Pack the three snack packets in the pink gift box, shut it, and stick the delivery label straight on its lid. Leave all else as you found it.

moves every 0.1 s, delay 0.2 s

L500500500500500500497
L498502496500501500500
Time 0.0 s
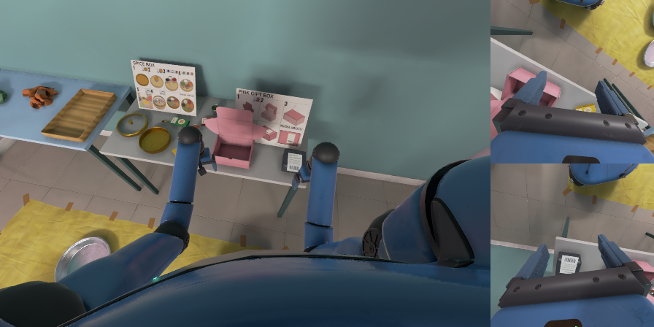C559 R563686334500600500402500482094e551653259 L454687351500600500402500481094e448644273

L494504490500503500500
L486509480500506500500
L478514469500510500492
L473518460500513500500
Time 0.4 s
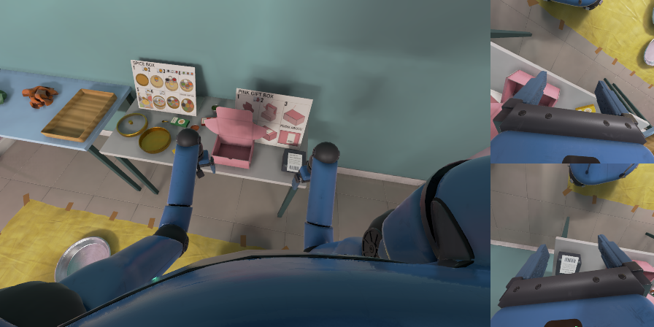C559 R563686334500600500402500482094e551653259 L452689348500600500401500485091e447645271

L470519456500514500500
L469520455500514500500
L469520455500514500494
L469520455500514501500
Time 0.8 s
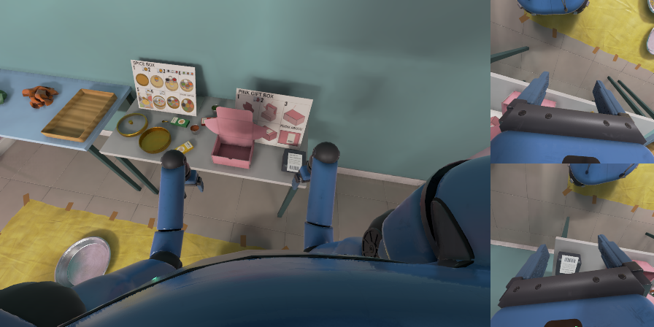C559 R563686334500600500402500482094e551653259 L440696331500600500400500505085e444651255

L469520455500514501500
L470520455499514501500
L469520455499515500497
L470519457500514500500
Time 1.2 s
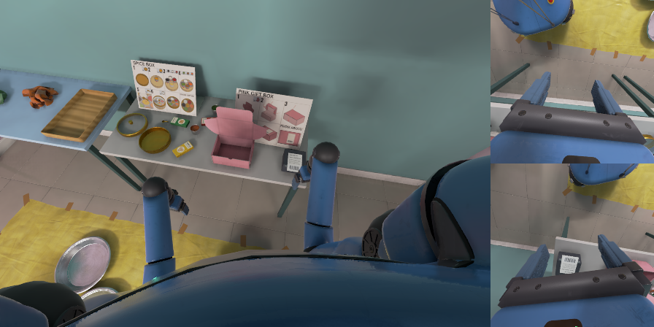C559 R563686334500600500402500482094e551653259 L426705310500600500404500526079e444653235

L472518460500513501500
L478515468500510501500
L485510479500507501500
L492506489
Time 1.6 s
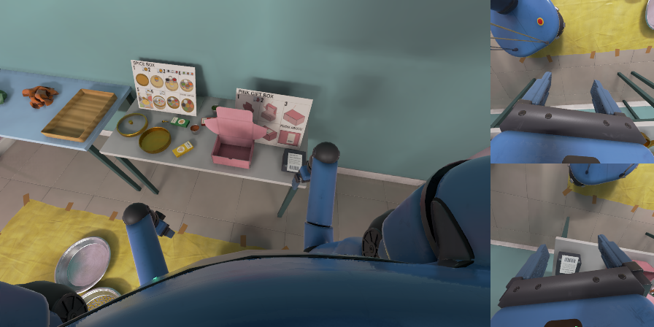C559 R563686334500600500402500482094e551653259 L413713292501600500411501546076e451652223

R500501500 L497503496499501501500
hold
L500500500500500500500
hold
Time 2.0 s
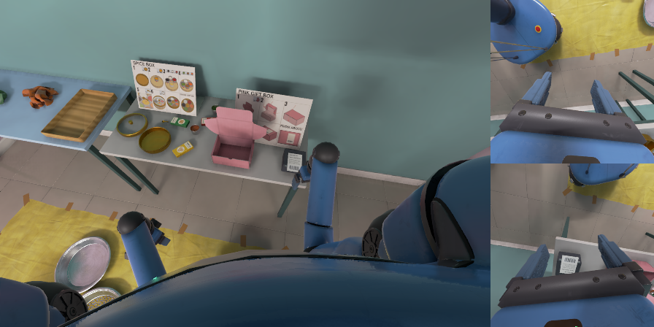C559 R563686334500600500402500482094e551653259 L410715288500600500413500550076e454651221

hold
B501500499
B504501498
B507503496
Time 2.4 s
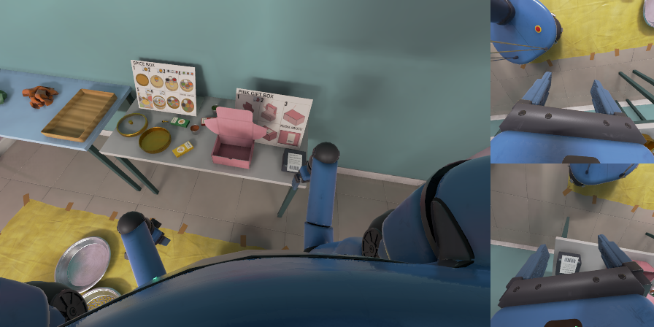C559 R563686334500600500402500482094e551653259 L410715288500600500413500550076e454651221

B511504494
B515505492
B519506491
B522507489
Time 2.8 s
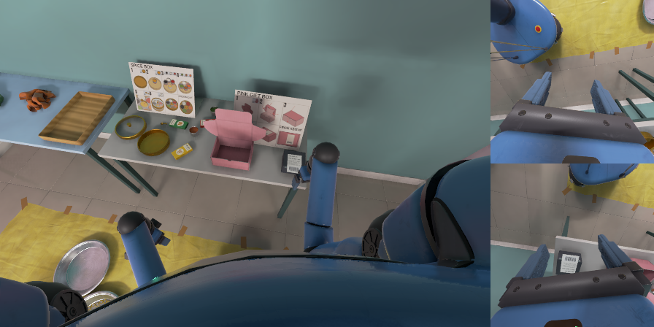C559 R563686334500600501402500482094e551653259 L410715288500600500413500550076e453651221

B525508487
B527509485
B530510484
B532510483
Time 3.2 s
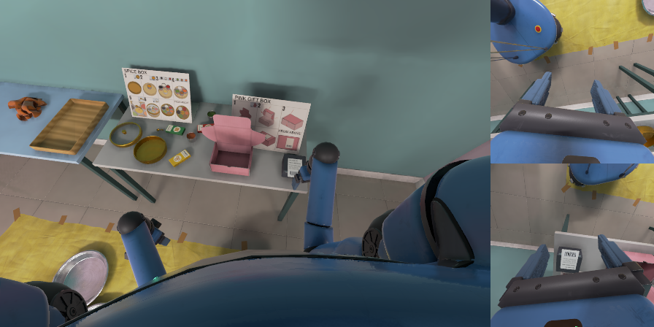C559 R563686334500600500402500482094e552653258 L410715288500600500413500550076e454651219

B535511482
B537512481
B538512480
B539512479
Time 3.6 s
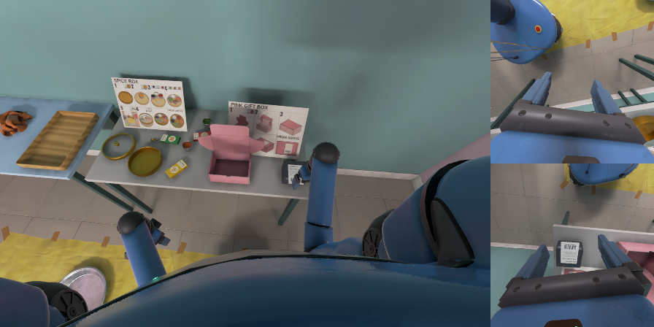C559 R563686334500600500402500482094e552653258 L410715288500600500413500550076e455651219

B540513479
B541513478
B542513478
B542513478
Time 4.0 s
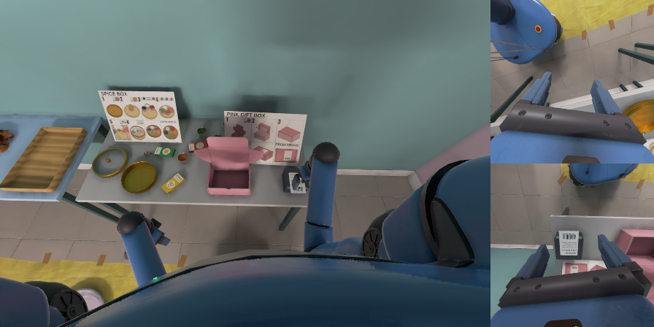C559 R563686334500600500402500482094e552653257 L410715288500600500413500550076e455651218

B541513479
B540513479
B539512479
B537512480
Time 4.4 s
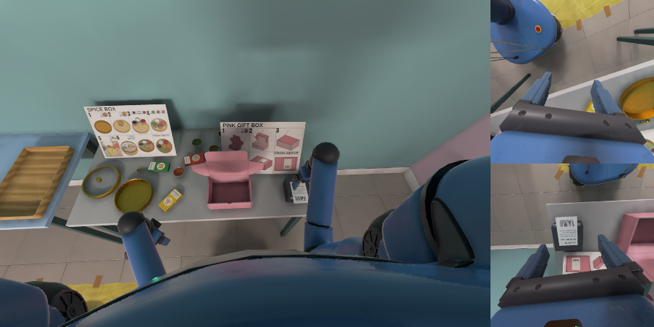C559 R563686334500600500402500482094e552653256 L410715287500600500413500550076e455651218

B536512481
B534511482
B532510483
B529509484
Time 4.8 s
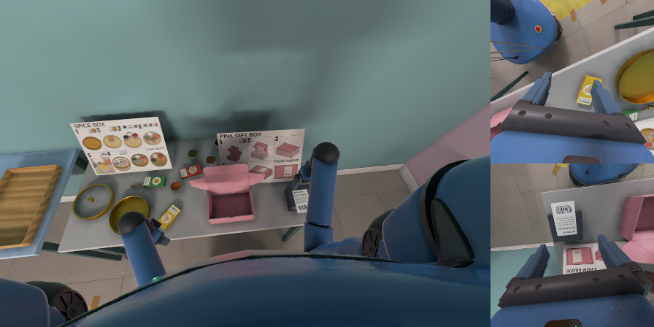C560 R563686333500600500402500482094e552653256 L410715287500600500413500550076e455651218

B527509486
L501499499 B524508487
B521507489
B518506491
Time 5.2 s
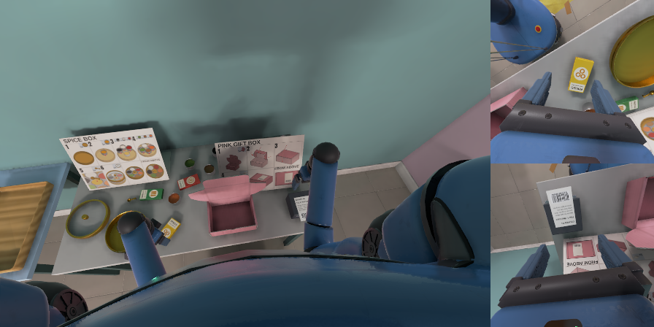C560 R563686333500600500402500482094e551653256 L410715287500600500413500550076e454651218

B514505493
B510503494
B507502496
hold
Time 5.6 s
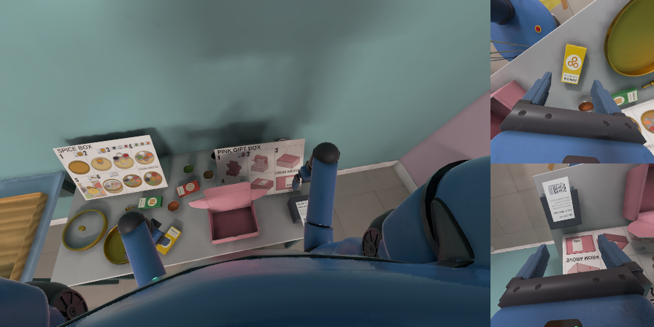C560 R563686333500600500402500482094e552653257 L411715287500600500413500550076e455651219

hold
hold
hold
hold
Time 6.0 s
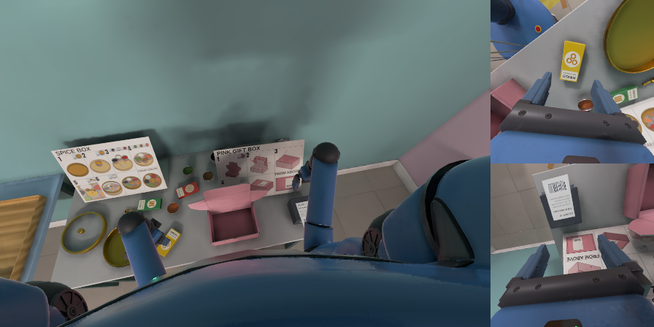C560 R563686333500600500402500482094e551653258 L410715287500600500413500550076e454651220

hold
hold
R500503499e500503501 L500503499e499504501
R500510499e500511501 L500510499e499511501
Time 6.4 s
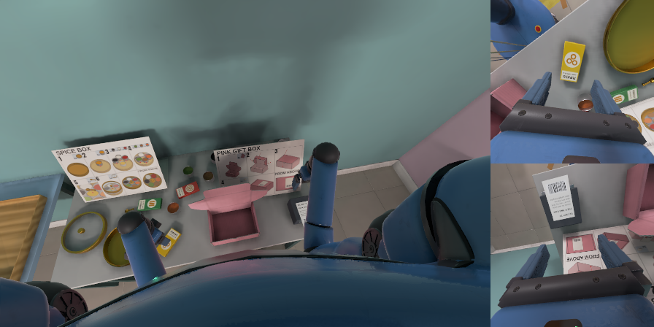C560 R563686333500600500402500482094e551653258 L410715287500600500413500550076e454651220

R500517498e500518501 L500517499e499518501
R500518499e500520501 L500519499e500520500
R500515499e500516501 L500515499e500516500
R501508499e500508501 L500507499e499509500
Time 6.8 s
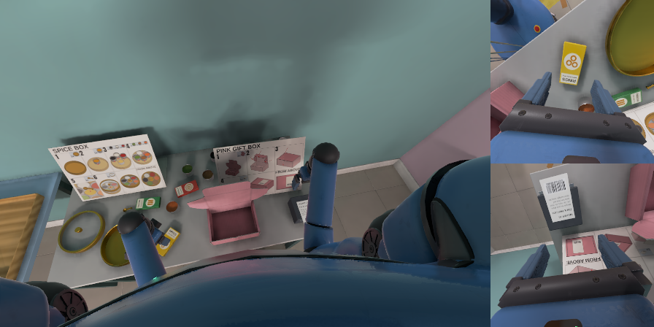C559 R563686333500600500402500482094e551653258 L410716287500600500413500550076e454651220

R501501499
R500499499
hold
hold
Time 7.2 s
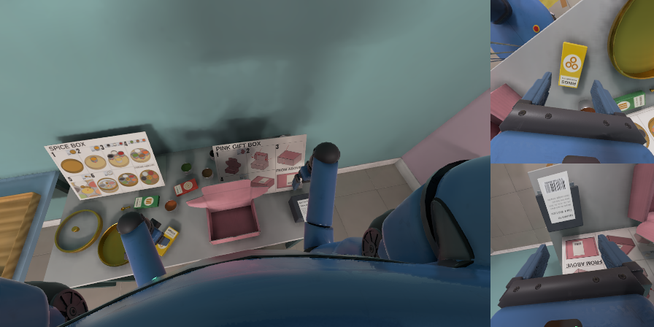C560 R563686333500600500402500482094e551653258 L410715287500600500413500550076e454651220

L501506499
L501514499
L500524498
L500532498
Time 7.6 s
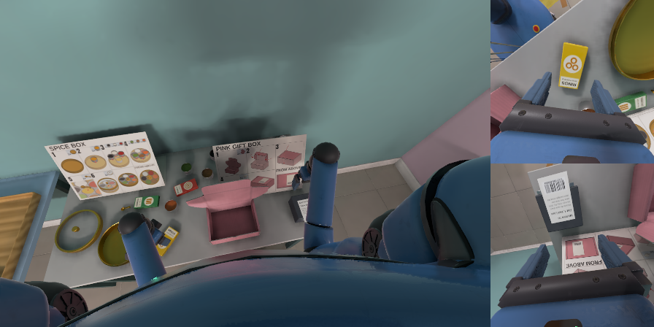C559 R563686333500600500402500482094e551653258 L410717287500600500413500550076e454651220

L501532498
L501526498500500500478
L500519499
L500513500
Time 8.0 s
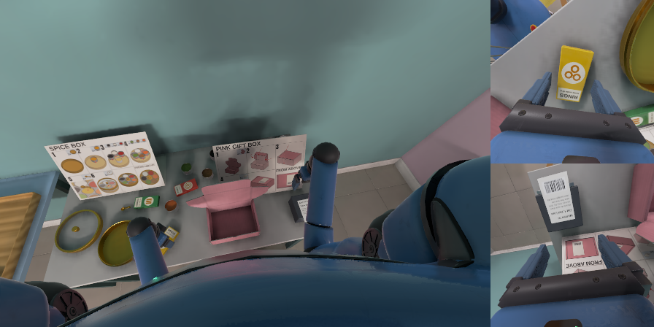C560 R563686333500600500402500482094e551653258 L411730286500600500413500550076e453651221

L500506499
hold
hold
L501500499
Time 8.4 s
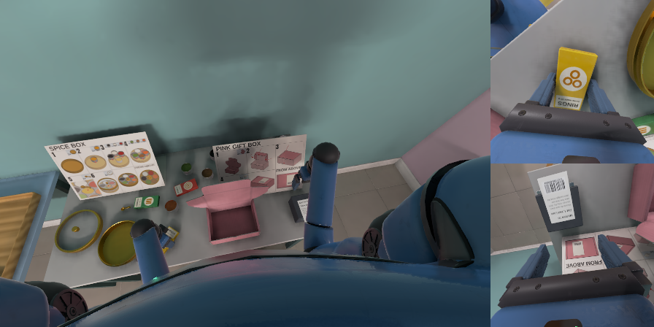C560 R563686333500600500402500482094e551653258 L410735286500600500413500550056e452652223

hold
hold
hold
L500500499500500500497
L500500499500500500496
L500500498500500500508
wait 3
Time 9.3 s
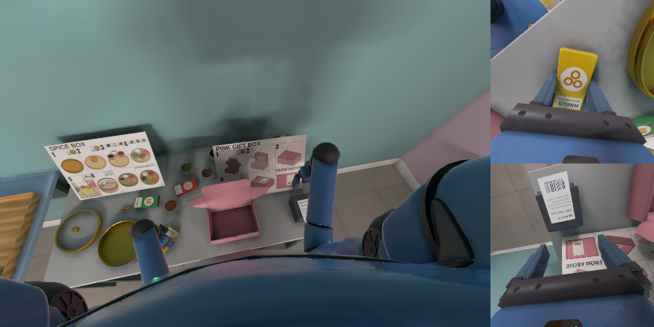C560 R563686333500600500402500482094e551653258 L411735286500600500413500550055e452652222

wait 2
L500492499
L500481499
L502465500
L507452502500498500500
L521452505500494500500
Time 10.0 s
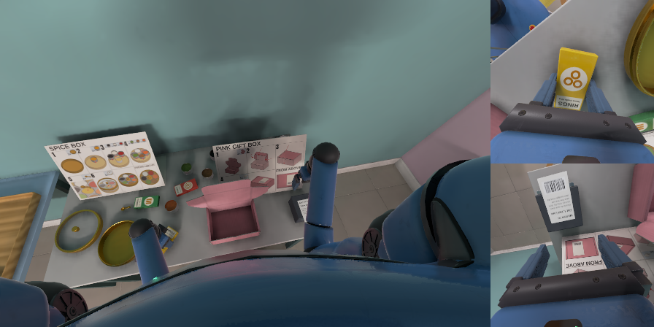C560 R563686333500600500402500482094e551653258 L411731286500600500413500550055e453651221

L536460510500489500500
L548476514500485500500
L556491516500483499500
L560499517500482499500
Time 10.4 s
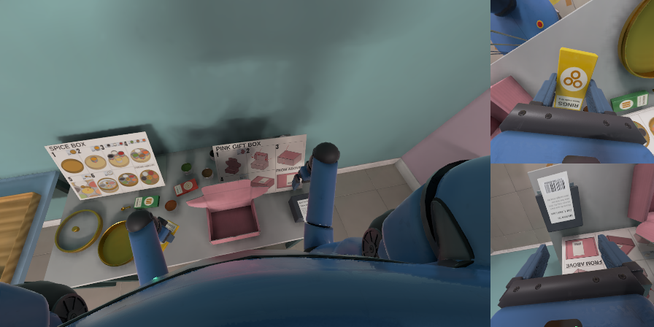C559 R563686333500600500402500482094e551653258 L419712289499600500409499541055e453650216

L560501517501481499500
L560502517501481499500
L560502517500481499500
L558501516500482499500
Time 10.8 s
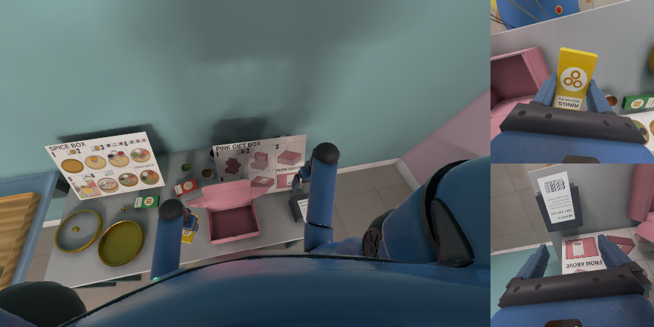C559 R563686333500600500402500482094e551653258 L445709296499600500401499515055e444651216

L554501515501484499500
L540501511500488499500
L525500506500492499500
L512500502
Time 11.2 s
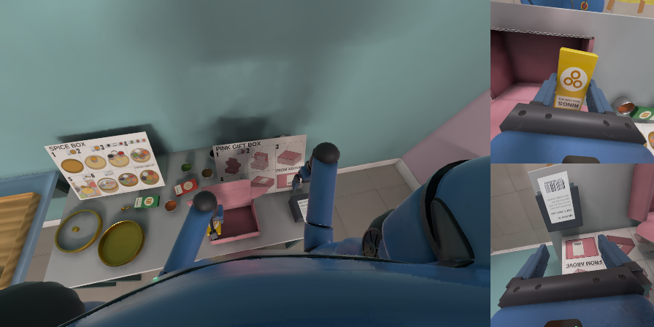C560 R563686333500600500402500482094e551653258 L469710303499600500401499488055e442652228

hold
L500500500500500499500
hold
hold
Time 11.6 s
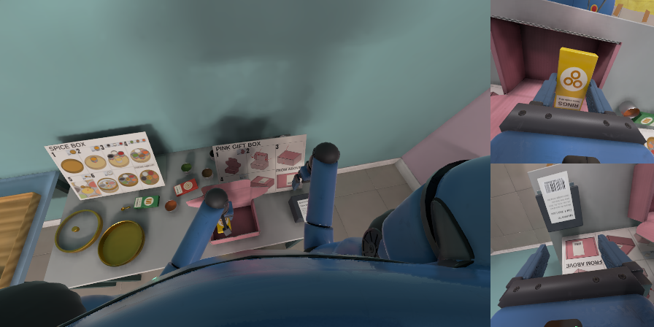C560 R563686333500600500402500482094e551653258 L476710305499600500402499481055e444653232

L501506499
L501516499
L500529499
L500539499501500500500
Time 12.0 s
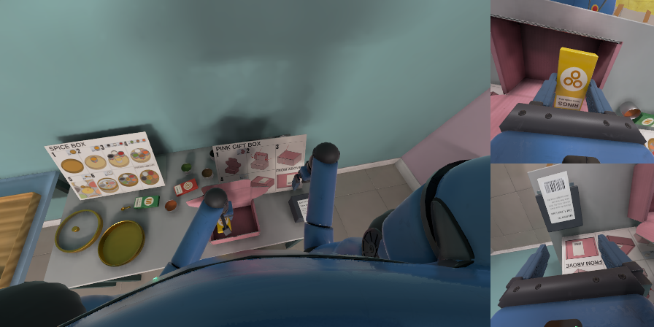C560 R563686333500600500402500482094e551653258 L476712305500600500402500481055e444653232

L500538499
L500531499501500500511
L500522499
L500514499
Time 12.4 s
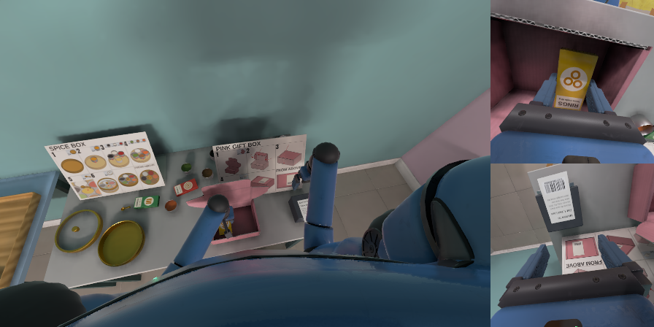C559 R563686333500600500402500482094e551653258 L476727305500600500402500481055e444653233

L500507499
hold
hold
hold
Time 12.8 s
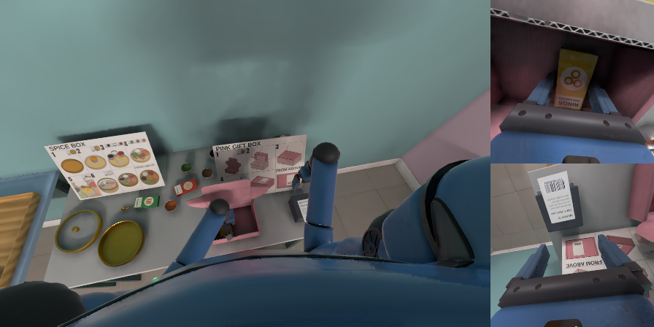C560 R563686333500600500402500482094e551653258 L476734305500600500402500481066e445653235

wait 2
L500491499
L500480499
L500465499
L498452499500499500500
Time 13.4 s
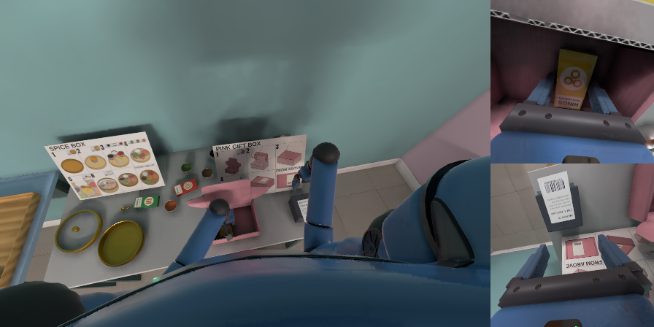C560 R563686333500600500402500482094e551653258 L476733305500600501402500481066e445653234

L484452496500493500500
L467461492499487500500
L452478489499482500500
L442493488500477501506
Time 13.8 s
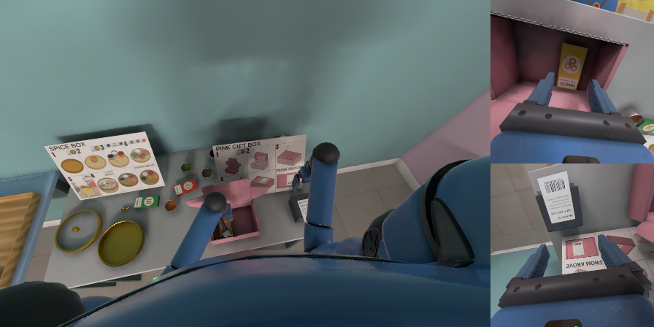C560 R563686333500600500402500482094e551653258 L473714305500600501403500477066e443653230

L439500488500475501500
L438501490500475501500
L438502498500475501500
L440503509500475501500
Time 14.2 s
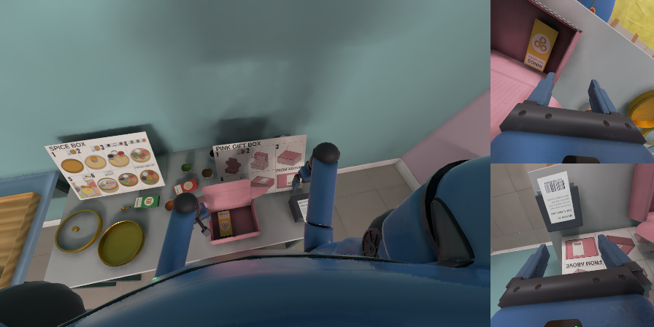C559 R563686333500600500402500482094e551653258 L450709300500600500415501447066e444652220

L442504520500475501500
L444505527500475501504
L445505531500475501500
L446505533500475501500
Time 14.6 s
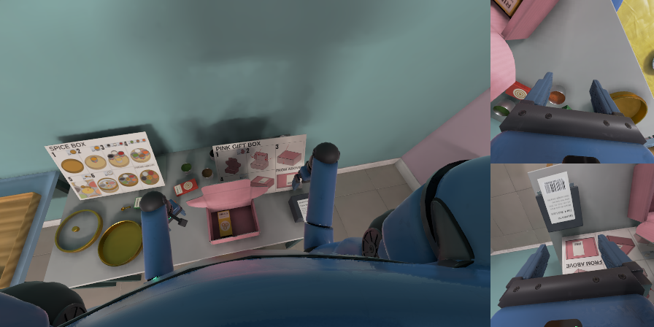C559 R563686333500600500402500482094e551653258 L423710304500600500441500419072e447652227

L446505533500475500500
L447505532500476500500
L449505531501477501500
L453504529501479501500
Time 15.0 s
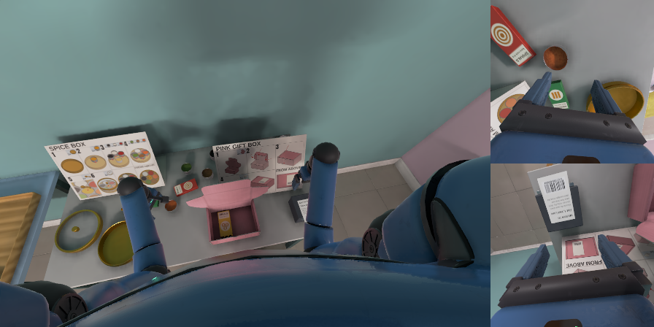C560 R563686333500600500402500482094e551653258 L400712318501600500475500403076e437651247

L465502521500484501500
L479501513500490501500
L490500506
L497499501501499500500
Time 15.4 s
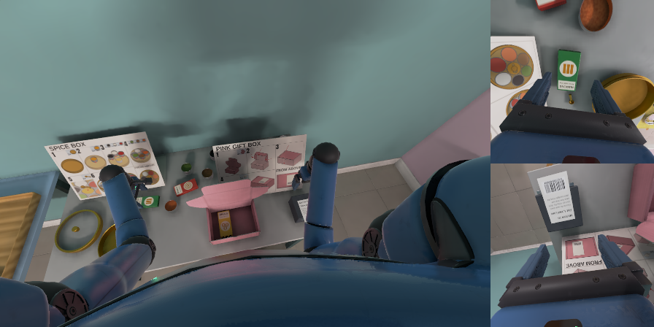C560 R563686333500600500402500482094e551653258 L380714330500600500505500400076e425645264

hold
hold
L501506499
L500515500
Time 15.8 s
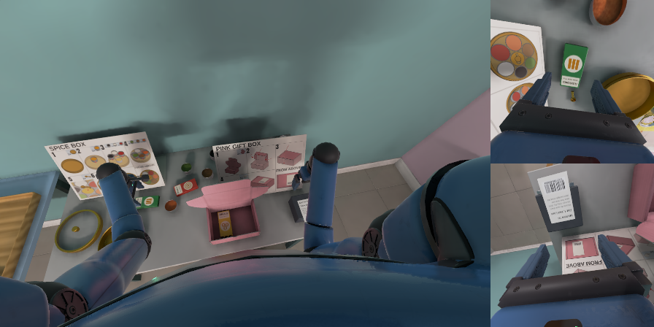C559 R563686333500600500402500482094e551653258 L377714332500600500509500400076e422644266

L500526500500499500500
L501533499
L501532499500500501500
L500526499500500501478
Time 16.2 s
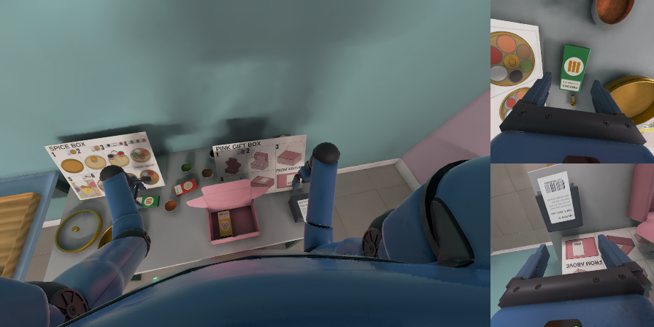C560 R563686333500600500402500482094e551653258 L377721332500600500510500400076e421643268

L500519499
L500514499
hold
L500501499
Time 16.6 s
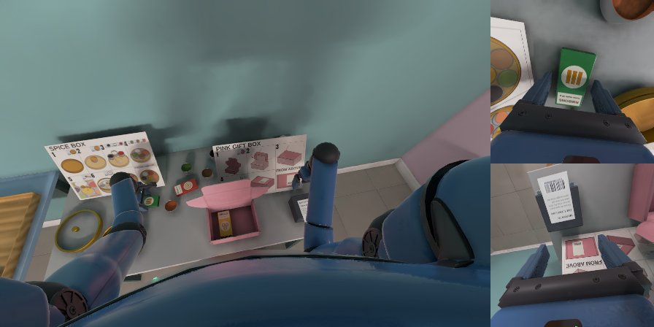C560 R563686333500600500402500482094e551653258 L378734332500600500510500401076e419640272

hold
hold
hold
hold
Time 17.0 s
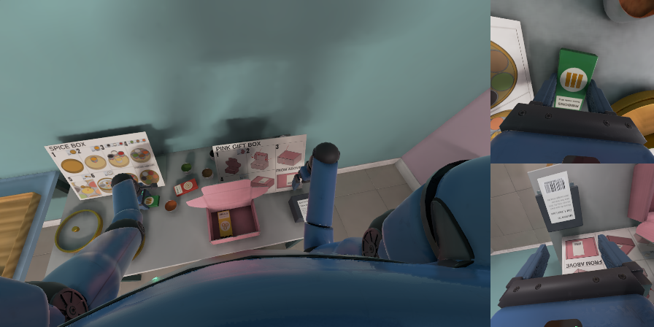C559 R563686333500600500402500482094e551653258 L377735332499600500510500401056e418639273

L500492499
L501482499
L502467498
L505454497500502500500
L516451490500506500500
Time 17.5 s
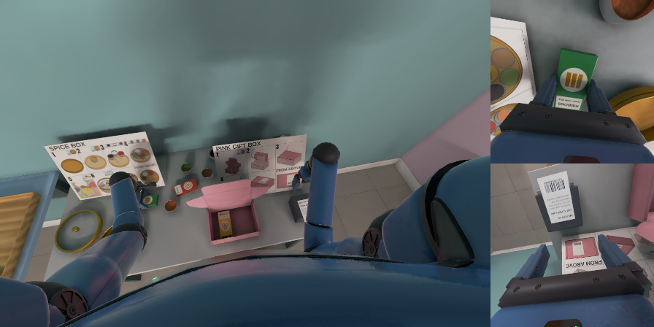C560 R563686333500600500402500482094e551653258 L378730332499600500510500401056e420641271

L528457482500510500500
L540473475499515500500
L548488471499518499500
L551496469499519499500
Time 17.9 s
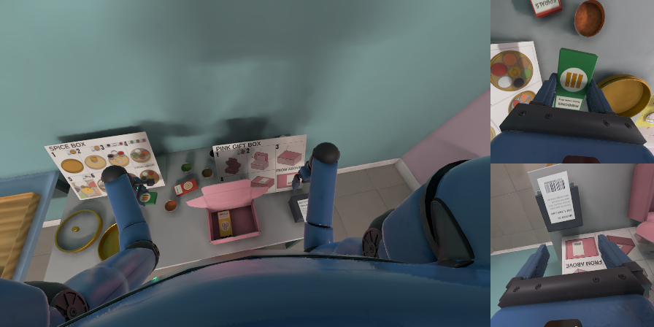C560 R563686333500600500402500482094e551653258 L384712328499600501501501400056e428647260

L552499469500519500500
L551501469500519500500
L551501468499519499500
L552501469499519499500
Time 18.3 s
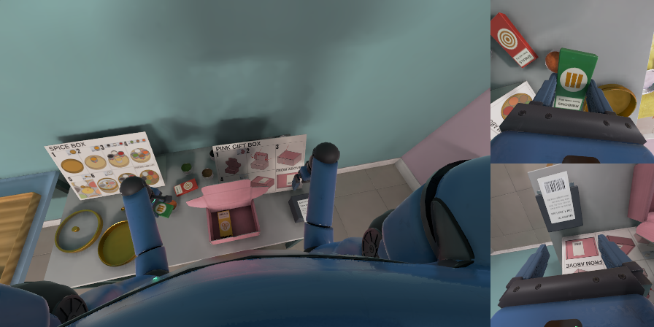C560 R563686333500600500402500482094e551653258 L409709313499600500470500405056e441652242

L552501469500520499500
L553501472500520499500
L554501476500520500500
L557502486500520500500
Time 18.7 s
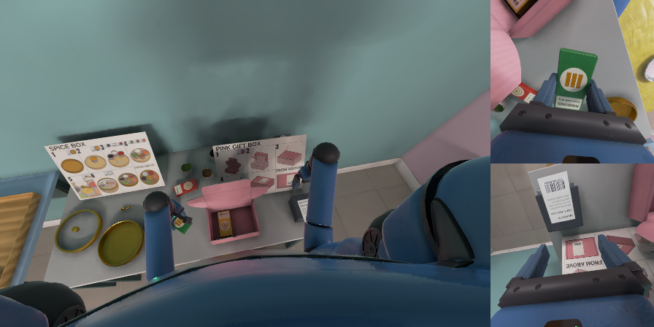C560 R563686333500600500402500482094e551653258 L432709300499600500443500418056e447652223

L558502497500521499500
L558502508499521499500
L558502516499519499500
L558502520500519499500
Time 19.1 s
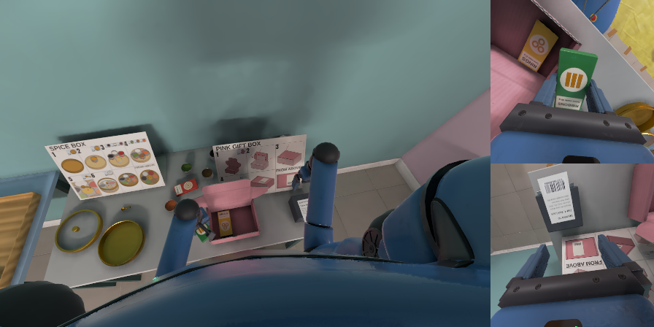C559 R563686333500600500402500482094e551653258 L456709296498600500420499440056e442651217

L557502520500519499500
L555502518500518499500
L550501516500517499500
L536500512500512499500
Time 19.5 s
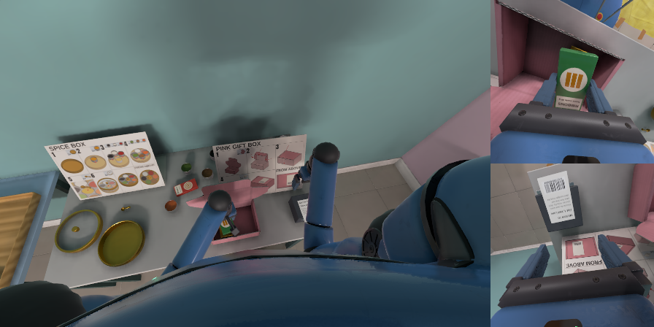C560 R563686333500600500402500482094e551653258 L481710304499600500406499465056e443653231

L522500508500507499500
L511500504500504499500
hold
hold
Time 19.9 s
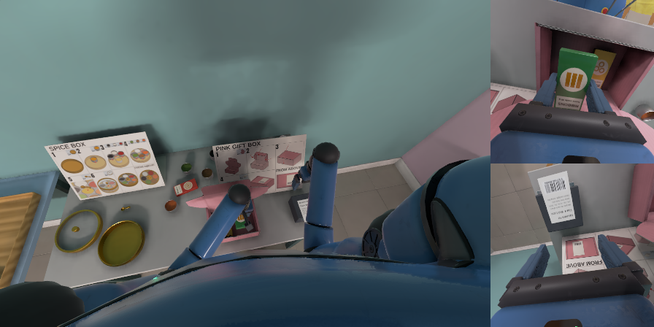C560 R563686333500600500402500482094e551653258 L495711309499600500402499481056e450652242

hold
L500507499
L500516499
L500529499
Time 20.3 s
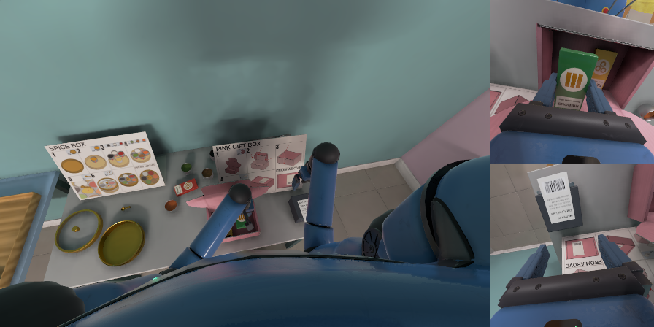C559 R563686333500600500402500482094e551653258 L495711310500600500402500481056e451652243

L500538500
L499537499501500499500
L499531499501500499511
L500522499
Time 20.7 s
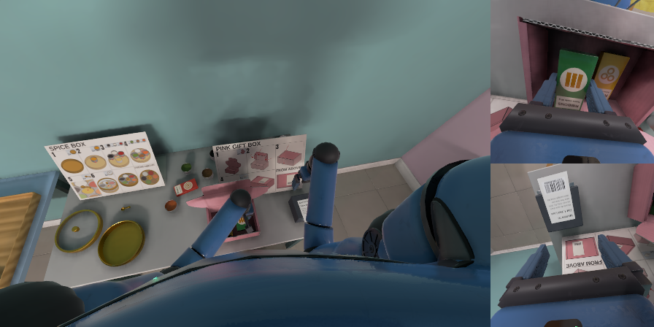C560 R563686333500600500402500482094e551653258 L495725310500600500402500481056e451652244

L500514499
L500507499
hold
hold
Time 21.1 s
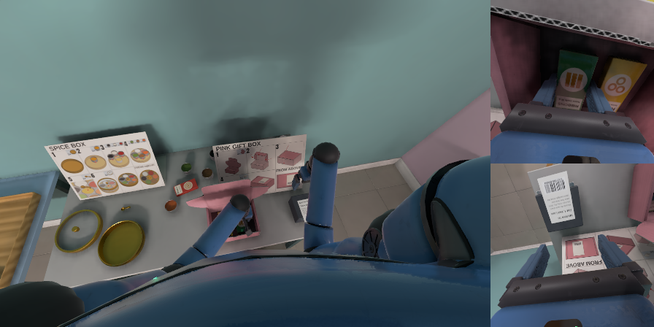C560 R563686333500600500402500482094e551653258 L495734309500600500402500481061e452652245

hold
hold
L500492499
L500482499
L500468499
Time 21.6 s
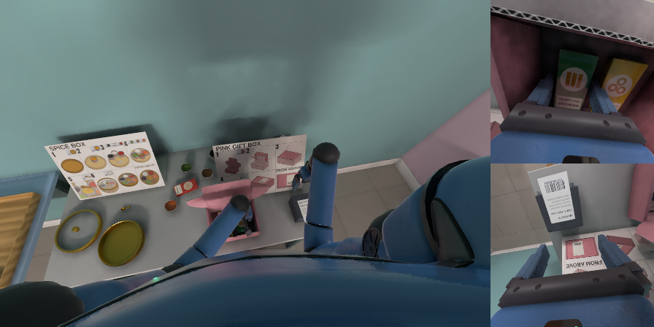C560 R563686333500600500402500482094e551653258 L495734309500600500402500481067e452652246

L498457499
L489453496500503500500
L476457494500507500500
L460474491499512501500
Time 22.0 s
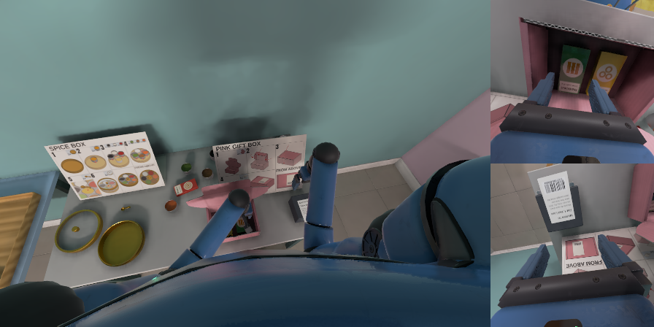C560 R563686333500600500402500482094e551653258 L494718309501600501402501482067e450652243

L448491489499515501500
L442499487500516500500
L442500487500517500505
L442500487500517501500
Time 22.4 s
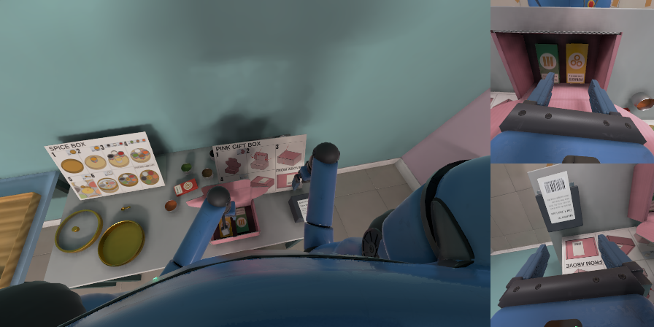C560 R563686333500600500402500482094e551653258 L475709306501600500400501501067e444653233

L442501487500517501500
L442501487500517501500
L442501489500517502500
L443502495500519502500
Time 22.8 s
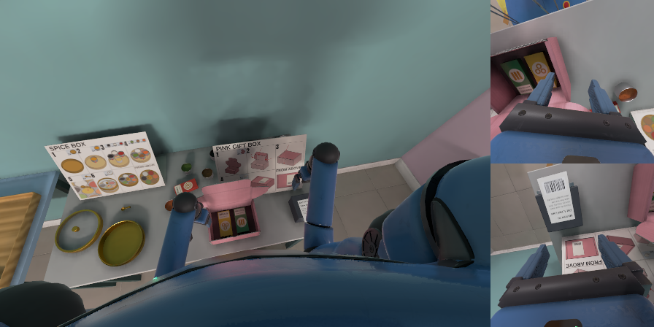C559 R563686333500600500402500482094e551653258 L450709300502600500404502526071e443652221

L446502504500521501505
L460504524500521501500
L476506544500521501500
L489506555500520501500
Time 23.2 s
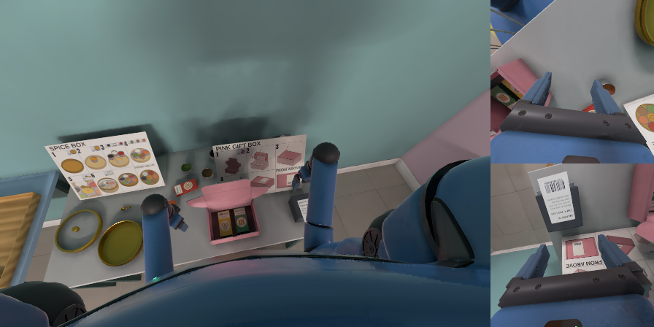C559 R563686333500600500402500482094e551653258 L426709301501600500415501553077e448652222

L498505557501518501500
L501505557501517501500
L502505556500516500500
L501504552500515500500
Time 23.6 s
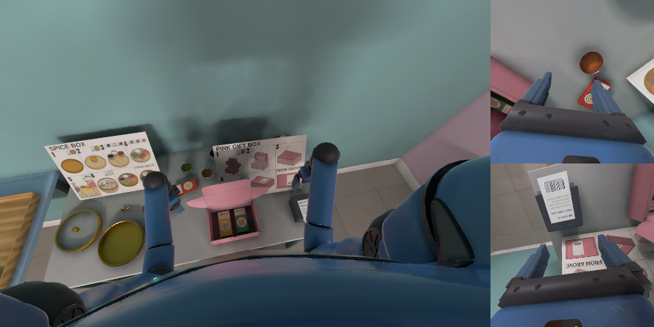C560 R563686333500600500402500482094e551653257 L423712325500600500435500576077e442652244

L501503548501514500500
L501502535501510500500
L501501521501506500500
L500500508501503500500
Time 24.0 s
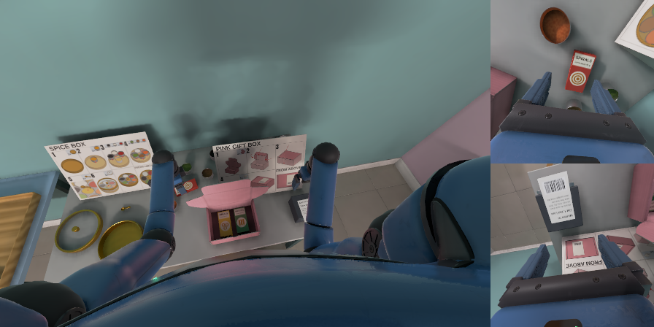C560 R563686333500600500402500482094e551653258 L423715348500600499454501589077e438646268

hold
hold
hold
L500506499
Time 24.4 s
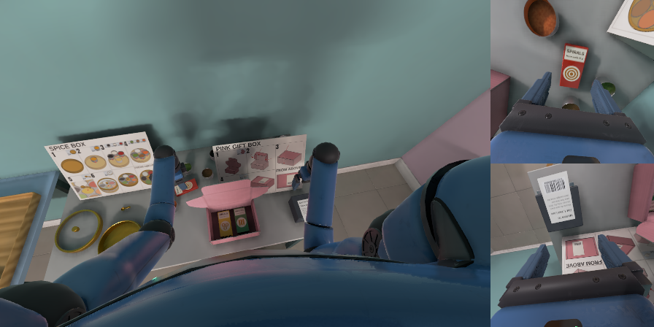C560 R563686333500600500402500482094e551653258 L423715352500600500457500590077e437643274

L500514500
L500525500
L500533500
L500532499
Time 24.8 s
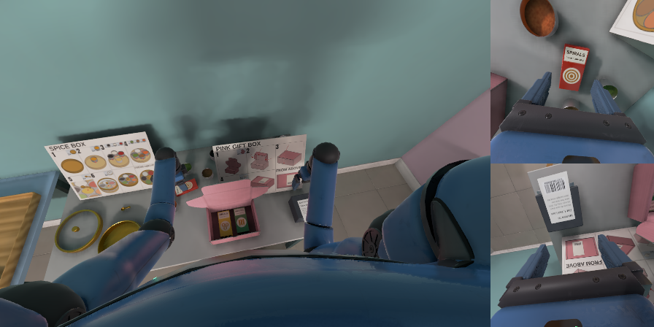C560 R563686333500600500402500482094e551653258 L423719352500600500457500590077e437643274

L500525499500501500477
L500518500
L500513500
L500507499
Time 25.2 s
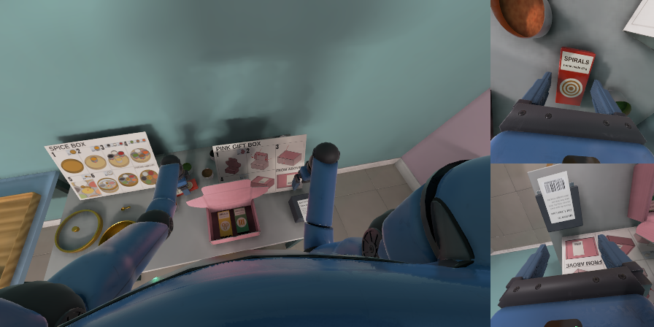C560 R563686333500600500402500482094e551653258 L423732352500600500458501591077e436640280

hold
hold
hold
hold
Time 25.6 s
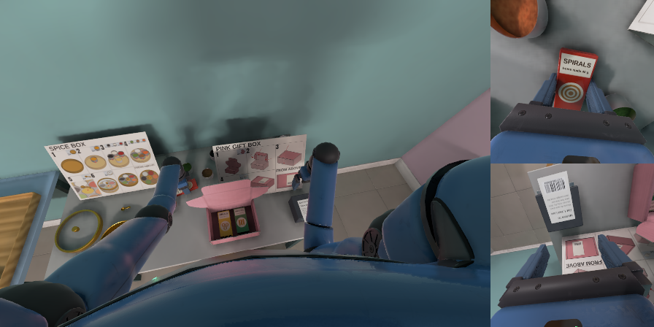C560 R563686333500600500402500482094e551653258 L423736352500600500458500591055e436638283

hold
hold
L501498498
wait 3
L500490500
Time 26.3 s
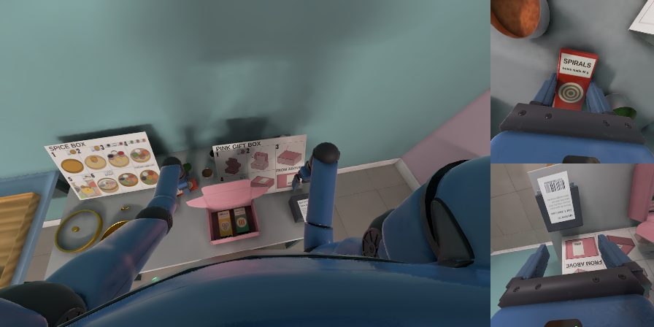C560 R563686333500600500402500482094e551653258 L423735352500600500458500591055e436638282

L500479499
L501464497500499500500
L501452492500497500500
L504453479500493500500
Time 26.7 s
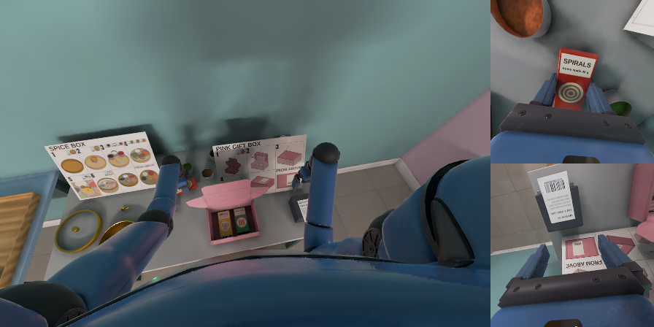C560 R563686333500600500402500482094e551653258 L423732352500600500458500591055e436640279

L506461465500489500500
L509475452500485500500
L510489443500482500500
L511497438499480500500
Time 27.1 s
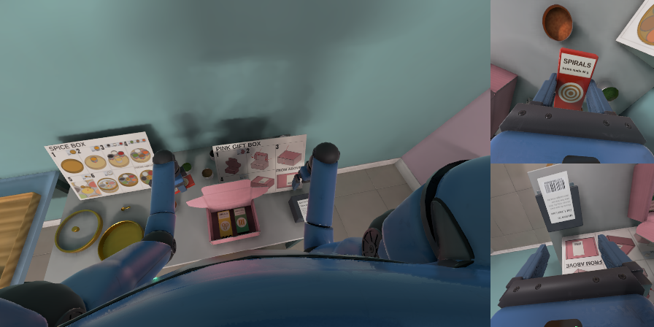C560 R563686333500600500402500482094e551653258 L425711343500600500449500586055e439647264

L511500437499480500500
L512501437500480500500
L514501438500479500500
L526501448499476500500
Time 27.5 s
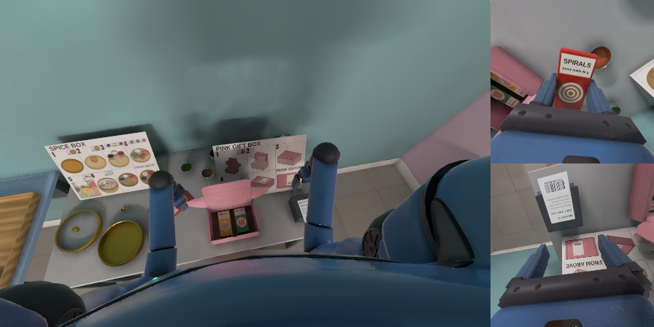C559 R563686333500600500402500482094e551653258 L429708317500600501426500568055e444653238

L540501462499474499500
L550502485500475499500
L557502507500477500500
L560502518500479499500
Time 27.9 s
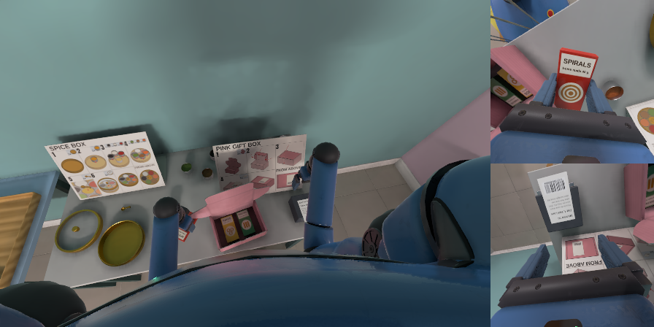C559 R563686333500600500402500482094e551653258 L441709295500600500407500537055e446651215

L560502521500480499500
L558501521500481499500
L555502518499482499500
L543502513499486499500
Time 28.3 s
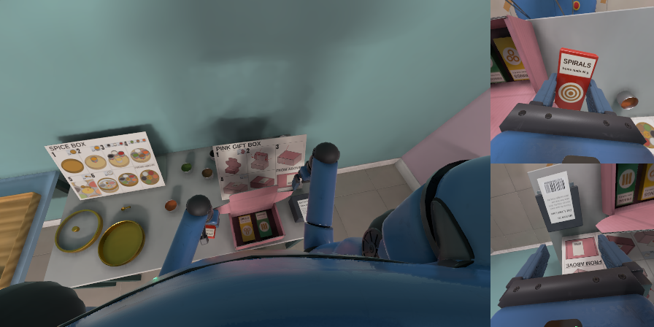C560 R563686333500600500402500482094e551653258 L466709301499600501400499504055e442652224

L528502509500491500500
L514502505
hold
L502502500499501500500
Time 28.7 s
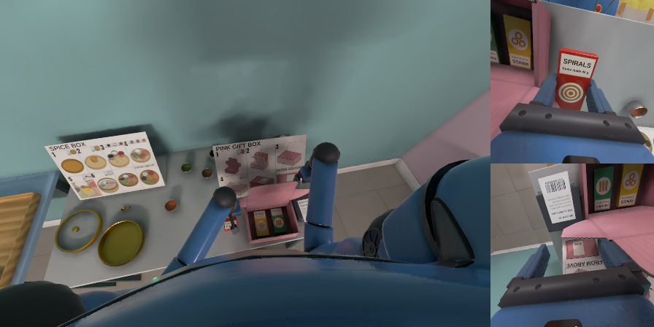C559 R563686333500600500402500482092e551653258 L483709307500600501401500483055e445653236

hold
R502500500
R504500503 L498502499499501500500
R506499508501500500500 L494501496
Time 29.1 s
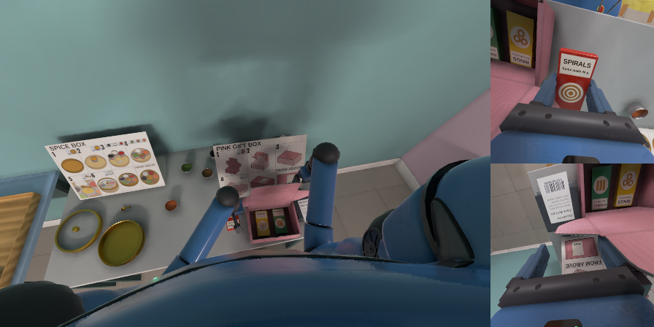C559 R563686333500600500402500481094e552653258 L486709307500600501402500480055e447653237

R513495512505500501500 L491499488
R522490514509500502500 L490495482
R527486512512500502500 L493494482
R527484509513500502500 L496495486
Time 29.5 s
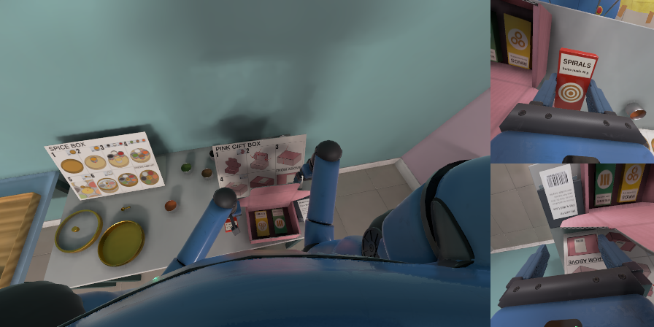C560 R566685336499600504402500481094e552652260 L483709305500600500402500481055e444653234

R522487506511500502500 L499497492
R515492504507500501500
R508496502503500500500
R503499501501500500500
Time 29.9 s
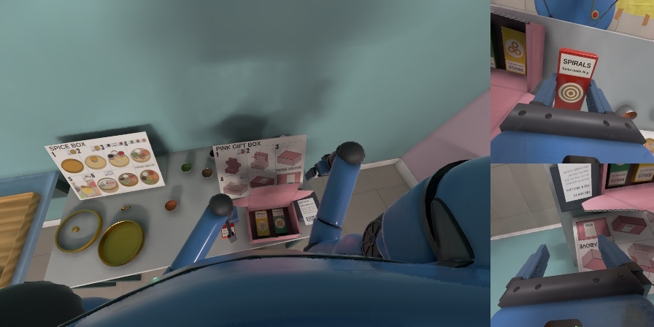C559 R577679342496598521402500481094e553652260 L481707299500600500402500481055e442652229

hold
hold
hold
hold
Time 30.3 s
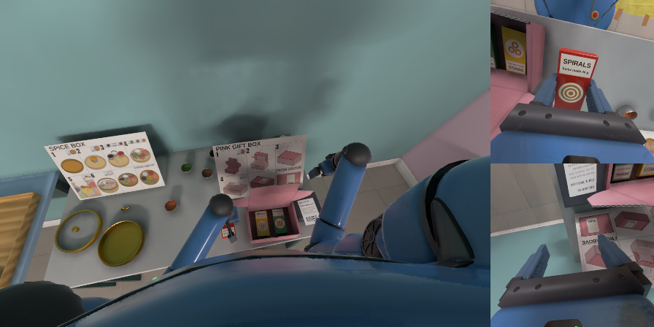C560 R579678342495597524402500481094e553652260 L481707299500600500402500481055e442652229

R500500498
R500500498
R500499498
hold
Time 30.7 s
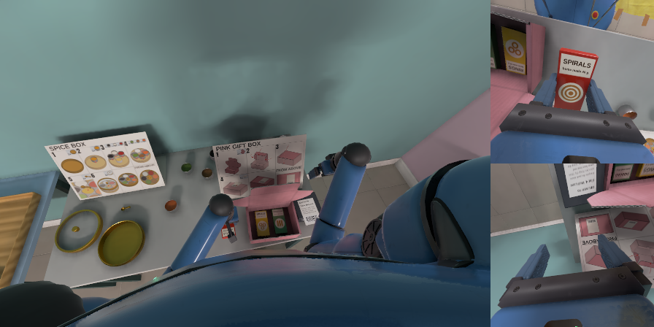C559 R579678342495597524402500481094e553652260 L481707299500600500402500481055e442652229

hold
hold
B494498498
B484495494
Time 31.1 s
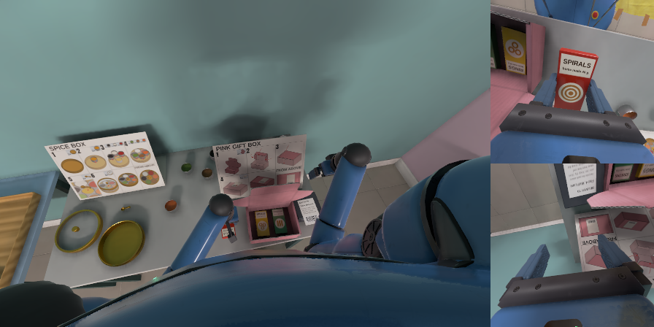C559 R579678342496597524402500481094e553652260 L481707299500600500402500481055e442652229

B471492488
B460489484
B451487481
B446486479
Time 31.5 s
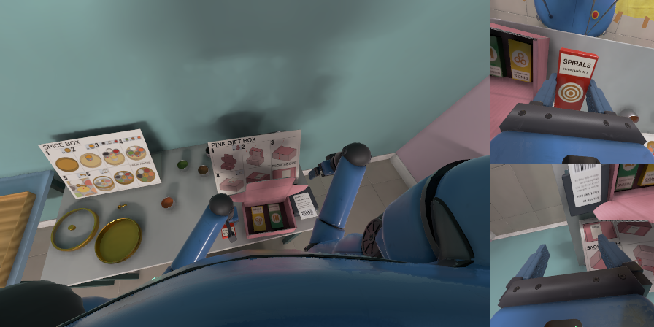C560 R580678341496597523402500481094e553652260 L482708298500600499402500481055e442652228

B446486478
B449486479
B455488481
L499501502 B463490485
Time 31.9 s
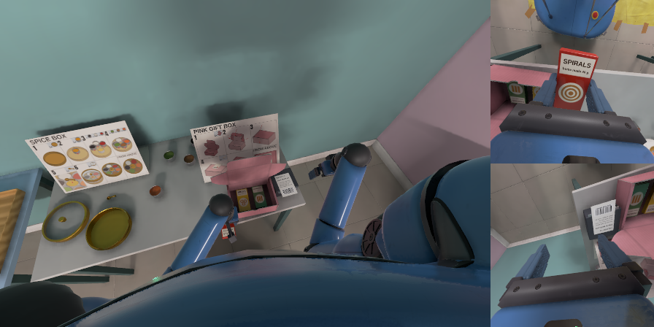C559 R579678342495597524402500481094e551653264 L481707300500600500402500481055e440653233

B474493490
B486496494
hold
hold
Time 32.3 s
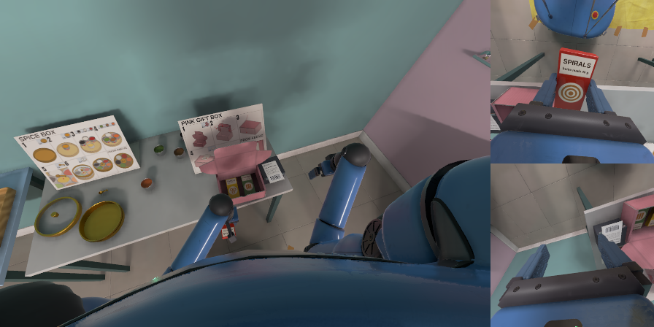C559 R578678343495597524402500481094e551653263 L480707300500600501402500481055e440653232

hold
hold
hold
hold
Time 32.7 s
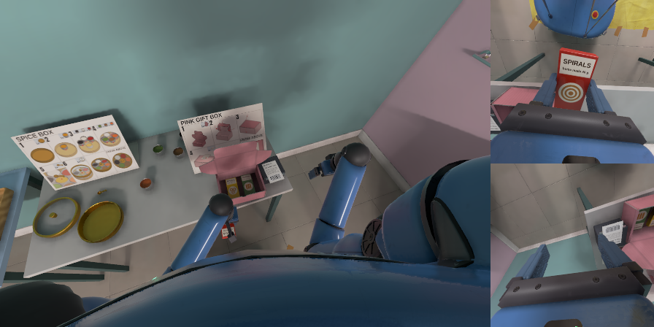C560 R579678342496597523402500481094e554652259 L481708299500600500402500481055e443653229

hold
hold
hold
hold
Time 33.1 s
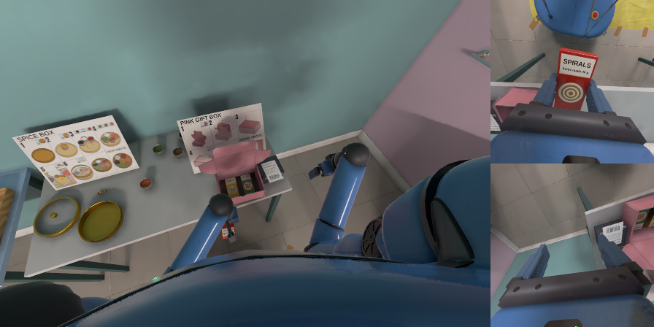C559 R579678343495597524402500481094e552653262 L481707300500600500402500481055e441653231

L501500507
L503500514500499500500
L505501527500498500500
L507501540500498500500
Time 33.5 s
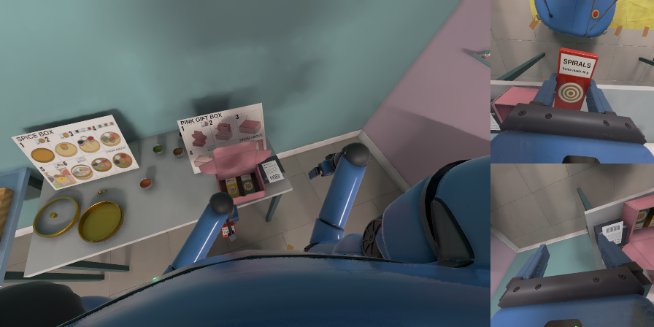C559 R579678342496597524402500481094e553653261 L481707302500600500402500481055e443653231

L507501549500498500500
L507502553500497500500
L505502555
L503501553500498500500
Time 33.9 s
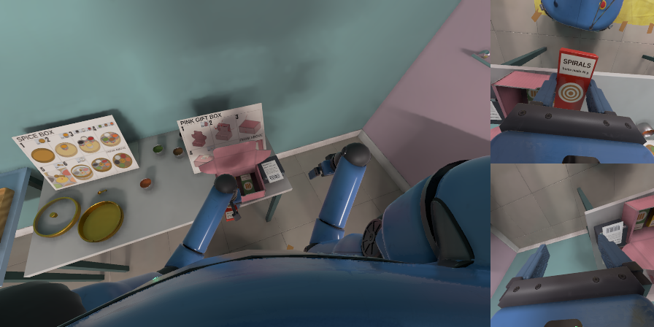C559 R579678342496597524402500481094e553653261 L484708320500600500403500478055e449652245

L500501549
L497502544
L497502532
L497501519
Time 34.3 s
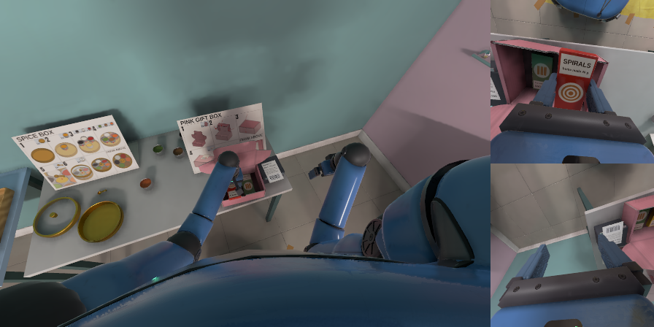C559 R579678342496597524402500481094e553653261 L485709343500600499403500475055e457646267

L499501508
hold
hold
L500499500
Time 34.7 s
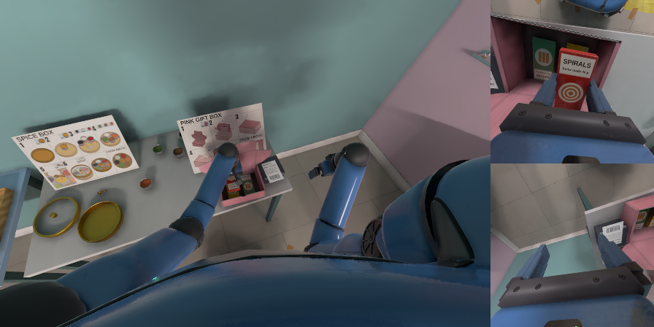C559 R579678342496597524402500481094e553653260 L484710351500600499403500475055e459642276

hold
hold
L500501501
L500502501
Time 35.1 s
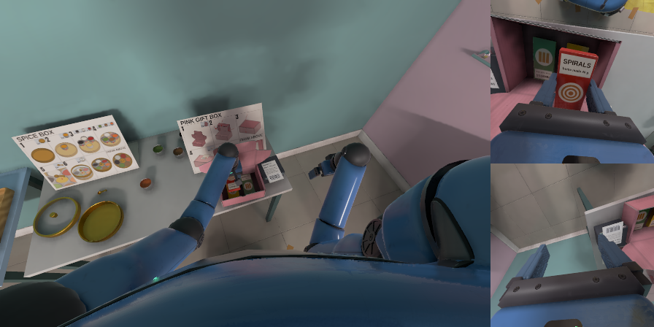C559 R579678342495597524402500481094e553653261 L484709351500600500403500475055e458642276

hold
hold
hold
L500506499
L500514499
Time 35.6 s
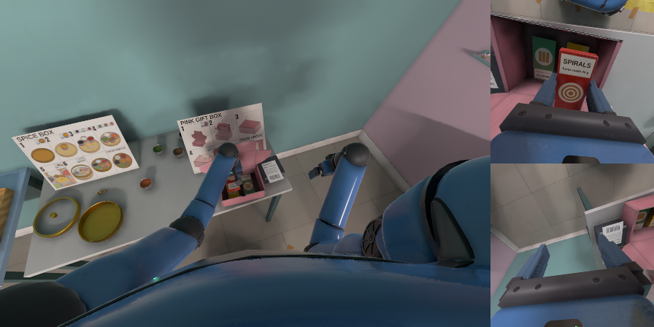C559 R579678342495597524402500481094e553653261 L484710351500600500403500475055e459642276

L500525498
L500532498501499500500
L500532498
L501526499500500500511
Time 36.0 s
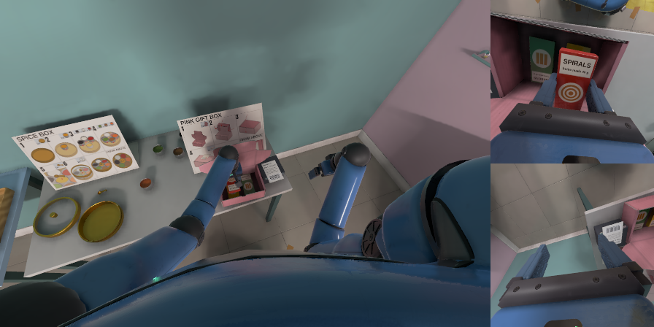C559 R579678342495597524402500481094e553653261 L484716351500600500403500475055e459641277

L501519500
L500513500
L500506500
hold
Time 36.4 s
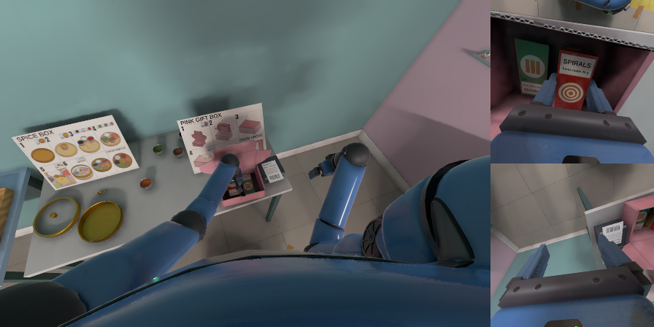C559 R579678342496597524402500481094e553653261 L484728350500600500403500475055e460639281

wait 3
L500501500
L500500500
L499493501
L498486501
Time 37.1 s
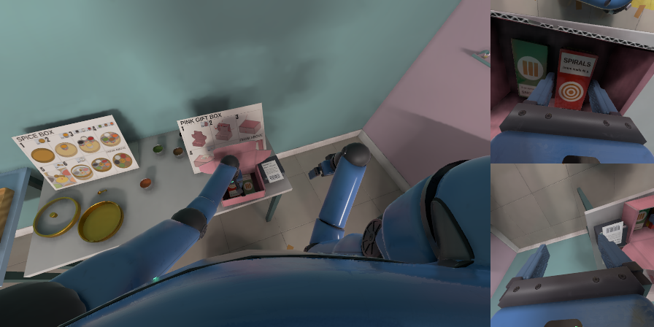C559 R579678342495597524402500481094e553653261 L484730350500600500403500475066e461638282

L495485501
L490488501
L482494499
L475499497500499500500
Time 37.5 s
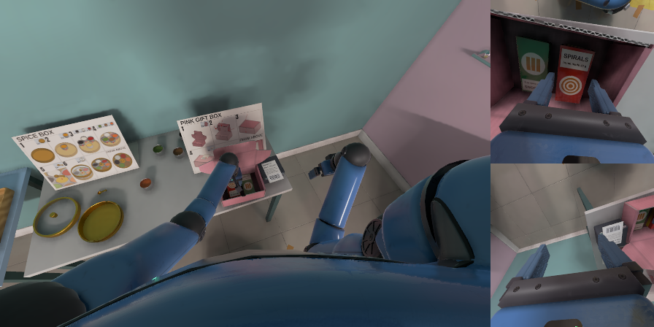C559 R579678342495597524402500481094e553653261 L483725351500600500403500475066e459640279

L471501495
L470501493500499500500
L469501493500499500500
L468501493500498500500
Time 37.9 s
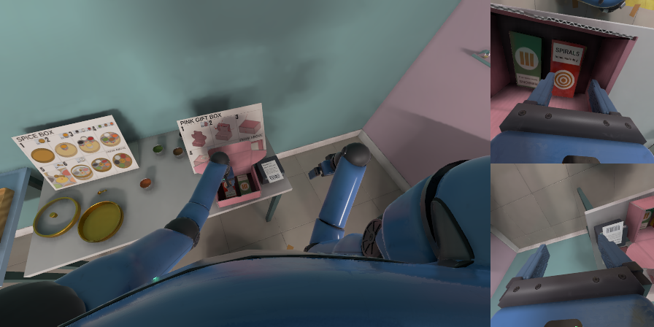C559 R579678342495597524402500481094e553653261 L473723350500600500404500474066e454643275

L468502493
L469502493500499500500
L470502494500499500500
L469502494500498500500
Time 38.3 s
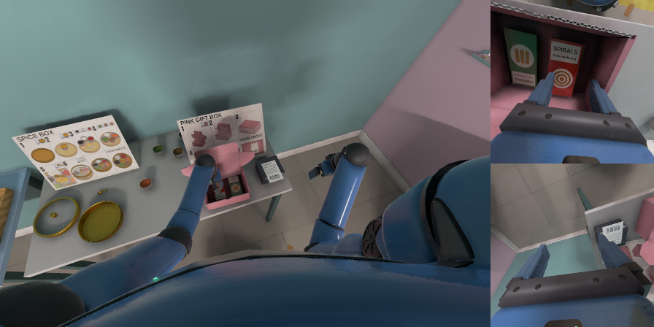C559 R579678342495597524402500481094e553653261 L459723347500600500404500472066e449646270

L469502493
L470502493500499500500
L475502495500499500500
L482502497
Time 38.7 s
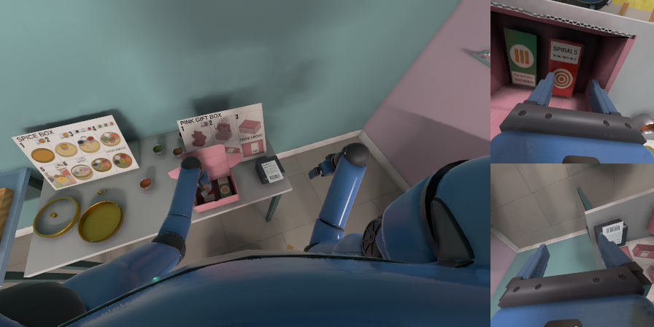C559 R579678342495597524402500481094e553653261 L446723344500600500405500470066e445647266

L493500498
L502498499
L506496500
L506495500
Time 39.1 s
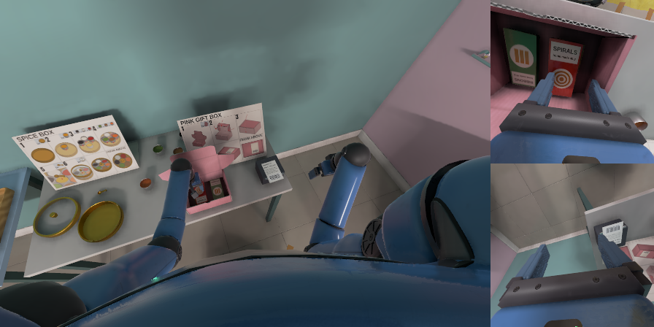C559 R579678342495597524402500481094e553653261 L438723342500600500405500469066e443648264

L504497500
hold
hold
hold
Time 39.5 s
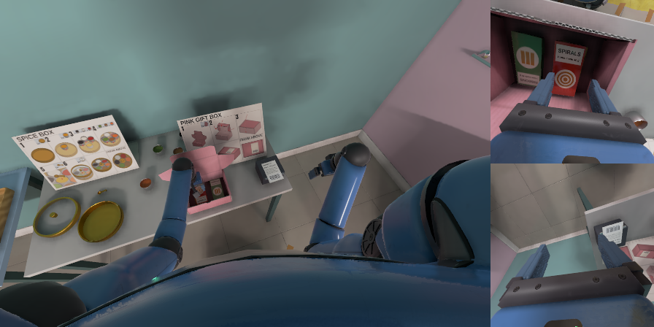C559 R579678342495597524402500481094e553653261 L440721342500600500405500469066e443648264

R495501502501497500500 L502493498
R488502505501492501493 L503484495
R478504508502485502500 L504470491
R467505513504478503486 L501460488501502498496
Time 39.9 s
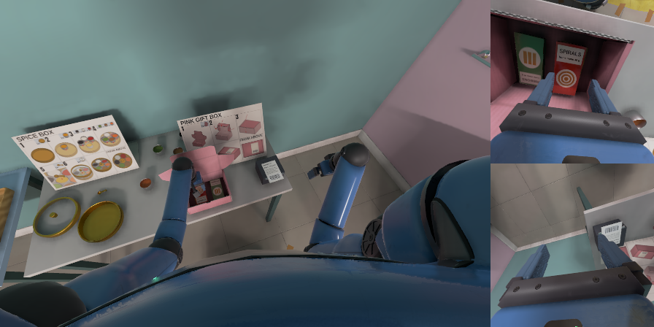C559 R577678343495597524402500478094e553653260 L441719341500600500405500469066e444648263

R457507517505471504500 L482463488505507495500
R449508520506467506492 L461471491508513492492
R444508521507465507500 L451478494510518490500
R442508522508465507492 L448481496512522491495
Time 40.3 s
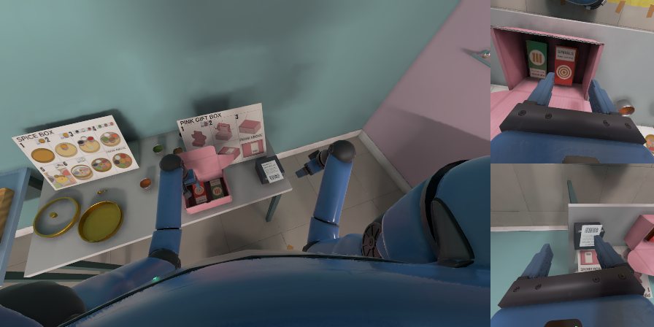C559 R561681350480595525418498443073e552652262 L436703337505600506403506476061e442650256

R442509522507466508500 L451482499515526493500
R443509522507467509492 L457484501517529494496
R443508522507468510500 L465488503517530495500
R442507521507469511492 L472491506517530496496
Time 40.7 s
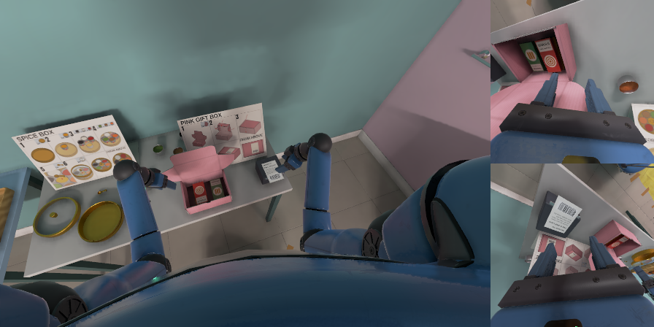C559 R536685359458589518458498409057e553652270 L414694336523595521403521515049e437651253

R443507520505472512500 L479493508518530496500
R444508520503474513490 L486496509518530496496
R448507518501477513500 L493499511518529495500
R454506516498482511500 L497500512517527494497
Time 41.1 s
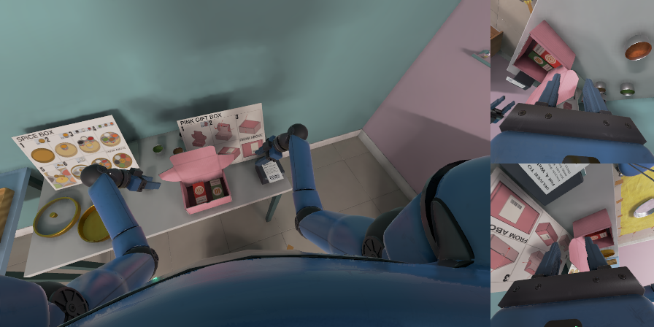C559 R510688368439579501503503400041e550648285 L403690339543585530423516562041e428648257

R465504512497487509500 L501501511516523494500
R477502508497491506500 L504502510514520493500
R489500504498496503500 L504501507510514494500
L502500504506509497500
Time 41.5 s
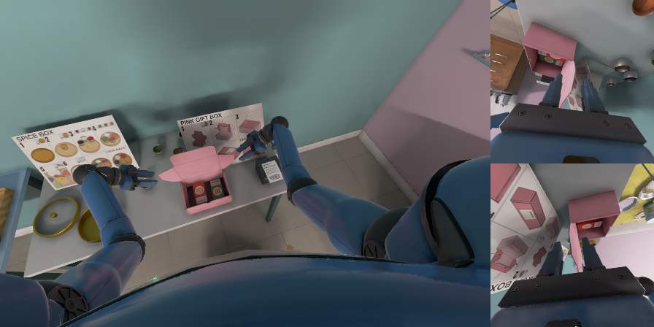C559 R492691374429568482528503404038e544637305 L402690343562572530454503589038e419644264

L502500501
L501500499500501500500
L500500499500500500500
hold
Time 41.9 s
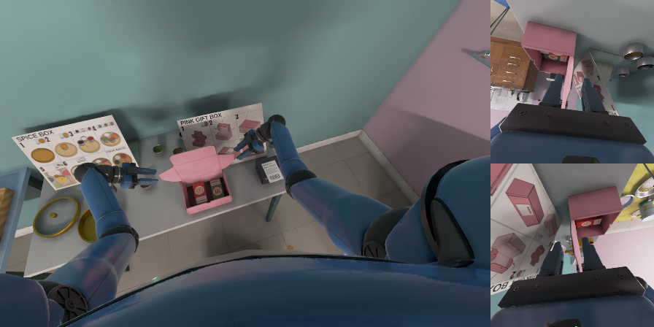C559 R490691375428567479529502404038e543634310 L403690345569567528465498594038e414640269

R500501500 L500501500
hold
hold
R500501501 L501501499
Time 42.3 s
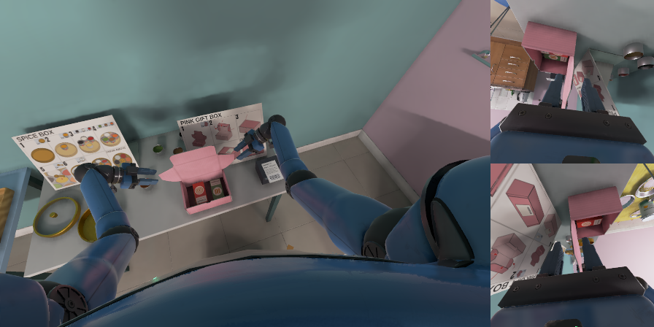C559 R490691375428567479529502404038e543634309 L403690345569567528465498594038e414640269

hold
L500501500
hold
hold
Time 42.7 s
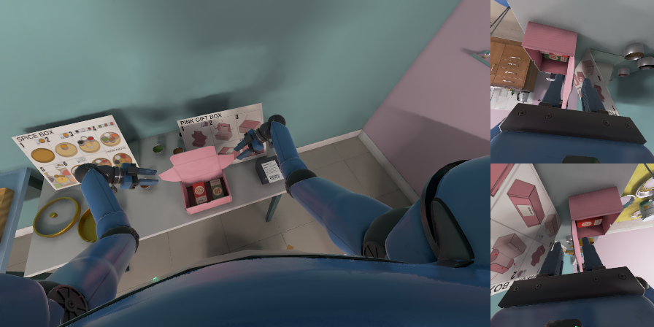C559 R490691375428567480529502404038e543634310 L403691345569567528465498594038e414640269

R497503498 L503503501
R492507496 L507507503500501500500
R486512495 L512512506
R483515495500500500462 L515515507500501500462
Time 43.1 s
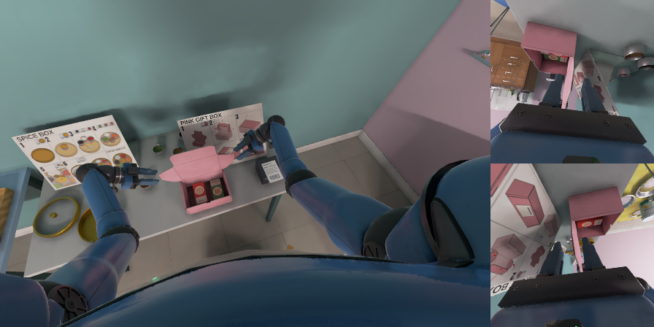C559 R489692375428567480529502404038e543634310 L404692346569567527465498594038e415640269

R485513495 L513514506
R490510496 L509509504
R495505498 L505504502500500500500
hold
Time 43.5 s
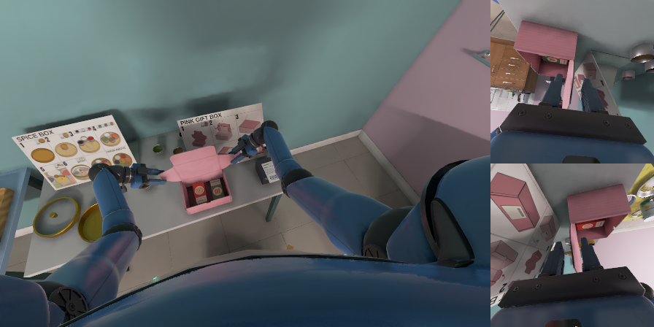C559 R483698372429567479529502404027e540633310 L410697348570567526466498594038e416640271

hold
hold
hold
hold
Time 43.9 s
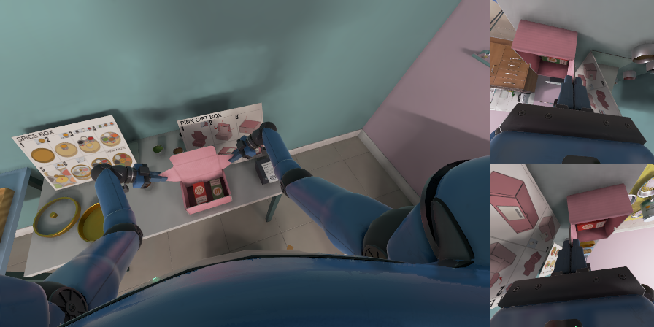C559 R482698372429567479529502404006e539633310 L410698349570567526466498594006e417640271

hold
hold
R501499500 L499499500
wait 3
R501500499500503500500 L500500498500497500500
R501500497500508500500 L501500496500492500500
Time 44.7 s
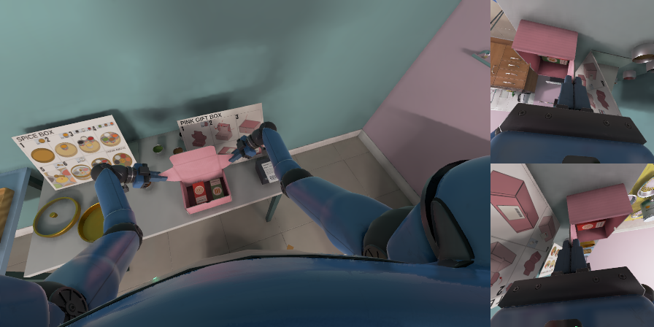C559 R482698372429567479529502404006e539633310 L410698349570567526467498594006e417640271

R502500493500516500500 L503500493500485500500
R502500489500522500500 L505500490500478500500
R501500486500527500500 L508500488501473500500
R499500484501529501500 L510500488501471500500
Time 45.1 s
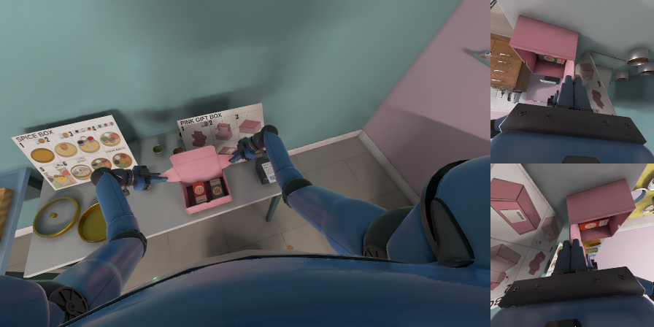C560 R482698371426567489516502401006e541639301 L411698347566567535455499589006e421644264

R497501484501530501500 L511501490501470499500
R495502486501530501500 L512502492501470499500
R493502487501530501500 L513502493501470500500
R492502487501529501500 L514502494502471500500
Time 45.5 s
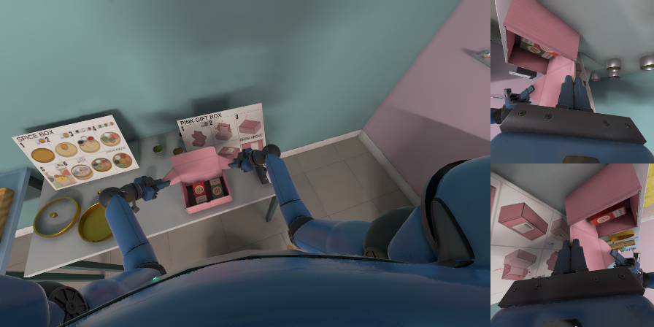C559 R482698365428566522473502404006e545650276 L414698343545566560421498561006e437652245

R492502488502526502500 L513502495503474499500
R492502490502523502500 L512502497503477499500
R492502492502521502500 L511502498503479500500
R492502494502519503500 L510502499503481500500
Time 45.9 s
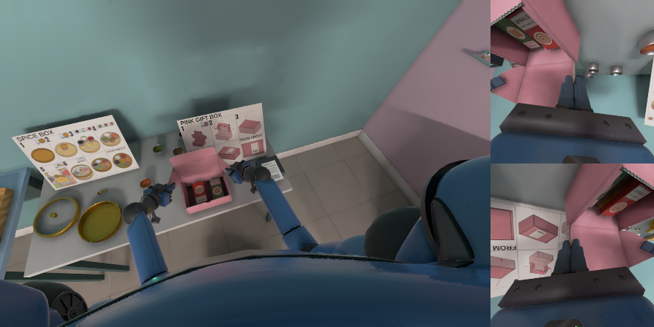C559 R480699359444564552434503425006e549653258 L420698340515564575402498521006e449652226

R493502494502517503500 L509502499503483499500
R494502494502516502500 L508502499503484499500
R495503494503514503500 L508503499504486499500
R496504495505513504500 L507504498506488500500
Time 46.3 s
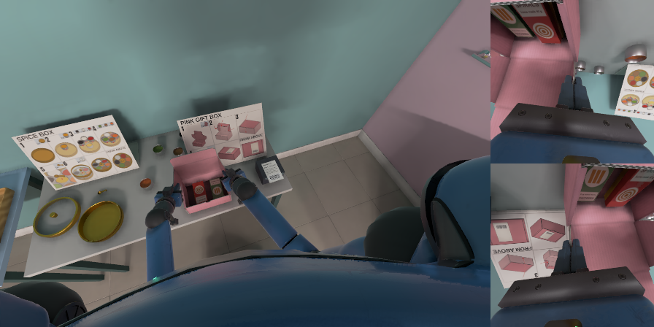C559 R476699356460560569415502448006e551653255 L424699339492560579400498491006e450651216

R496505495506512504500 L506505497507488500500
R497505495507510504500 L506504497508489501500
R499505496508506504500 L504504497509493502500
R501506496509503503500 L501505497510498502500
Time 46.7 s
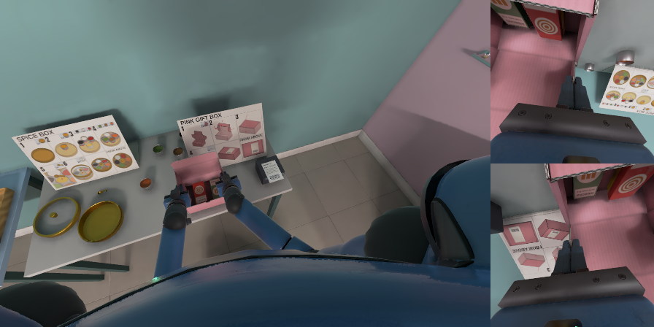C559 R474701354472553580406500467006e550653256 L427700338475553581404500471006e446650213

R502507495509501503500 L501506496510500503500
R502507495509500503500 L501507495509500503500
R502507496509500503500 L501507496509500503500
R502508496510500503500 L501507496510499503500
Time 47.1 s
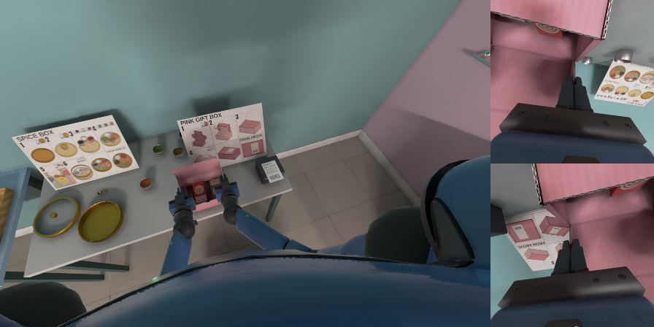C559 R474703352474540588404499472006e550653255 L428703336469540586406501466006e444650212

R502508497510500503500 L501508496510499503500
R501508497510500504500 L501508497510500503500
R501508497510501504500 L501508497510500503514
R501508498509501503500 L501507498509500503500
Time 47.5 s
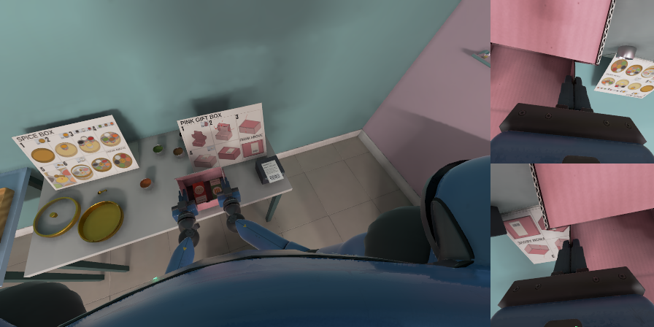C559 R475706350472525593404499471006e549653256 L429706335467525591406502466006e443650213

R501507498508500503500 L501506499508500503500
R500504498506500502500 L501504499505500502500
hold
R500500500500500500500 L500501499500500500500
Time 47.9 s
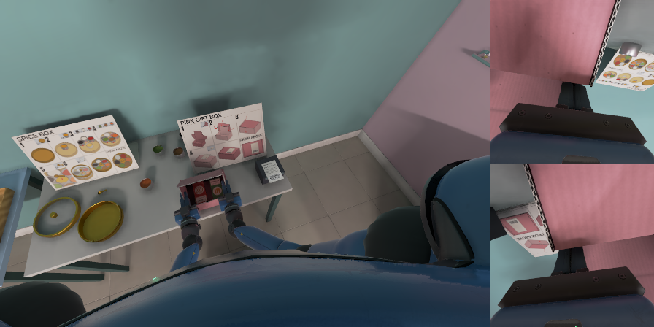C559 R475709349471510595404498471006e544652259 L430709334467510594406502466006e443651218

hold
hold
hold
L502500493
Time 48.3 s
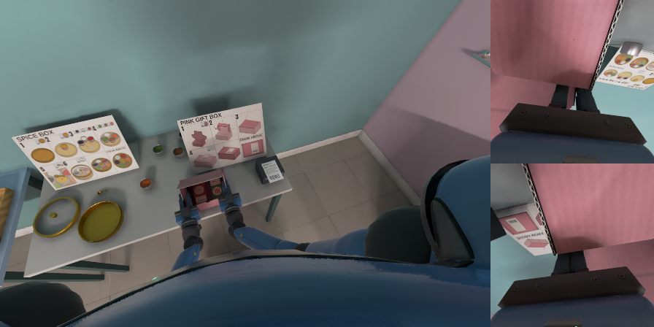C559 R475710349471508595404498471006e543652260 L430709333467508594406502467020e443651219

L505498483
L504495473499498503500
L498491468498494508507
L483484471494488515500
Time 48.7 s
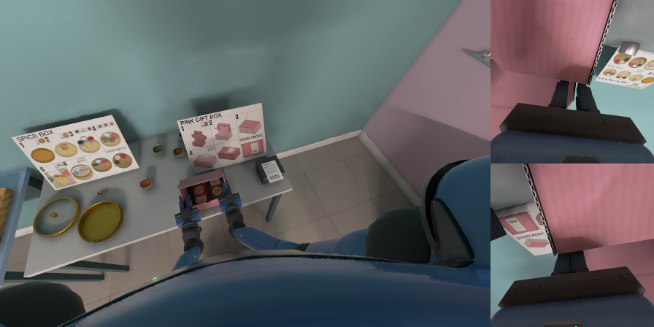C559 R475710348471508595404498471006e543652260 L431709330467508594406502467020e442651215

L470477479490482521514
L467469486486479521500
L469464491482479518508
L474461495480480513500
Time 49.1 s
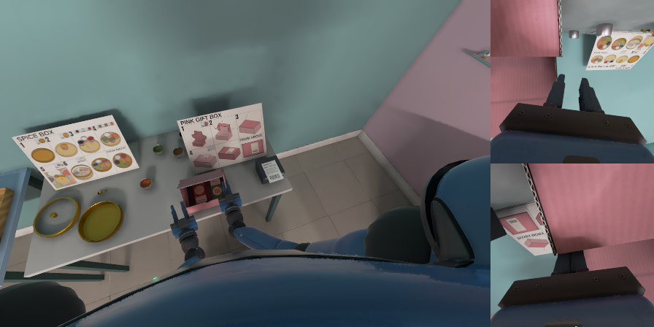C559 R475710349471508595404498471006e543652260 L424702318449508586415479452034e437648207

L481459501478482507500
L488459506476485502508
L496461512474492498500
L503462517472499494500
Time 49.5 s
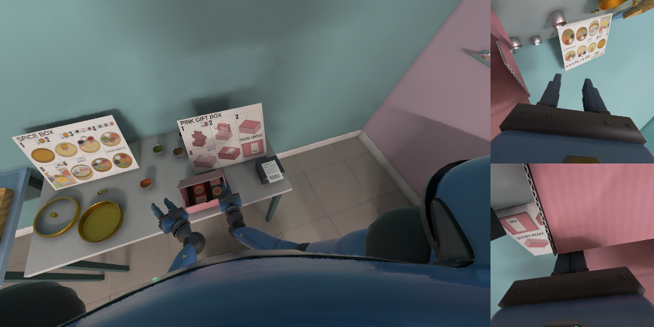C559 R475710349471508595404498471006e543652260 L413685315425519563438447442042e436648206

L511466521471507491506
L520471525470516490500
L526478528471524492505
L530486528474529494500
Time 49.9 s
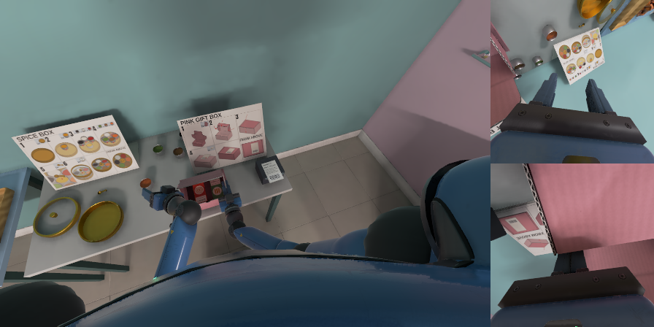C559 R475710349471508595404498471006e543652260 L414668322427548548434432467056e441651217

L532494526477532495504
L534499524479534497500
L535504522480535498507
L535508521481535498500
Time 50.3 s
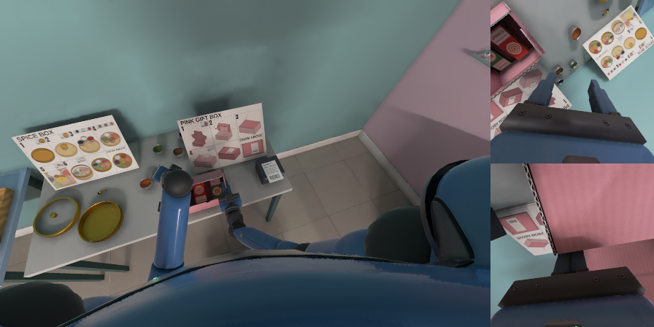C559 R475710349471508595404498471006e543652260 L427661334453575548426438525065e444653235

L534511519482533499500
L531513515484530499500
L526514507487523498500
L518514496489514497500
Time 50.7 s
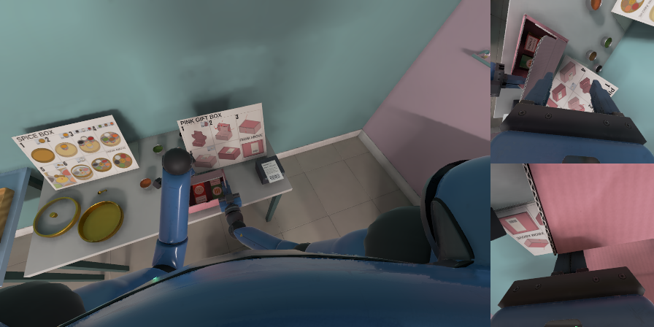C559 R475710349471508595404498471006e543652260 L443664343479589541452455575072e446651251

L512517487490507497500
L508522482490502497500
L505526483490500497500
L503530488490500497500
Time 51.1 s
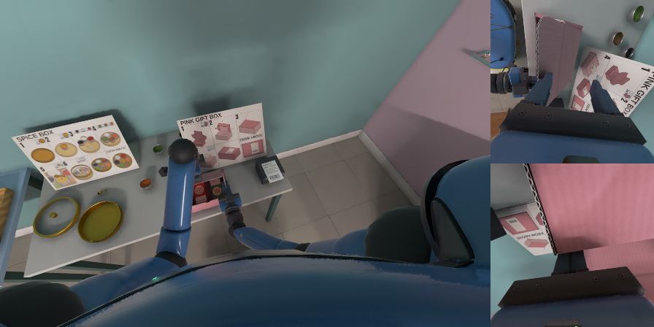C559 R475710349471508595404498471006e543652260 L452671343492596527471472591072e447650256

L501532494489500496500
L499532500488500496500
L498528504489500497500
L498521506491500497500
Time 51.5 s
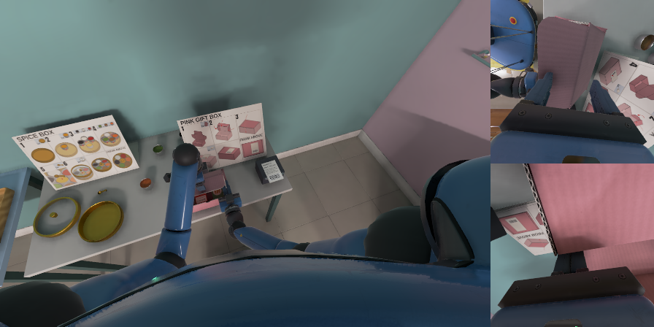C559 R475710349471508595404498471006e542652260 L453683337497599511471489595072e447650256

L499513504495500498500
L499506502
hold
hold
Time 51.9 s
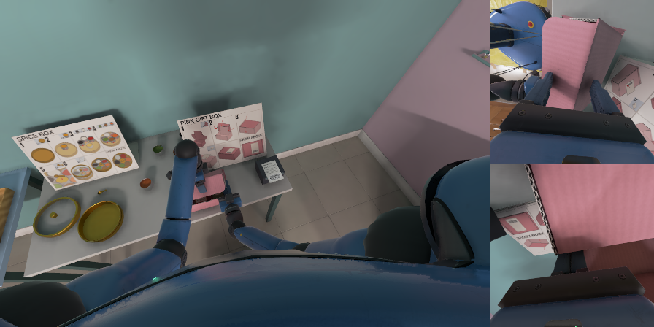C559 R475710349471508595404498471006e543652260 L453692338502600496471505595072e447648262

L499504503499501500500
L498508505498502500494
L498508505502501501500
L498506504506500502491
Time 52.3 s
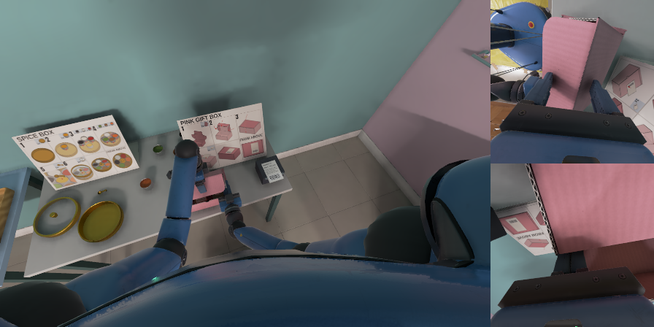C559 R475710349471508595404498472006e542652260 L453692339502600494472506596073e446648264

L499504503508500502500
L499503502508500502494
L499503502508500502500
R500501500500500500514 L499503502508500502492
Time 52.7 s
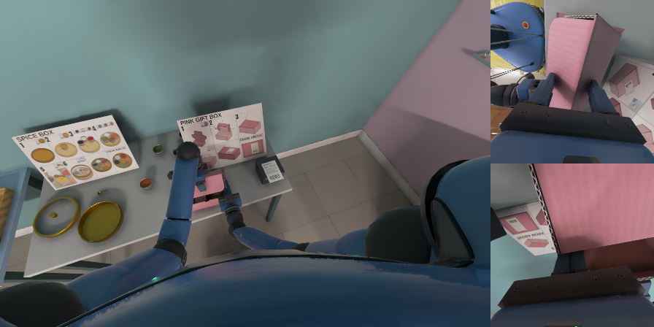C559 R475710349471508596404498472006e542652260 L452695340500600500473500596064e446649261

L499503503508500502500
L500503502507500502500
L500502502507500502500
L499502501506499502500
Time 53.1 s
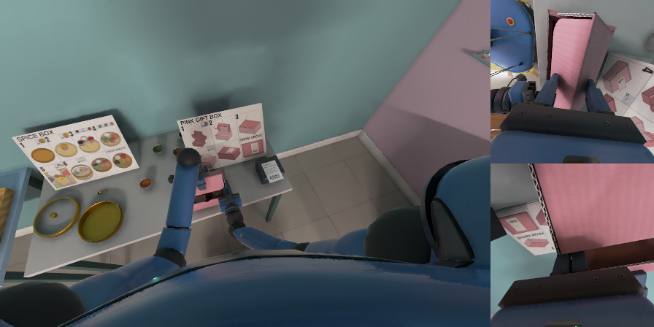C559 R475710349471508595404498471016e542652260 L452696341497599512473488596052e446650256

hold
R500500499
R502500492
R506499483
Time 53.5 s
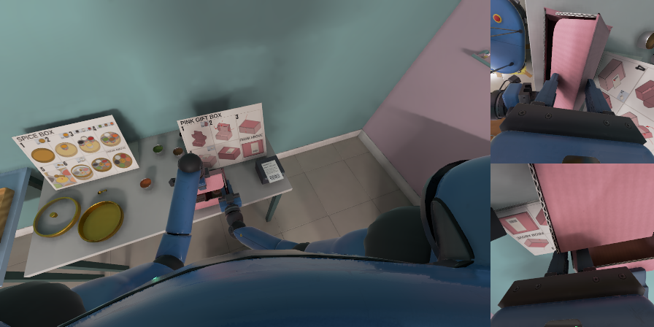C559 R475710349471508595404498471020e542652260 L452696342495598519473480594052e446651253

R513498471498502499500
R520498465495505498500
R529500475488511496500
R536501488481516495500
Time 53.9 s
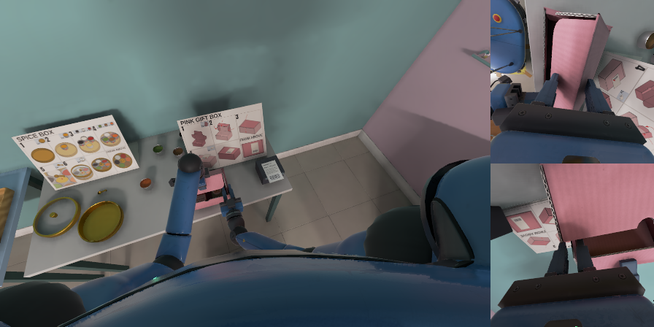C559 R478709341473510596404498473020e549653256 L452696342495598519473480594052e446651252

R538504494475518495500
R538507496470517496500
R538508496466515499504
R538508495464513503500
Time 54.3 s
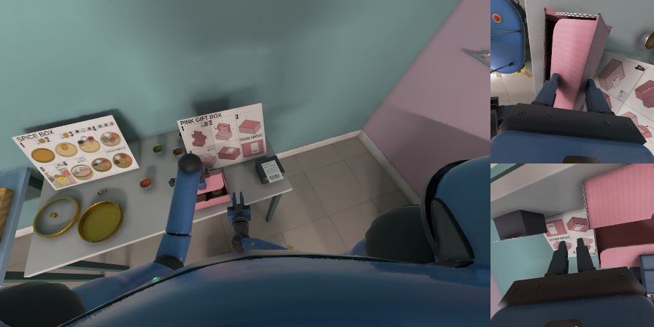C559 R493709333495537593400500494020e562652250 L452696342495598519473480594052e446651252

R535508496464510508500
R531508498468507513500
R527506500472505516500
R525505502478503520500
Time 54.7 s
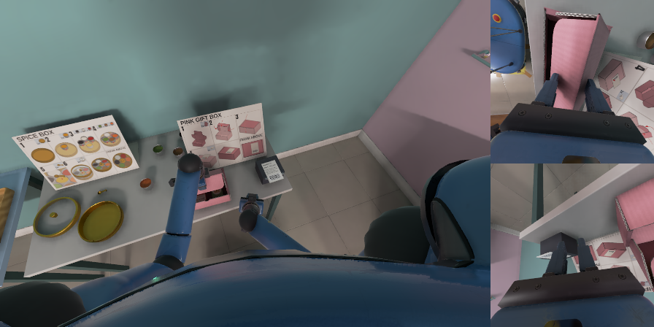C559 R510713331507579560401498514024e564651243 L452696342495598519473480594052e446651252

R523504505483503523500
R522504506487503524504
R521504509492503527500
R521503511496503530500
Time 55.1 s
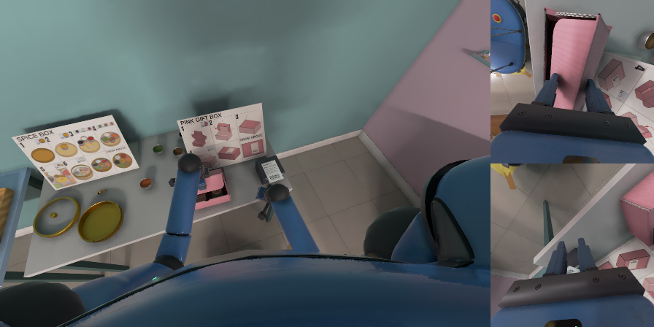C559 R522715332483594529406475524024e555651239 L452696342495598519473480594052e446651252

R523502514502504533500
R524501518507506535500
R524499520511508534500 L500502501
R524498520513510532500
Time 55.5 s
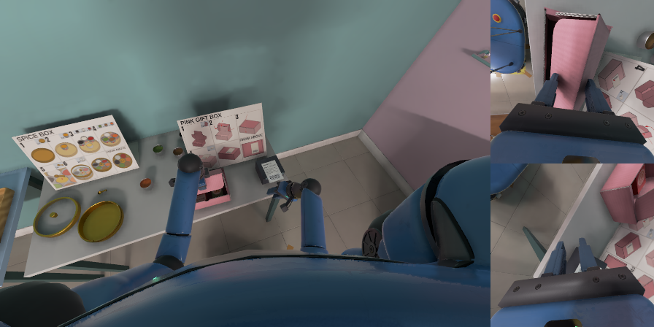C559 R532716337443578525428437530028e549652246 L452696342495598519473480594052e446651252

R522499519513511528500
R520499517511511524500
R516500514508510519500
R511501509505507513500
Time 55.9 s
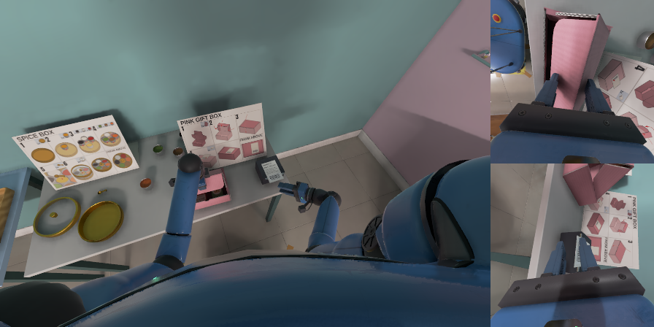C559 R542715346419536546471407522028e554653261 L452696342495598519473480594052e446651252

R506501505502504507500
hold
R499501500500500500500
R499501499500500500500
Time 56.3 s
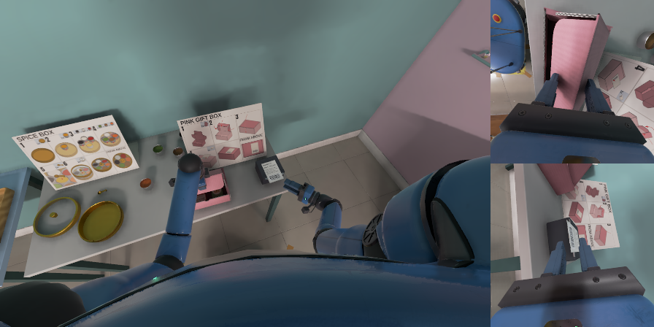C559 R548715350419513557494401515028e562651271 L452696342495598519473480594052e446651252

hold
R497501502 L500503500502500501500
R492502506 L501505498505500501500
R487503508 L502508496508500502500
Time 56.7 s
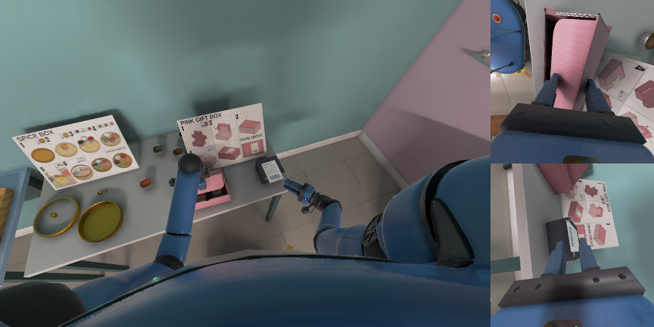C559 R548715350419513558495401515028e562651271 L452696342495598519473480594052e446651253

R484503510 L502511494511500503500
R483503511500500500472 L502513493513500503500
R485503510 L502514493513500504500
R490503507 L502514494513500504500
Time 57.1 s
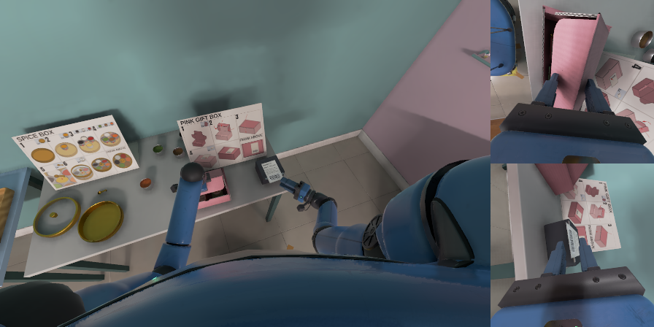C559 R543716353419513558495401515028e561650272 L452699340491595530474468591052e446652244

R496501503 L501514495514500503500
R499501501 L501514495511501503504
L502513494506501502500
L502511492498500499513
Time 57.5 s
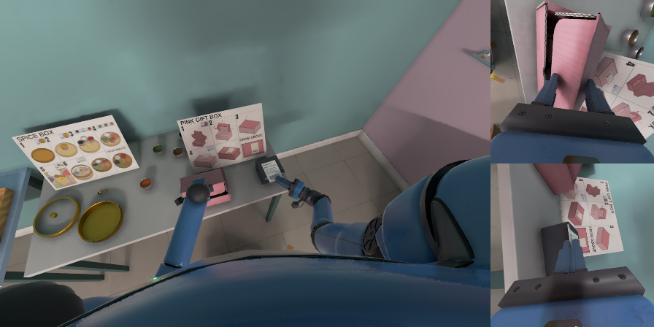C559 R538717356419513558495401515000e561650275 L453704338486586549476449583052e444653231

L502509491487500496500
L502508491479501494520
L503508491477501494500
L503509491477500494500
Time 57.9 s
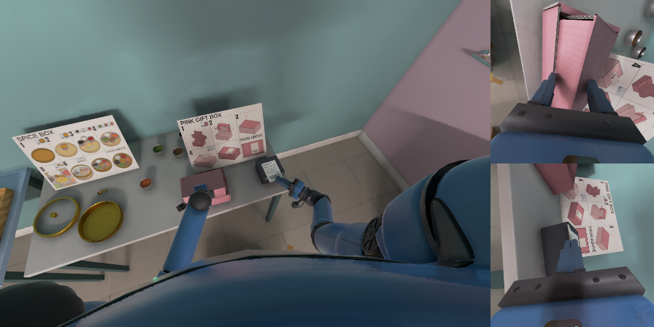C559 R538717357419513558495401515000e561650275 L454708335486586549476449583060e443653230

L502511494477500494500
L501511497481500495500
L500509498487500496500
L500507499492500498500
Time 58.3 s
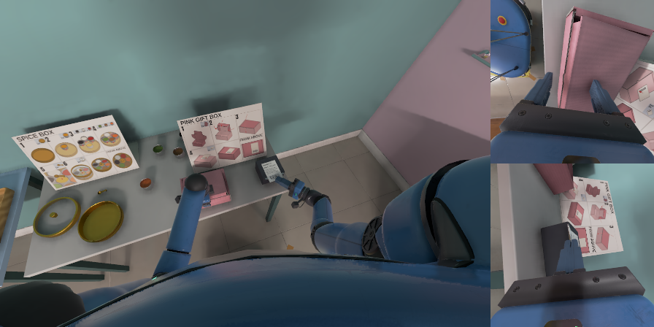C559 R538717356419513558495401514000e561650275 L455712331496599513474486595073e446652244

hold
L500499500
L500492500
L497483504501500499488
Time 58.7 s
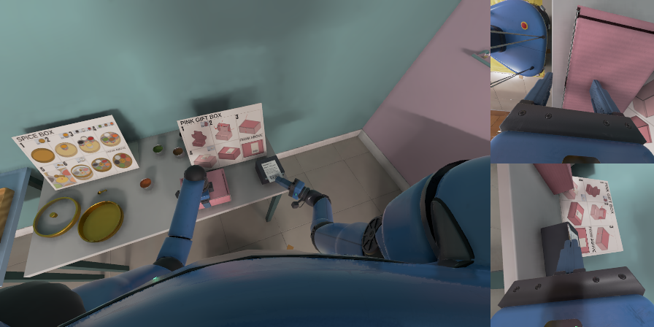C559 R538717356419513558495401514000e561650275 L455715330500600500474500596073e446651251

L491475511504500499500
L483475521509500500460
L476484531513501500500
L471491537515501499460
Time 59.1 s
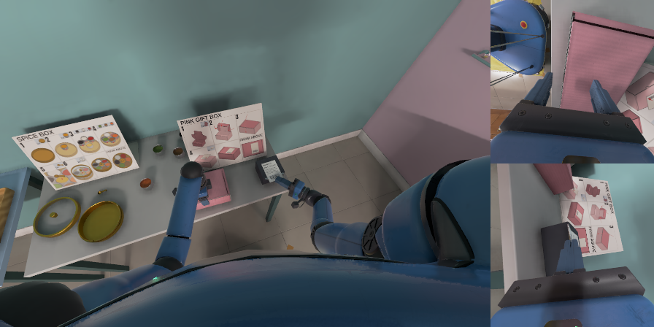C559 R538717356419513558495401514000e561650275 L453708332501600503473497596073e446651251

L471494537515501499460
L475496530513500500460
L483497521509500500500
L491498512505500500500
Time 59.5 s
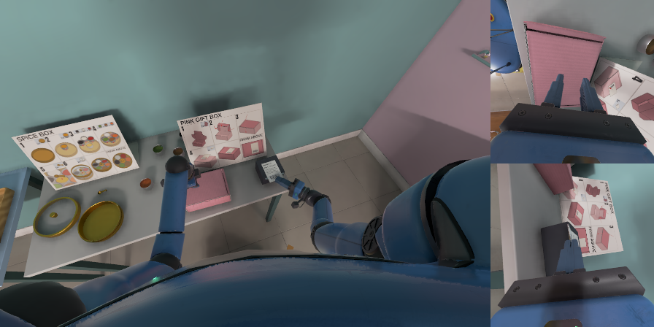C559 R538717356419513558495401514000e561650275 L443702345502598521474480595034e444651254

L496499505
hold
hold
hold
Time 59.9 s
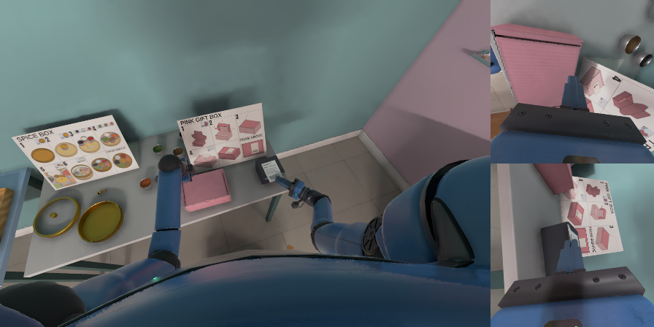C559 R538717356419513558495401514000e561650275 L436701353502595532474470592000e443650255

hold
hold
L501502500
hold
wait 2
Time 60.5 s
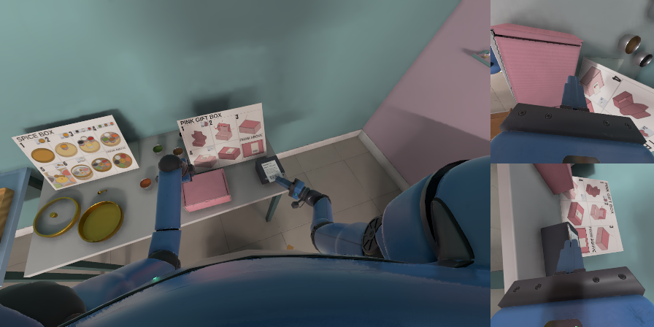C559 R538717356419513558495401514000e561650275 L437701353502595532474470592000e443650255

R500494498
R501484495
R503471491
R501462489
R486465487
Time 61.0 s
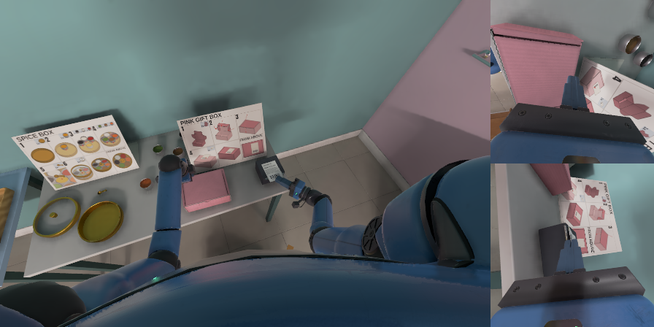C559 R538713355419513558495401515000e558651269 L437702353502595532474470592000e443650255

R468474487501501501500
R456487489
R450497491500501501500
R448501491500501500500
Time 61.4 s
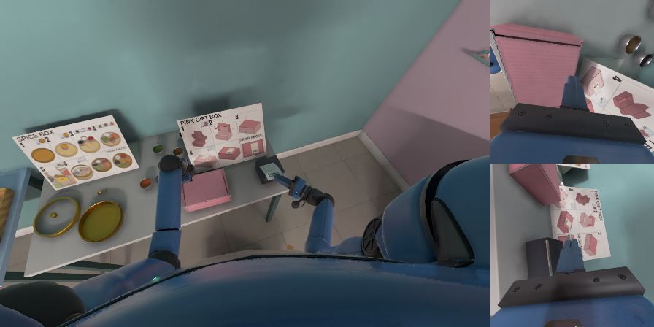C559 R532699350420513558495401515000e549653253 L437701353502595532474469592000e443650255

R448501491500501500500
R448502491 L500500499
R448502491501501501500
R448502491
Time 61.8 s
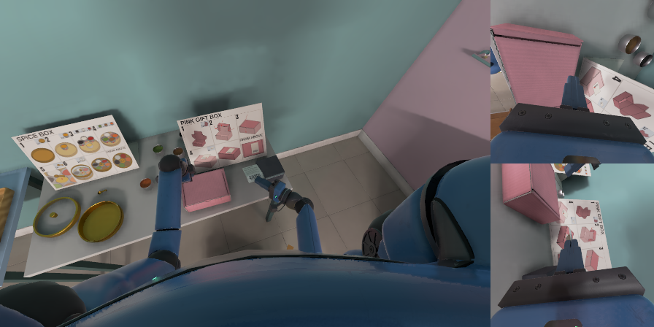C559 R509698346421513559495401515000e549652242 L437701353502595532474470592000e443650255

R447502491500501500500
R447502491
R448503491500501500500
R451503492
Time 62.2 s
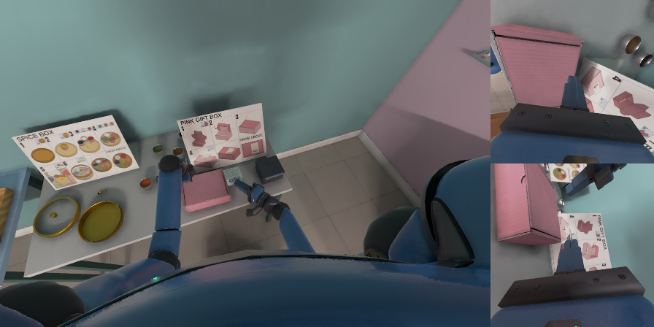C559 R486698343422512561496401515000e555652241 L437701353502595532474469592000e443651255

R454503492500501499500
R463503493
R475503494
R487502497
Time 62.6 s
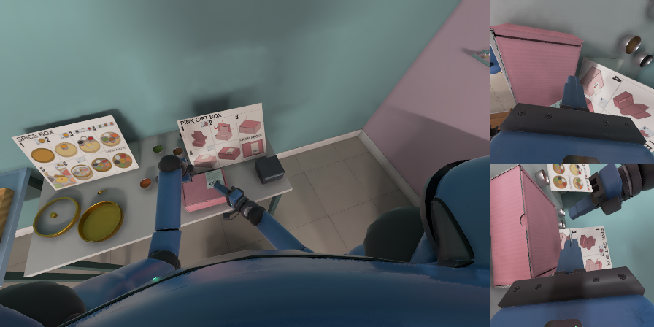C559 R465699339423512563496401514000e555653249 L437701353502595532474469592000e443650255

hold
R500500500499500500500
hold
hold
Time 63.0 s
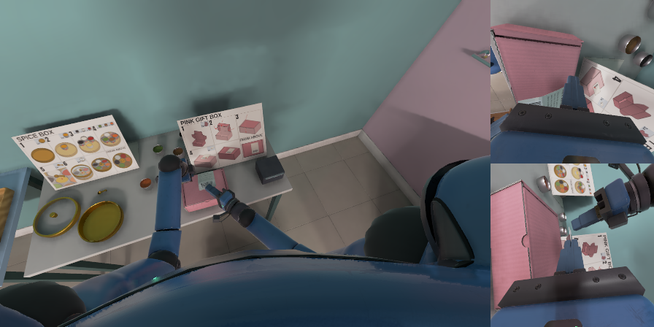C559 R458699338423513562496401515000e553653252 L437701353502595532474470592000e443650255

R500506498499500500500
R501513497498499499500 L501501500
R501518497496499499500 L508502502
R502520496495500499500 L517505504
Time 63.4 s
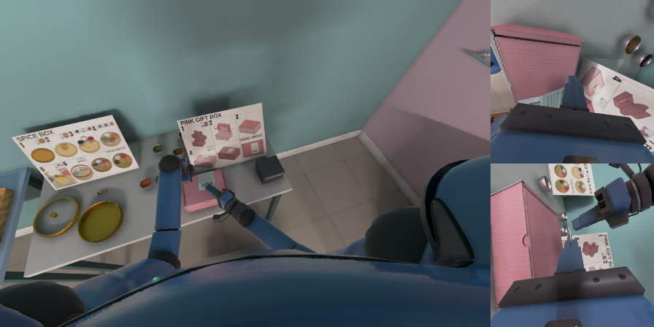C559 R458700337423514562496401516000e553653252 L437701353502595532474469592000e443650255

R502519496496500499500 L531509507
R502515497497499499500 L541514509
R501508498 L532522507
R500503499500500500513 L517528503
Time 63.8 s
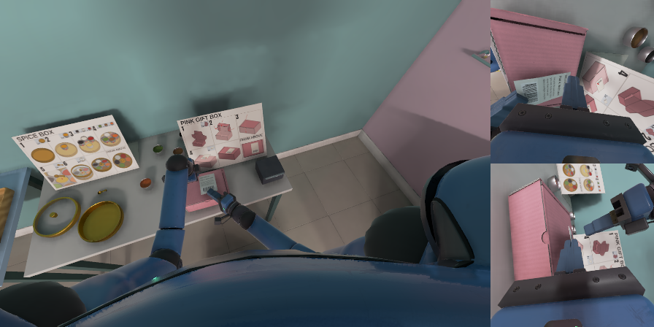C559 R459708336423519561494403522000e551653254 L445704355502595532474470592000e444650256

L506523501
L501514500
hold
L500505500
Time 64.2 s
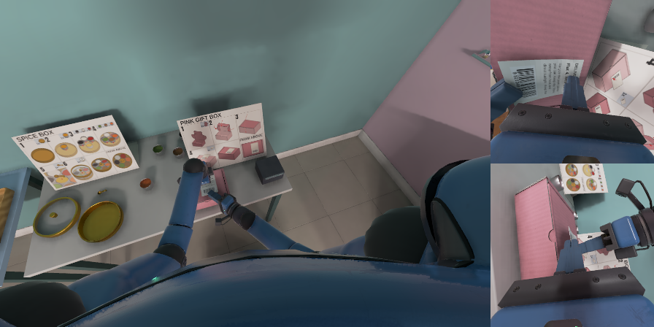C559 R459711335423519560494403523007e550653254 L454714357502595532474470592000e446649259

hold
hold
hold
hold
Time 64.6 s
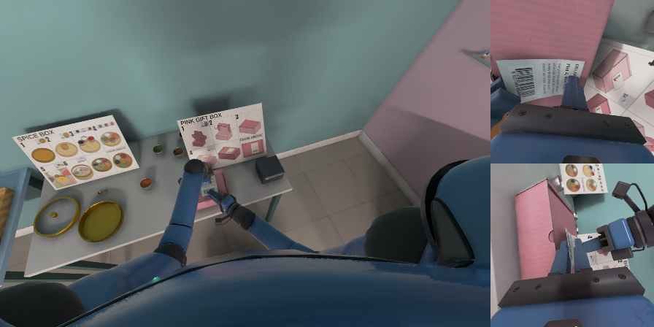C559 R459710336423519560493403523013e551653255 L454715358502595532474469592000e446649260

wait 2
R500501502
hold
R499501501
hold
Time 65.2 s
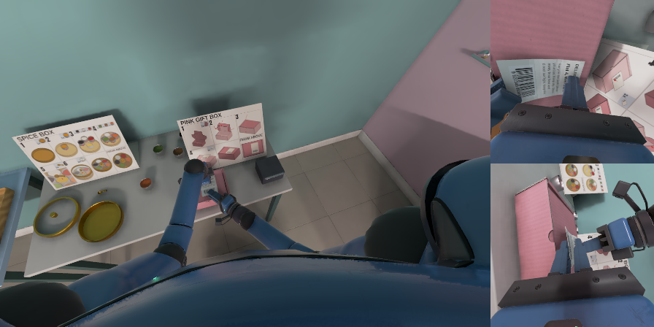C559 R459711336423519560493403523013e551653255 L454715358502595532474469592000e446649260

hold
R505500494
R512498489500500500511
R525493493
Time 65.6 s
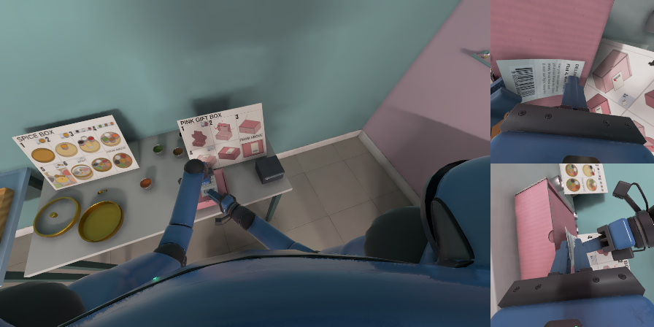C559 R459711336423519560493403523013e550653255 L454715358502595532474469592000e447649260

R537487501502500501527 L500504499
R542484510503501501500 L500500499
R541483517503501501500 L500497499
R541483520504500501515 L501494494498500499500
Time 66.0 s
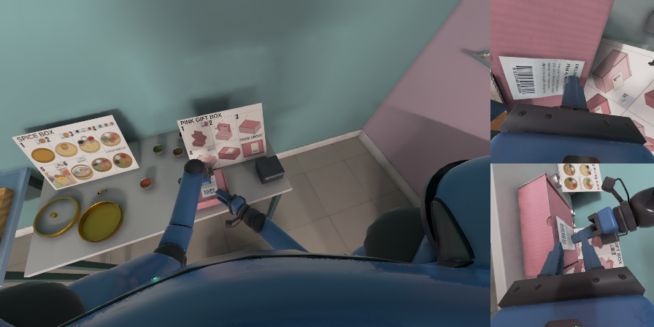C559 R469707333422518560494403522036e557652247 L454714358502595532474469592000e446649260

R543483520504500501500 L504491483495500498500
R538485517503500501506 L506496478493500498500
R526490511 L505505481494500499500
R514495507501501500500 L503510489497500499500
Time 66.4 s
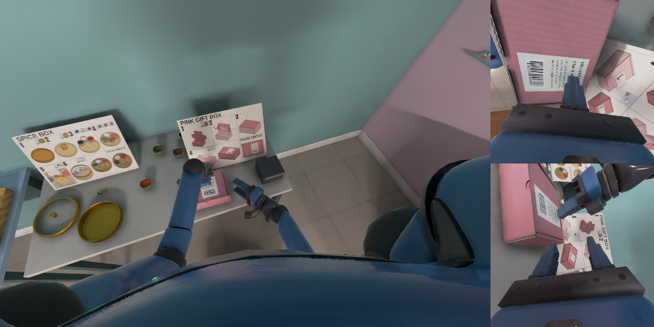C559 R490698341422514562495401516060e556651239 L455712352504596527474474593000e446650257

R505498503 L501512496
L500509500
hold
R500501501 L500502500
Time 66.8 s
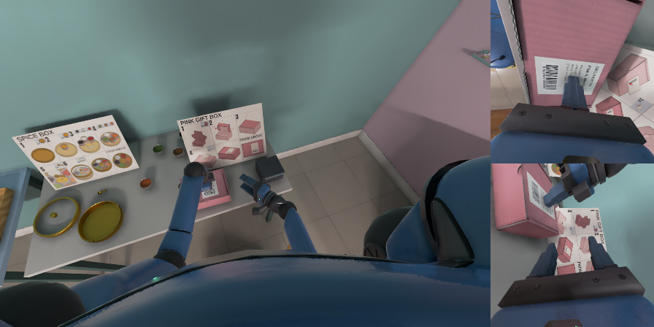C559 R496696344423513562496401515060e553651238 L456715348505597523474479594000e446650255

L500497500
L502493494498500499500
L505491482494500499500
L506496478493500498500
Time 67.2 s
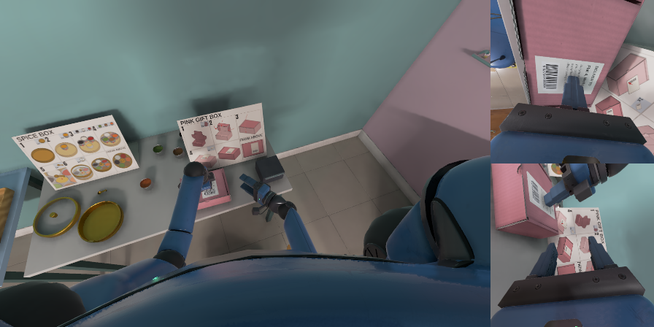C559 R496696344423513562496401515060e553651238 L456714348505597523474479594000e446650255

L505505482495500498500
L503511489497500499500
L501512496
L500508500
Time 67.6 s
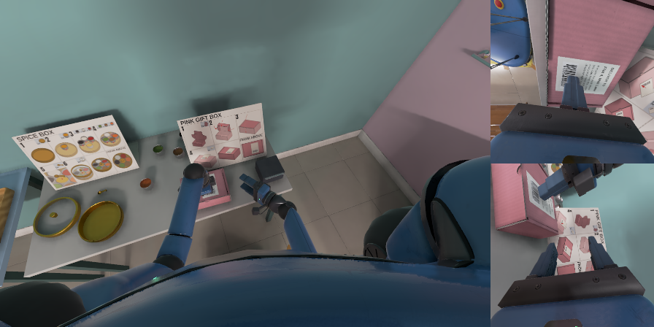C559 R496696344423513562496401515060e553651238 L459714340507599515473488596000e446651253

L499505500
hold
hold
L499496500
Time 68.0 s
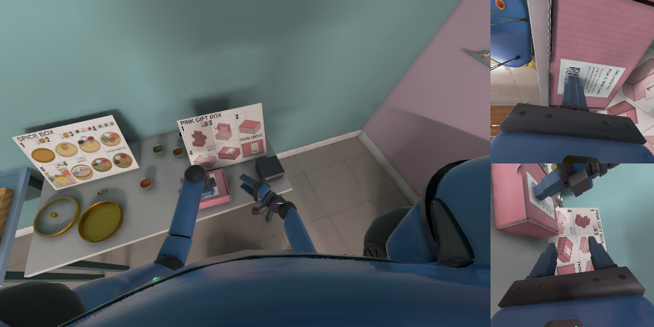C559 R496696344423513562496401515060e553651238 L459715340507599514473488596000e446651252

L498485500499500500508
L491469497501500501500
L480459491503500502523
L464466483505500504500
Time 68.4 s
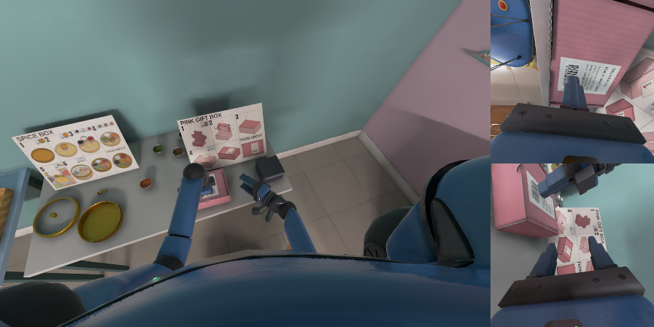C559 R496696344423513562496401515060e554651238 L458710339507599514473488596000e446651251

L450477477506499505539
L444484475507499505500
L442486475507499506531
L444488476507499507500
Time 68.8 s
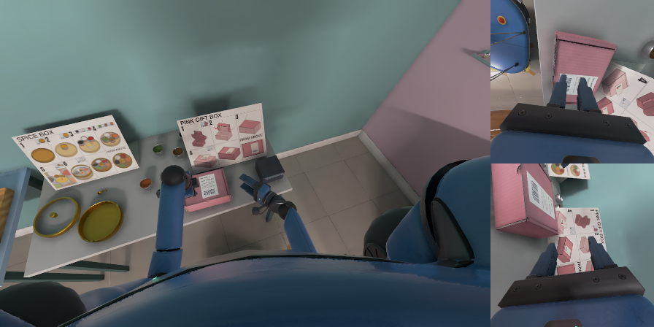C559 R496696344423513562496401515060e553651238 L440697331501598522473479594031e444653242

L450489478506499506508
L462491483504499505500
L476494490503500503500
L488498496502500502500
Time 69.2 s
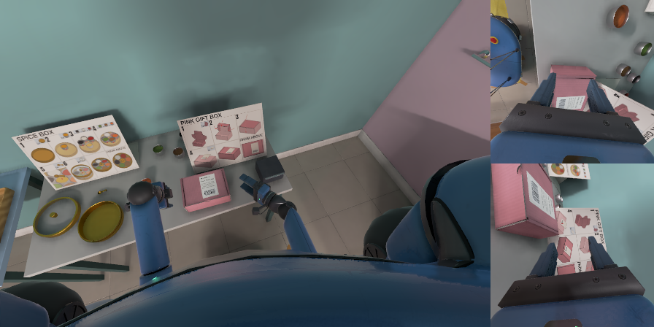C559 R496696344423513562496401515060e553651238 L418691321493595531474468591060e446653229

L496500498
hold
hold
hold
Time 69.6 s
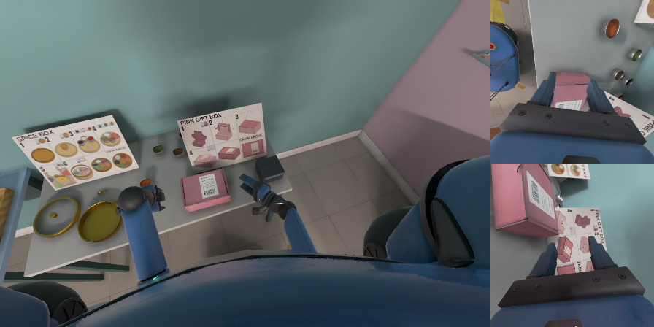C559 R496696344423513562496401515060e553651238 L413690319491594534475465590060e448652227

hold
hold
hold
hold
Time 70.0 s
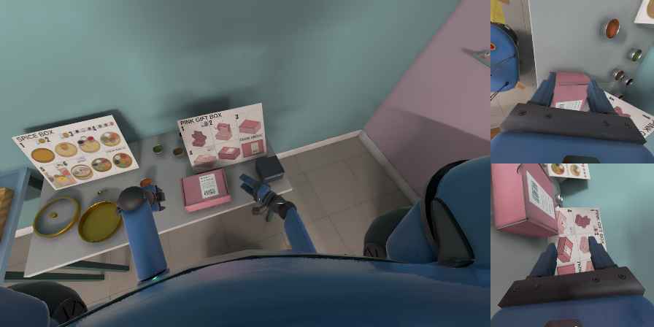C559 R496696344423513562496401515060e553651238 L413690319491594534475465590060e448652227

hold
hold
hold
hold
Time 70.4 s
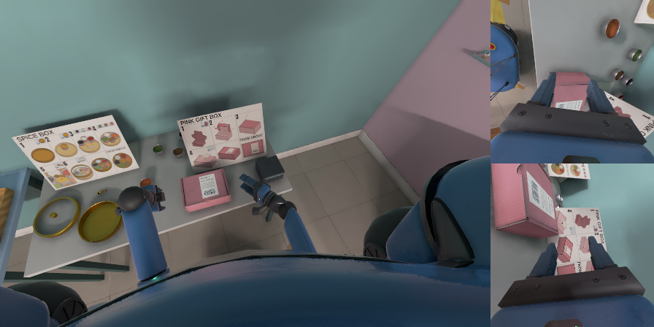C559 R496696344423513562496401515060e553651238 L413690319491594534475465590060e448652227

done
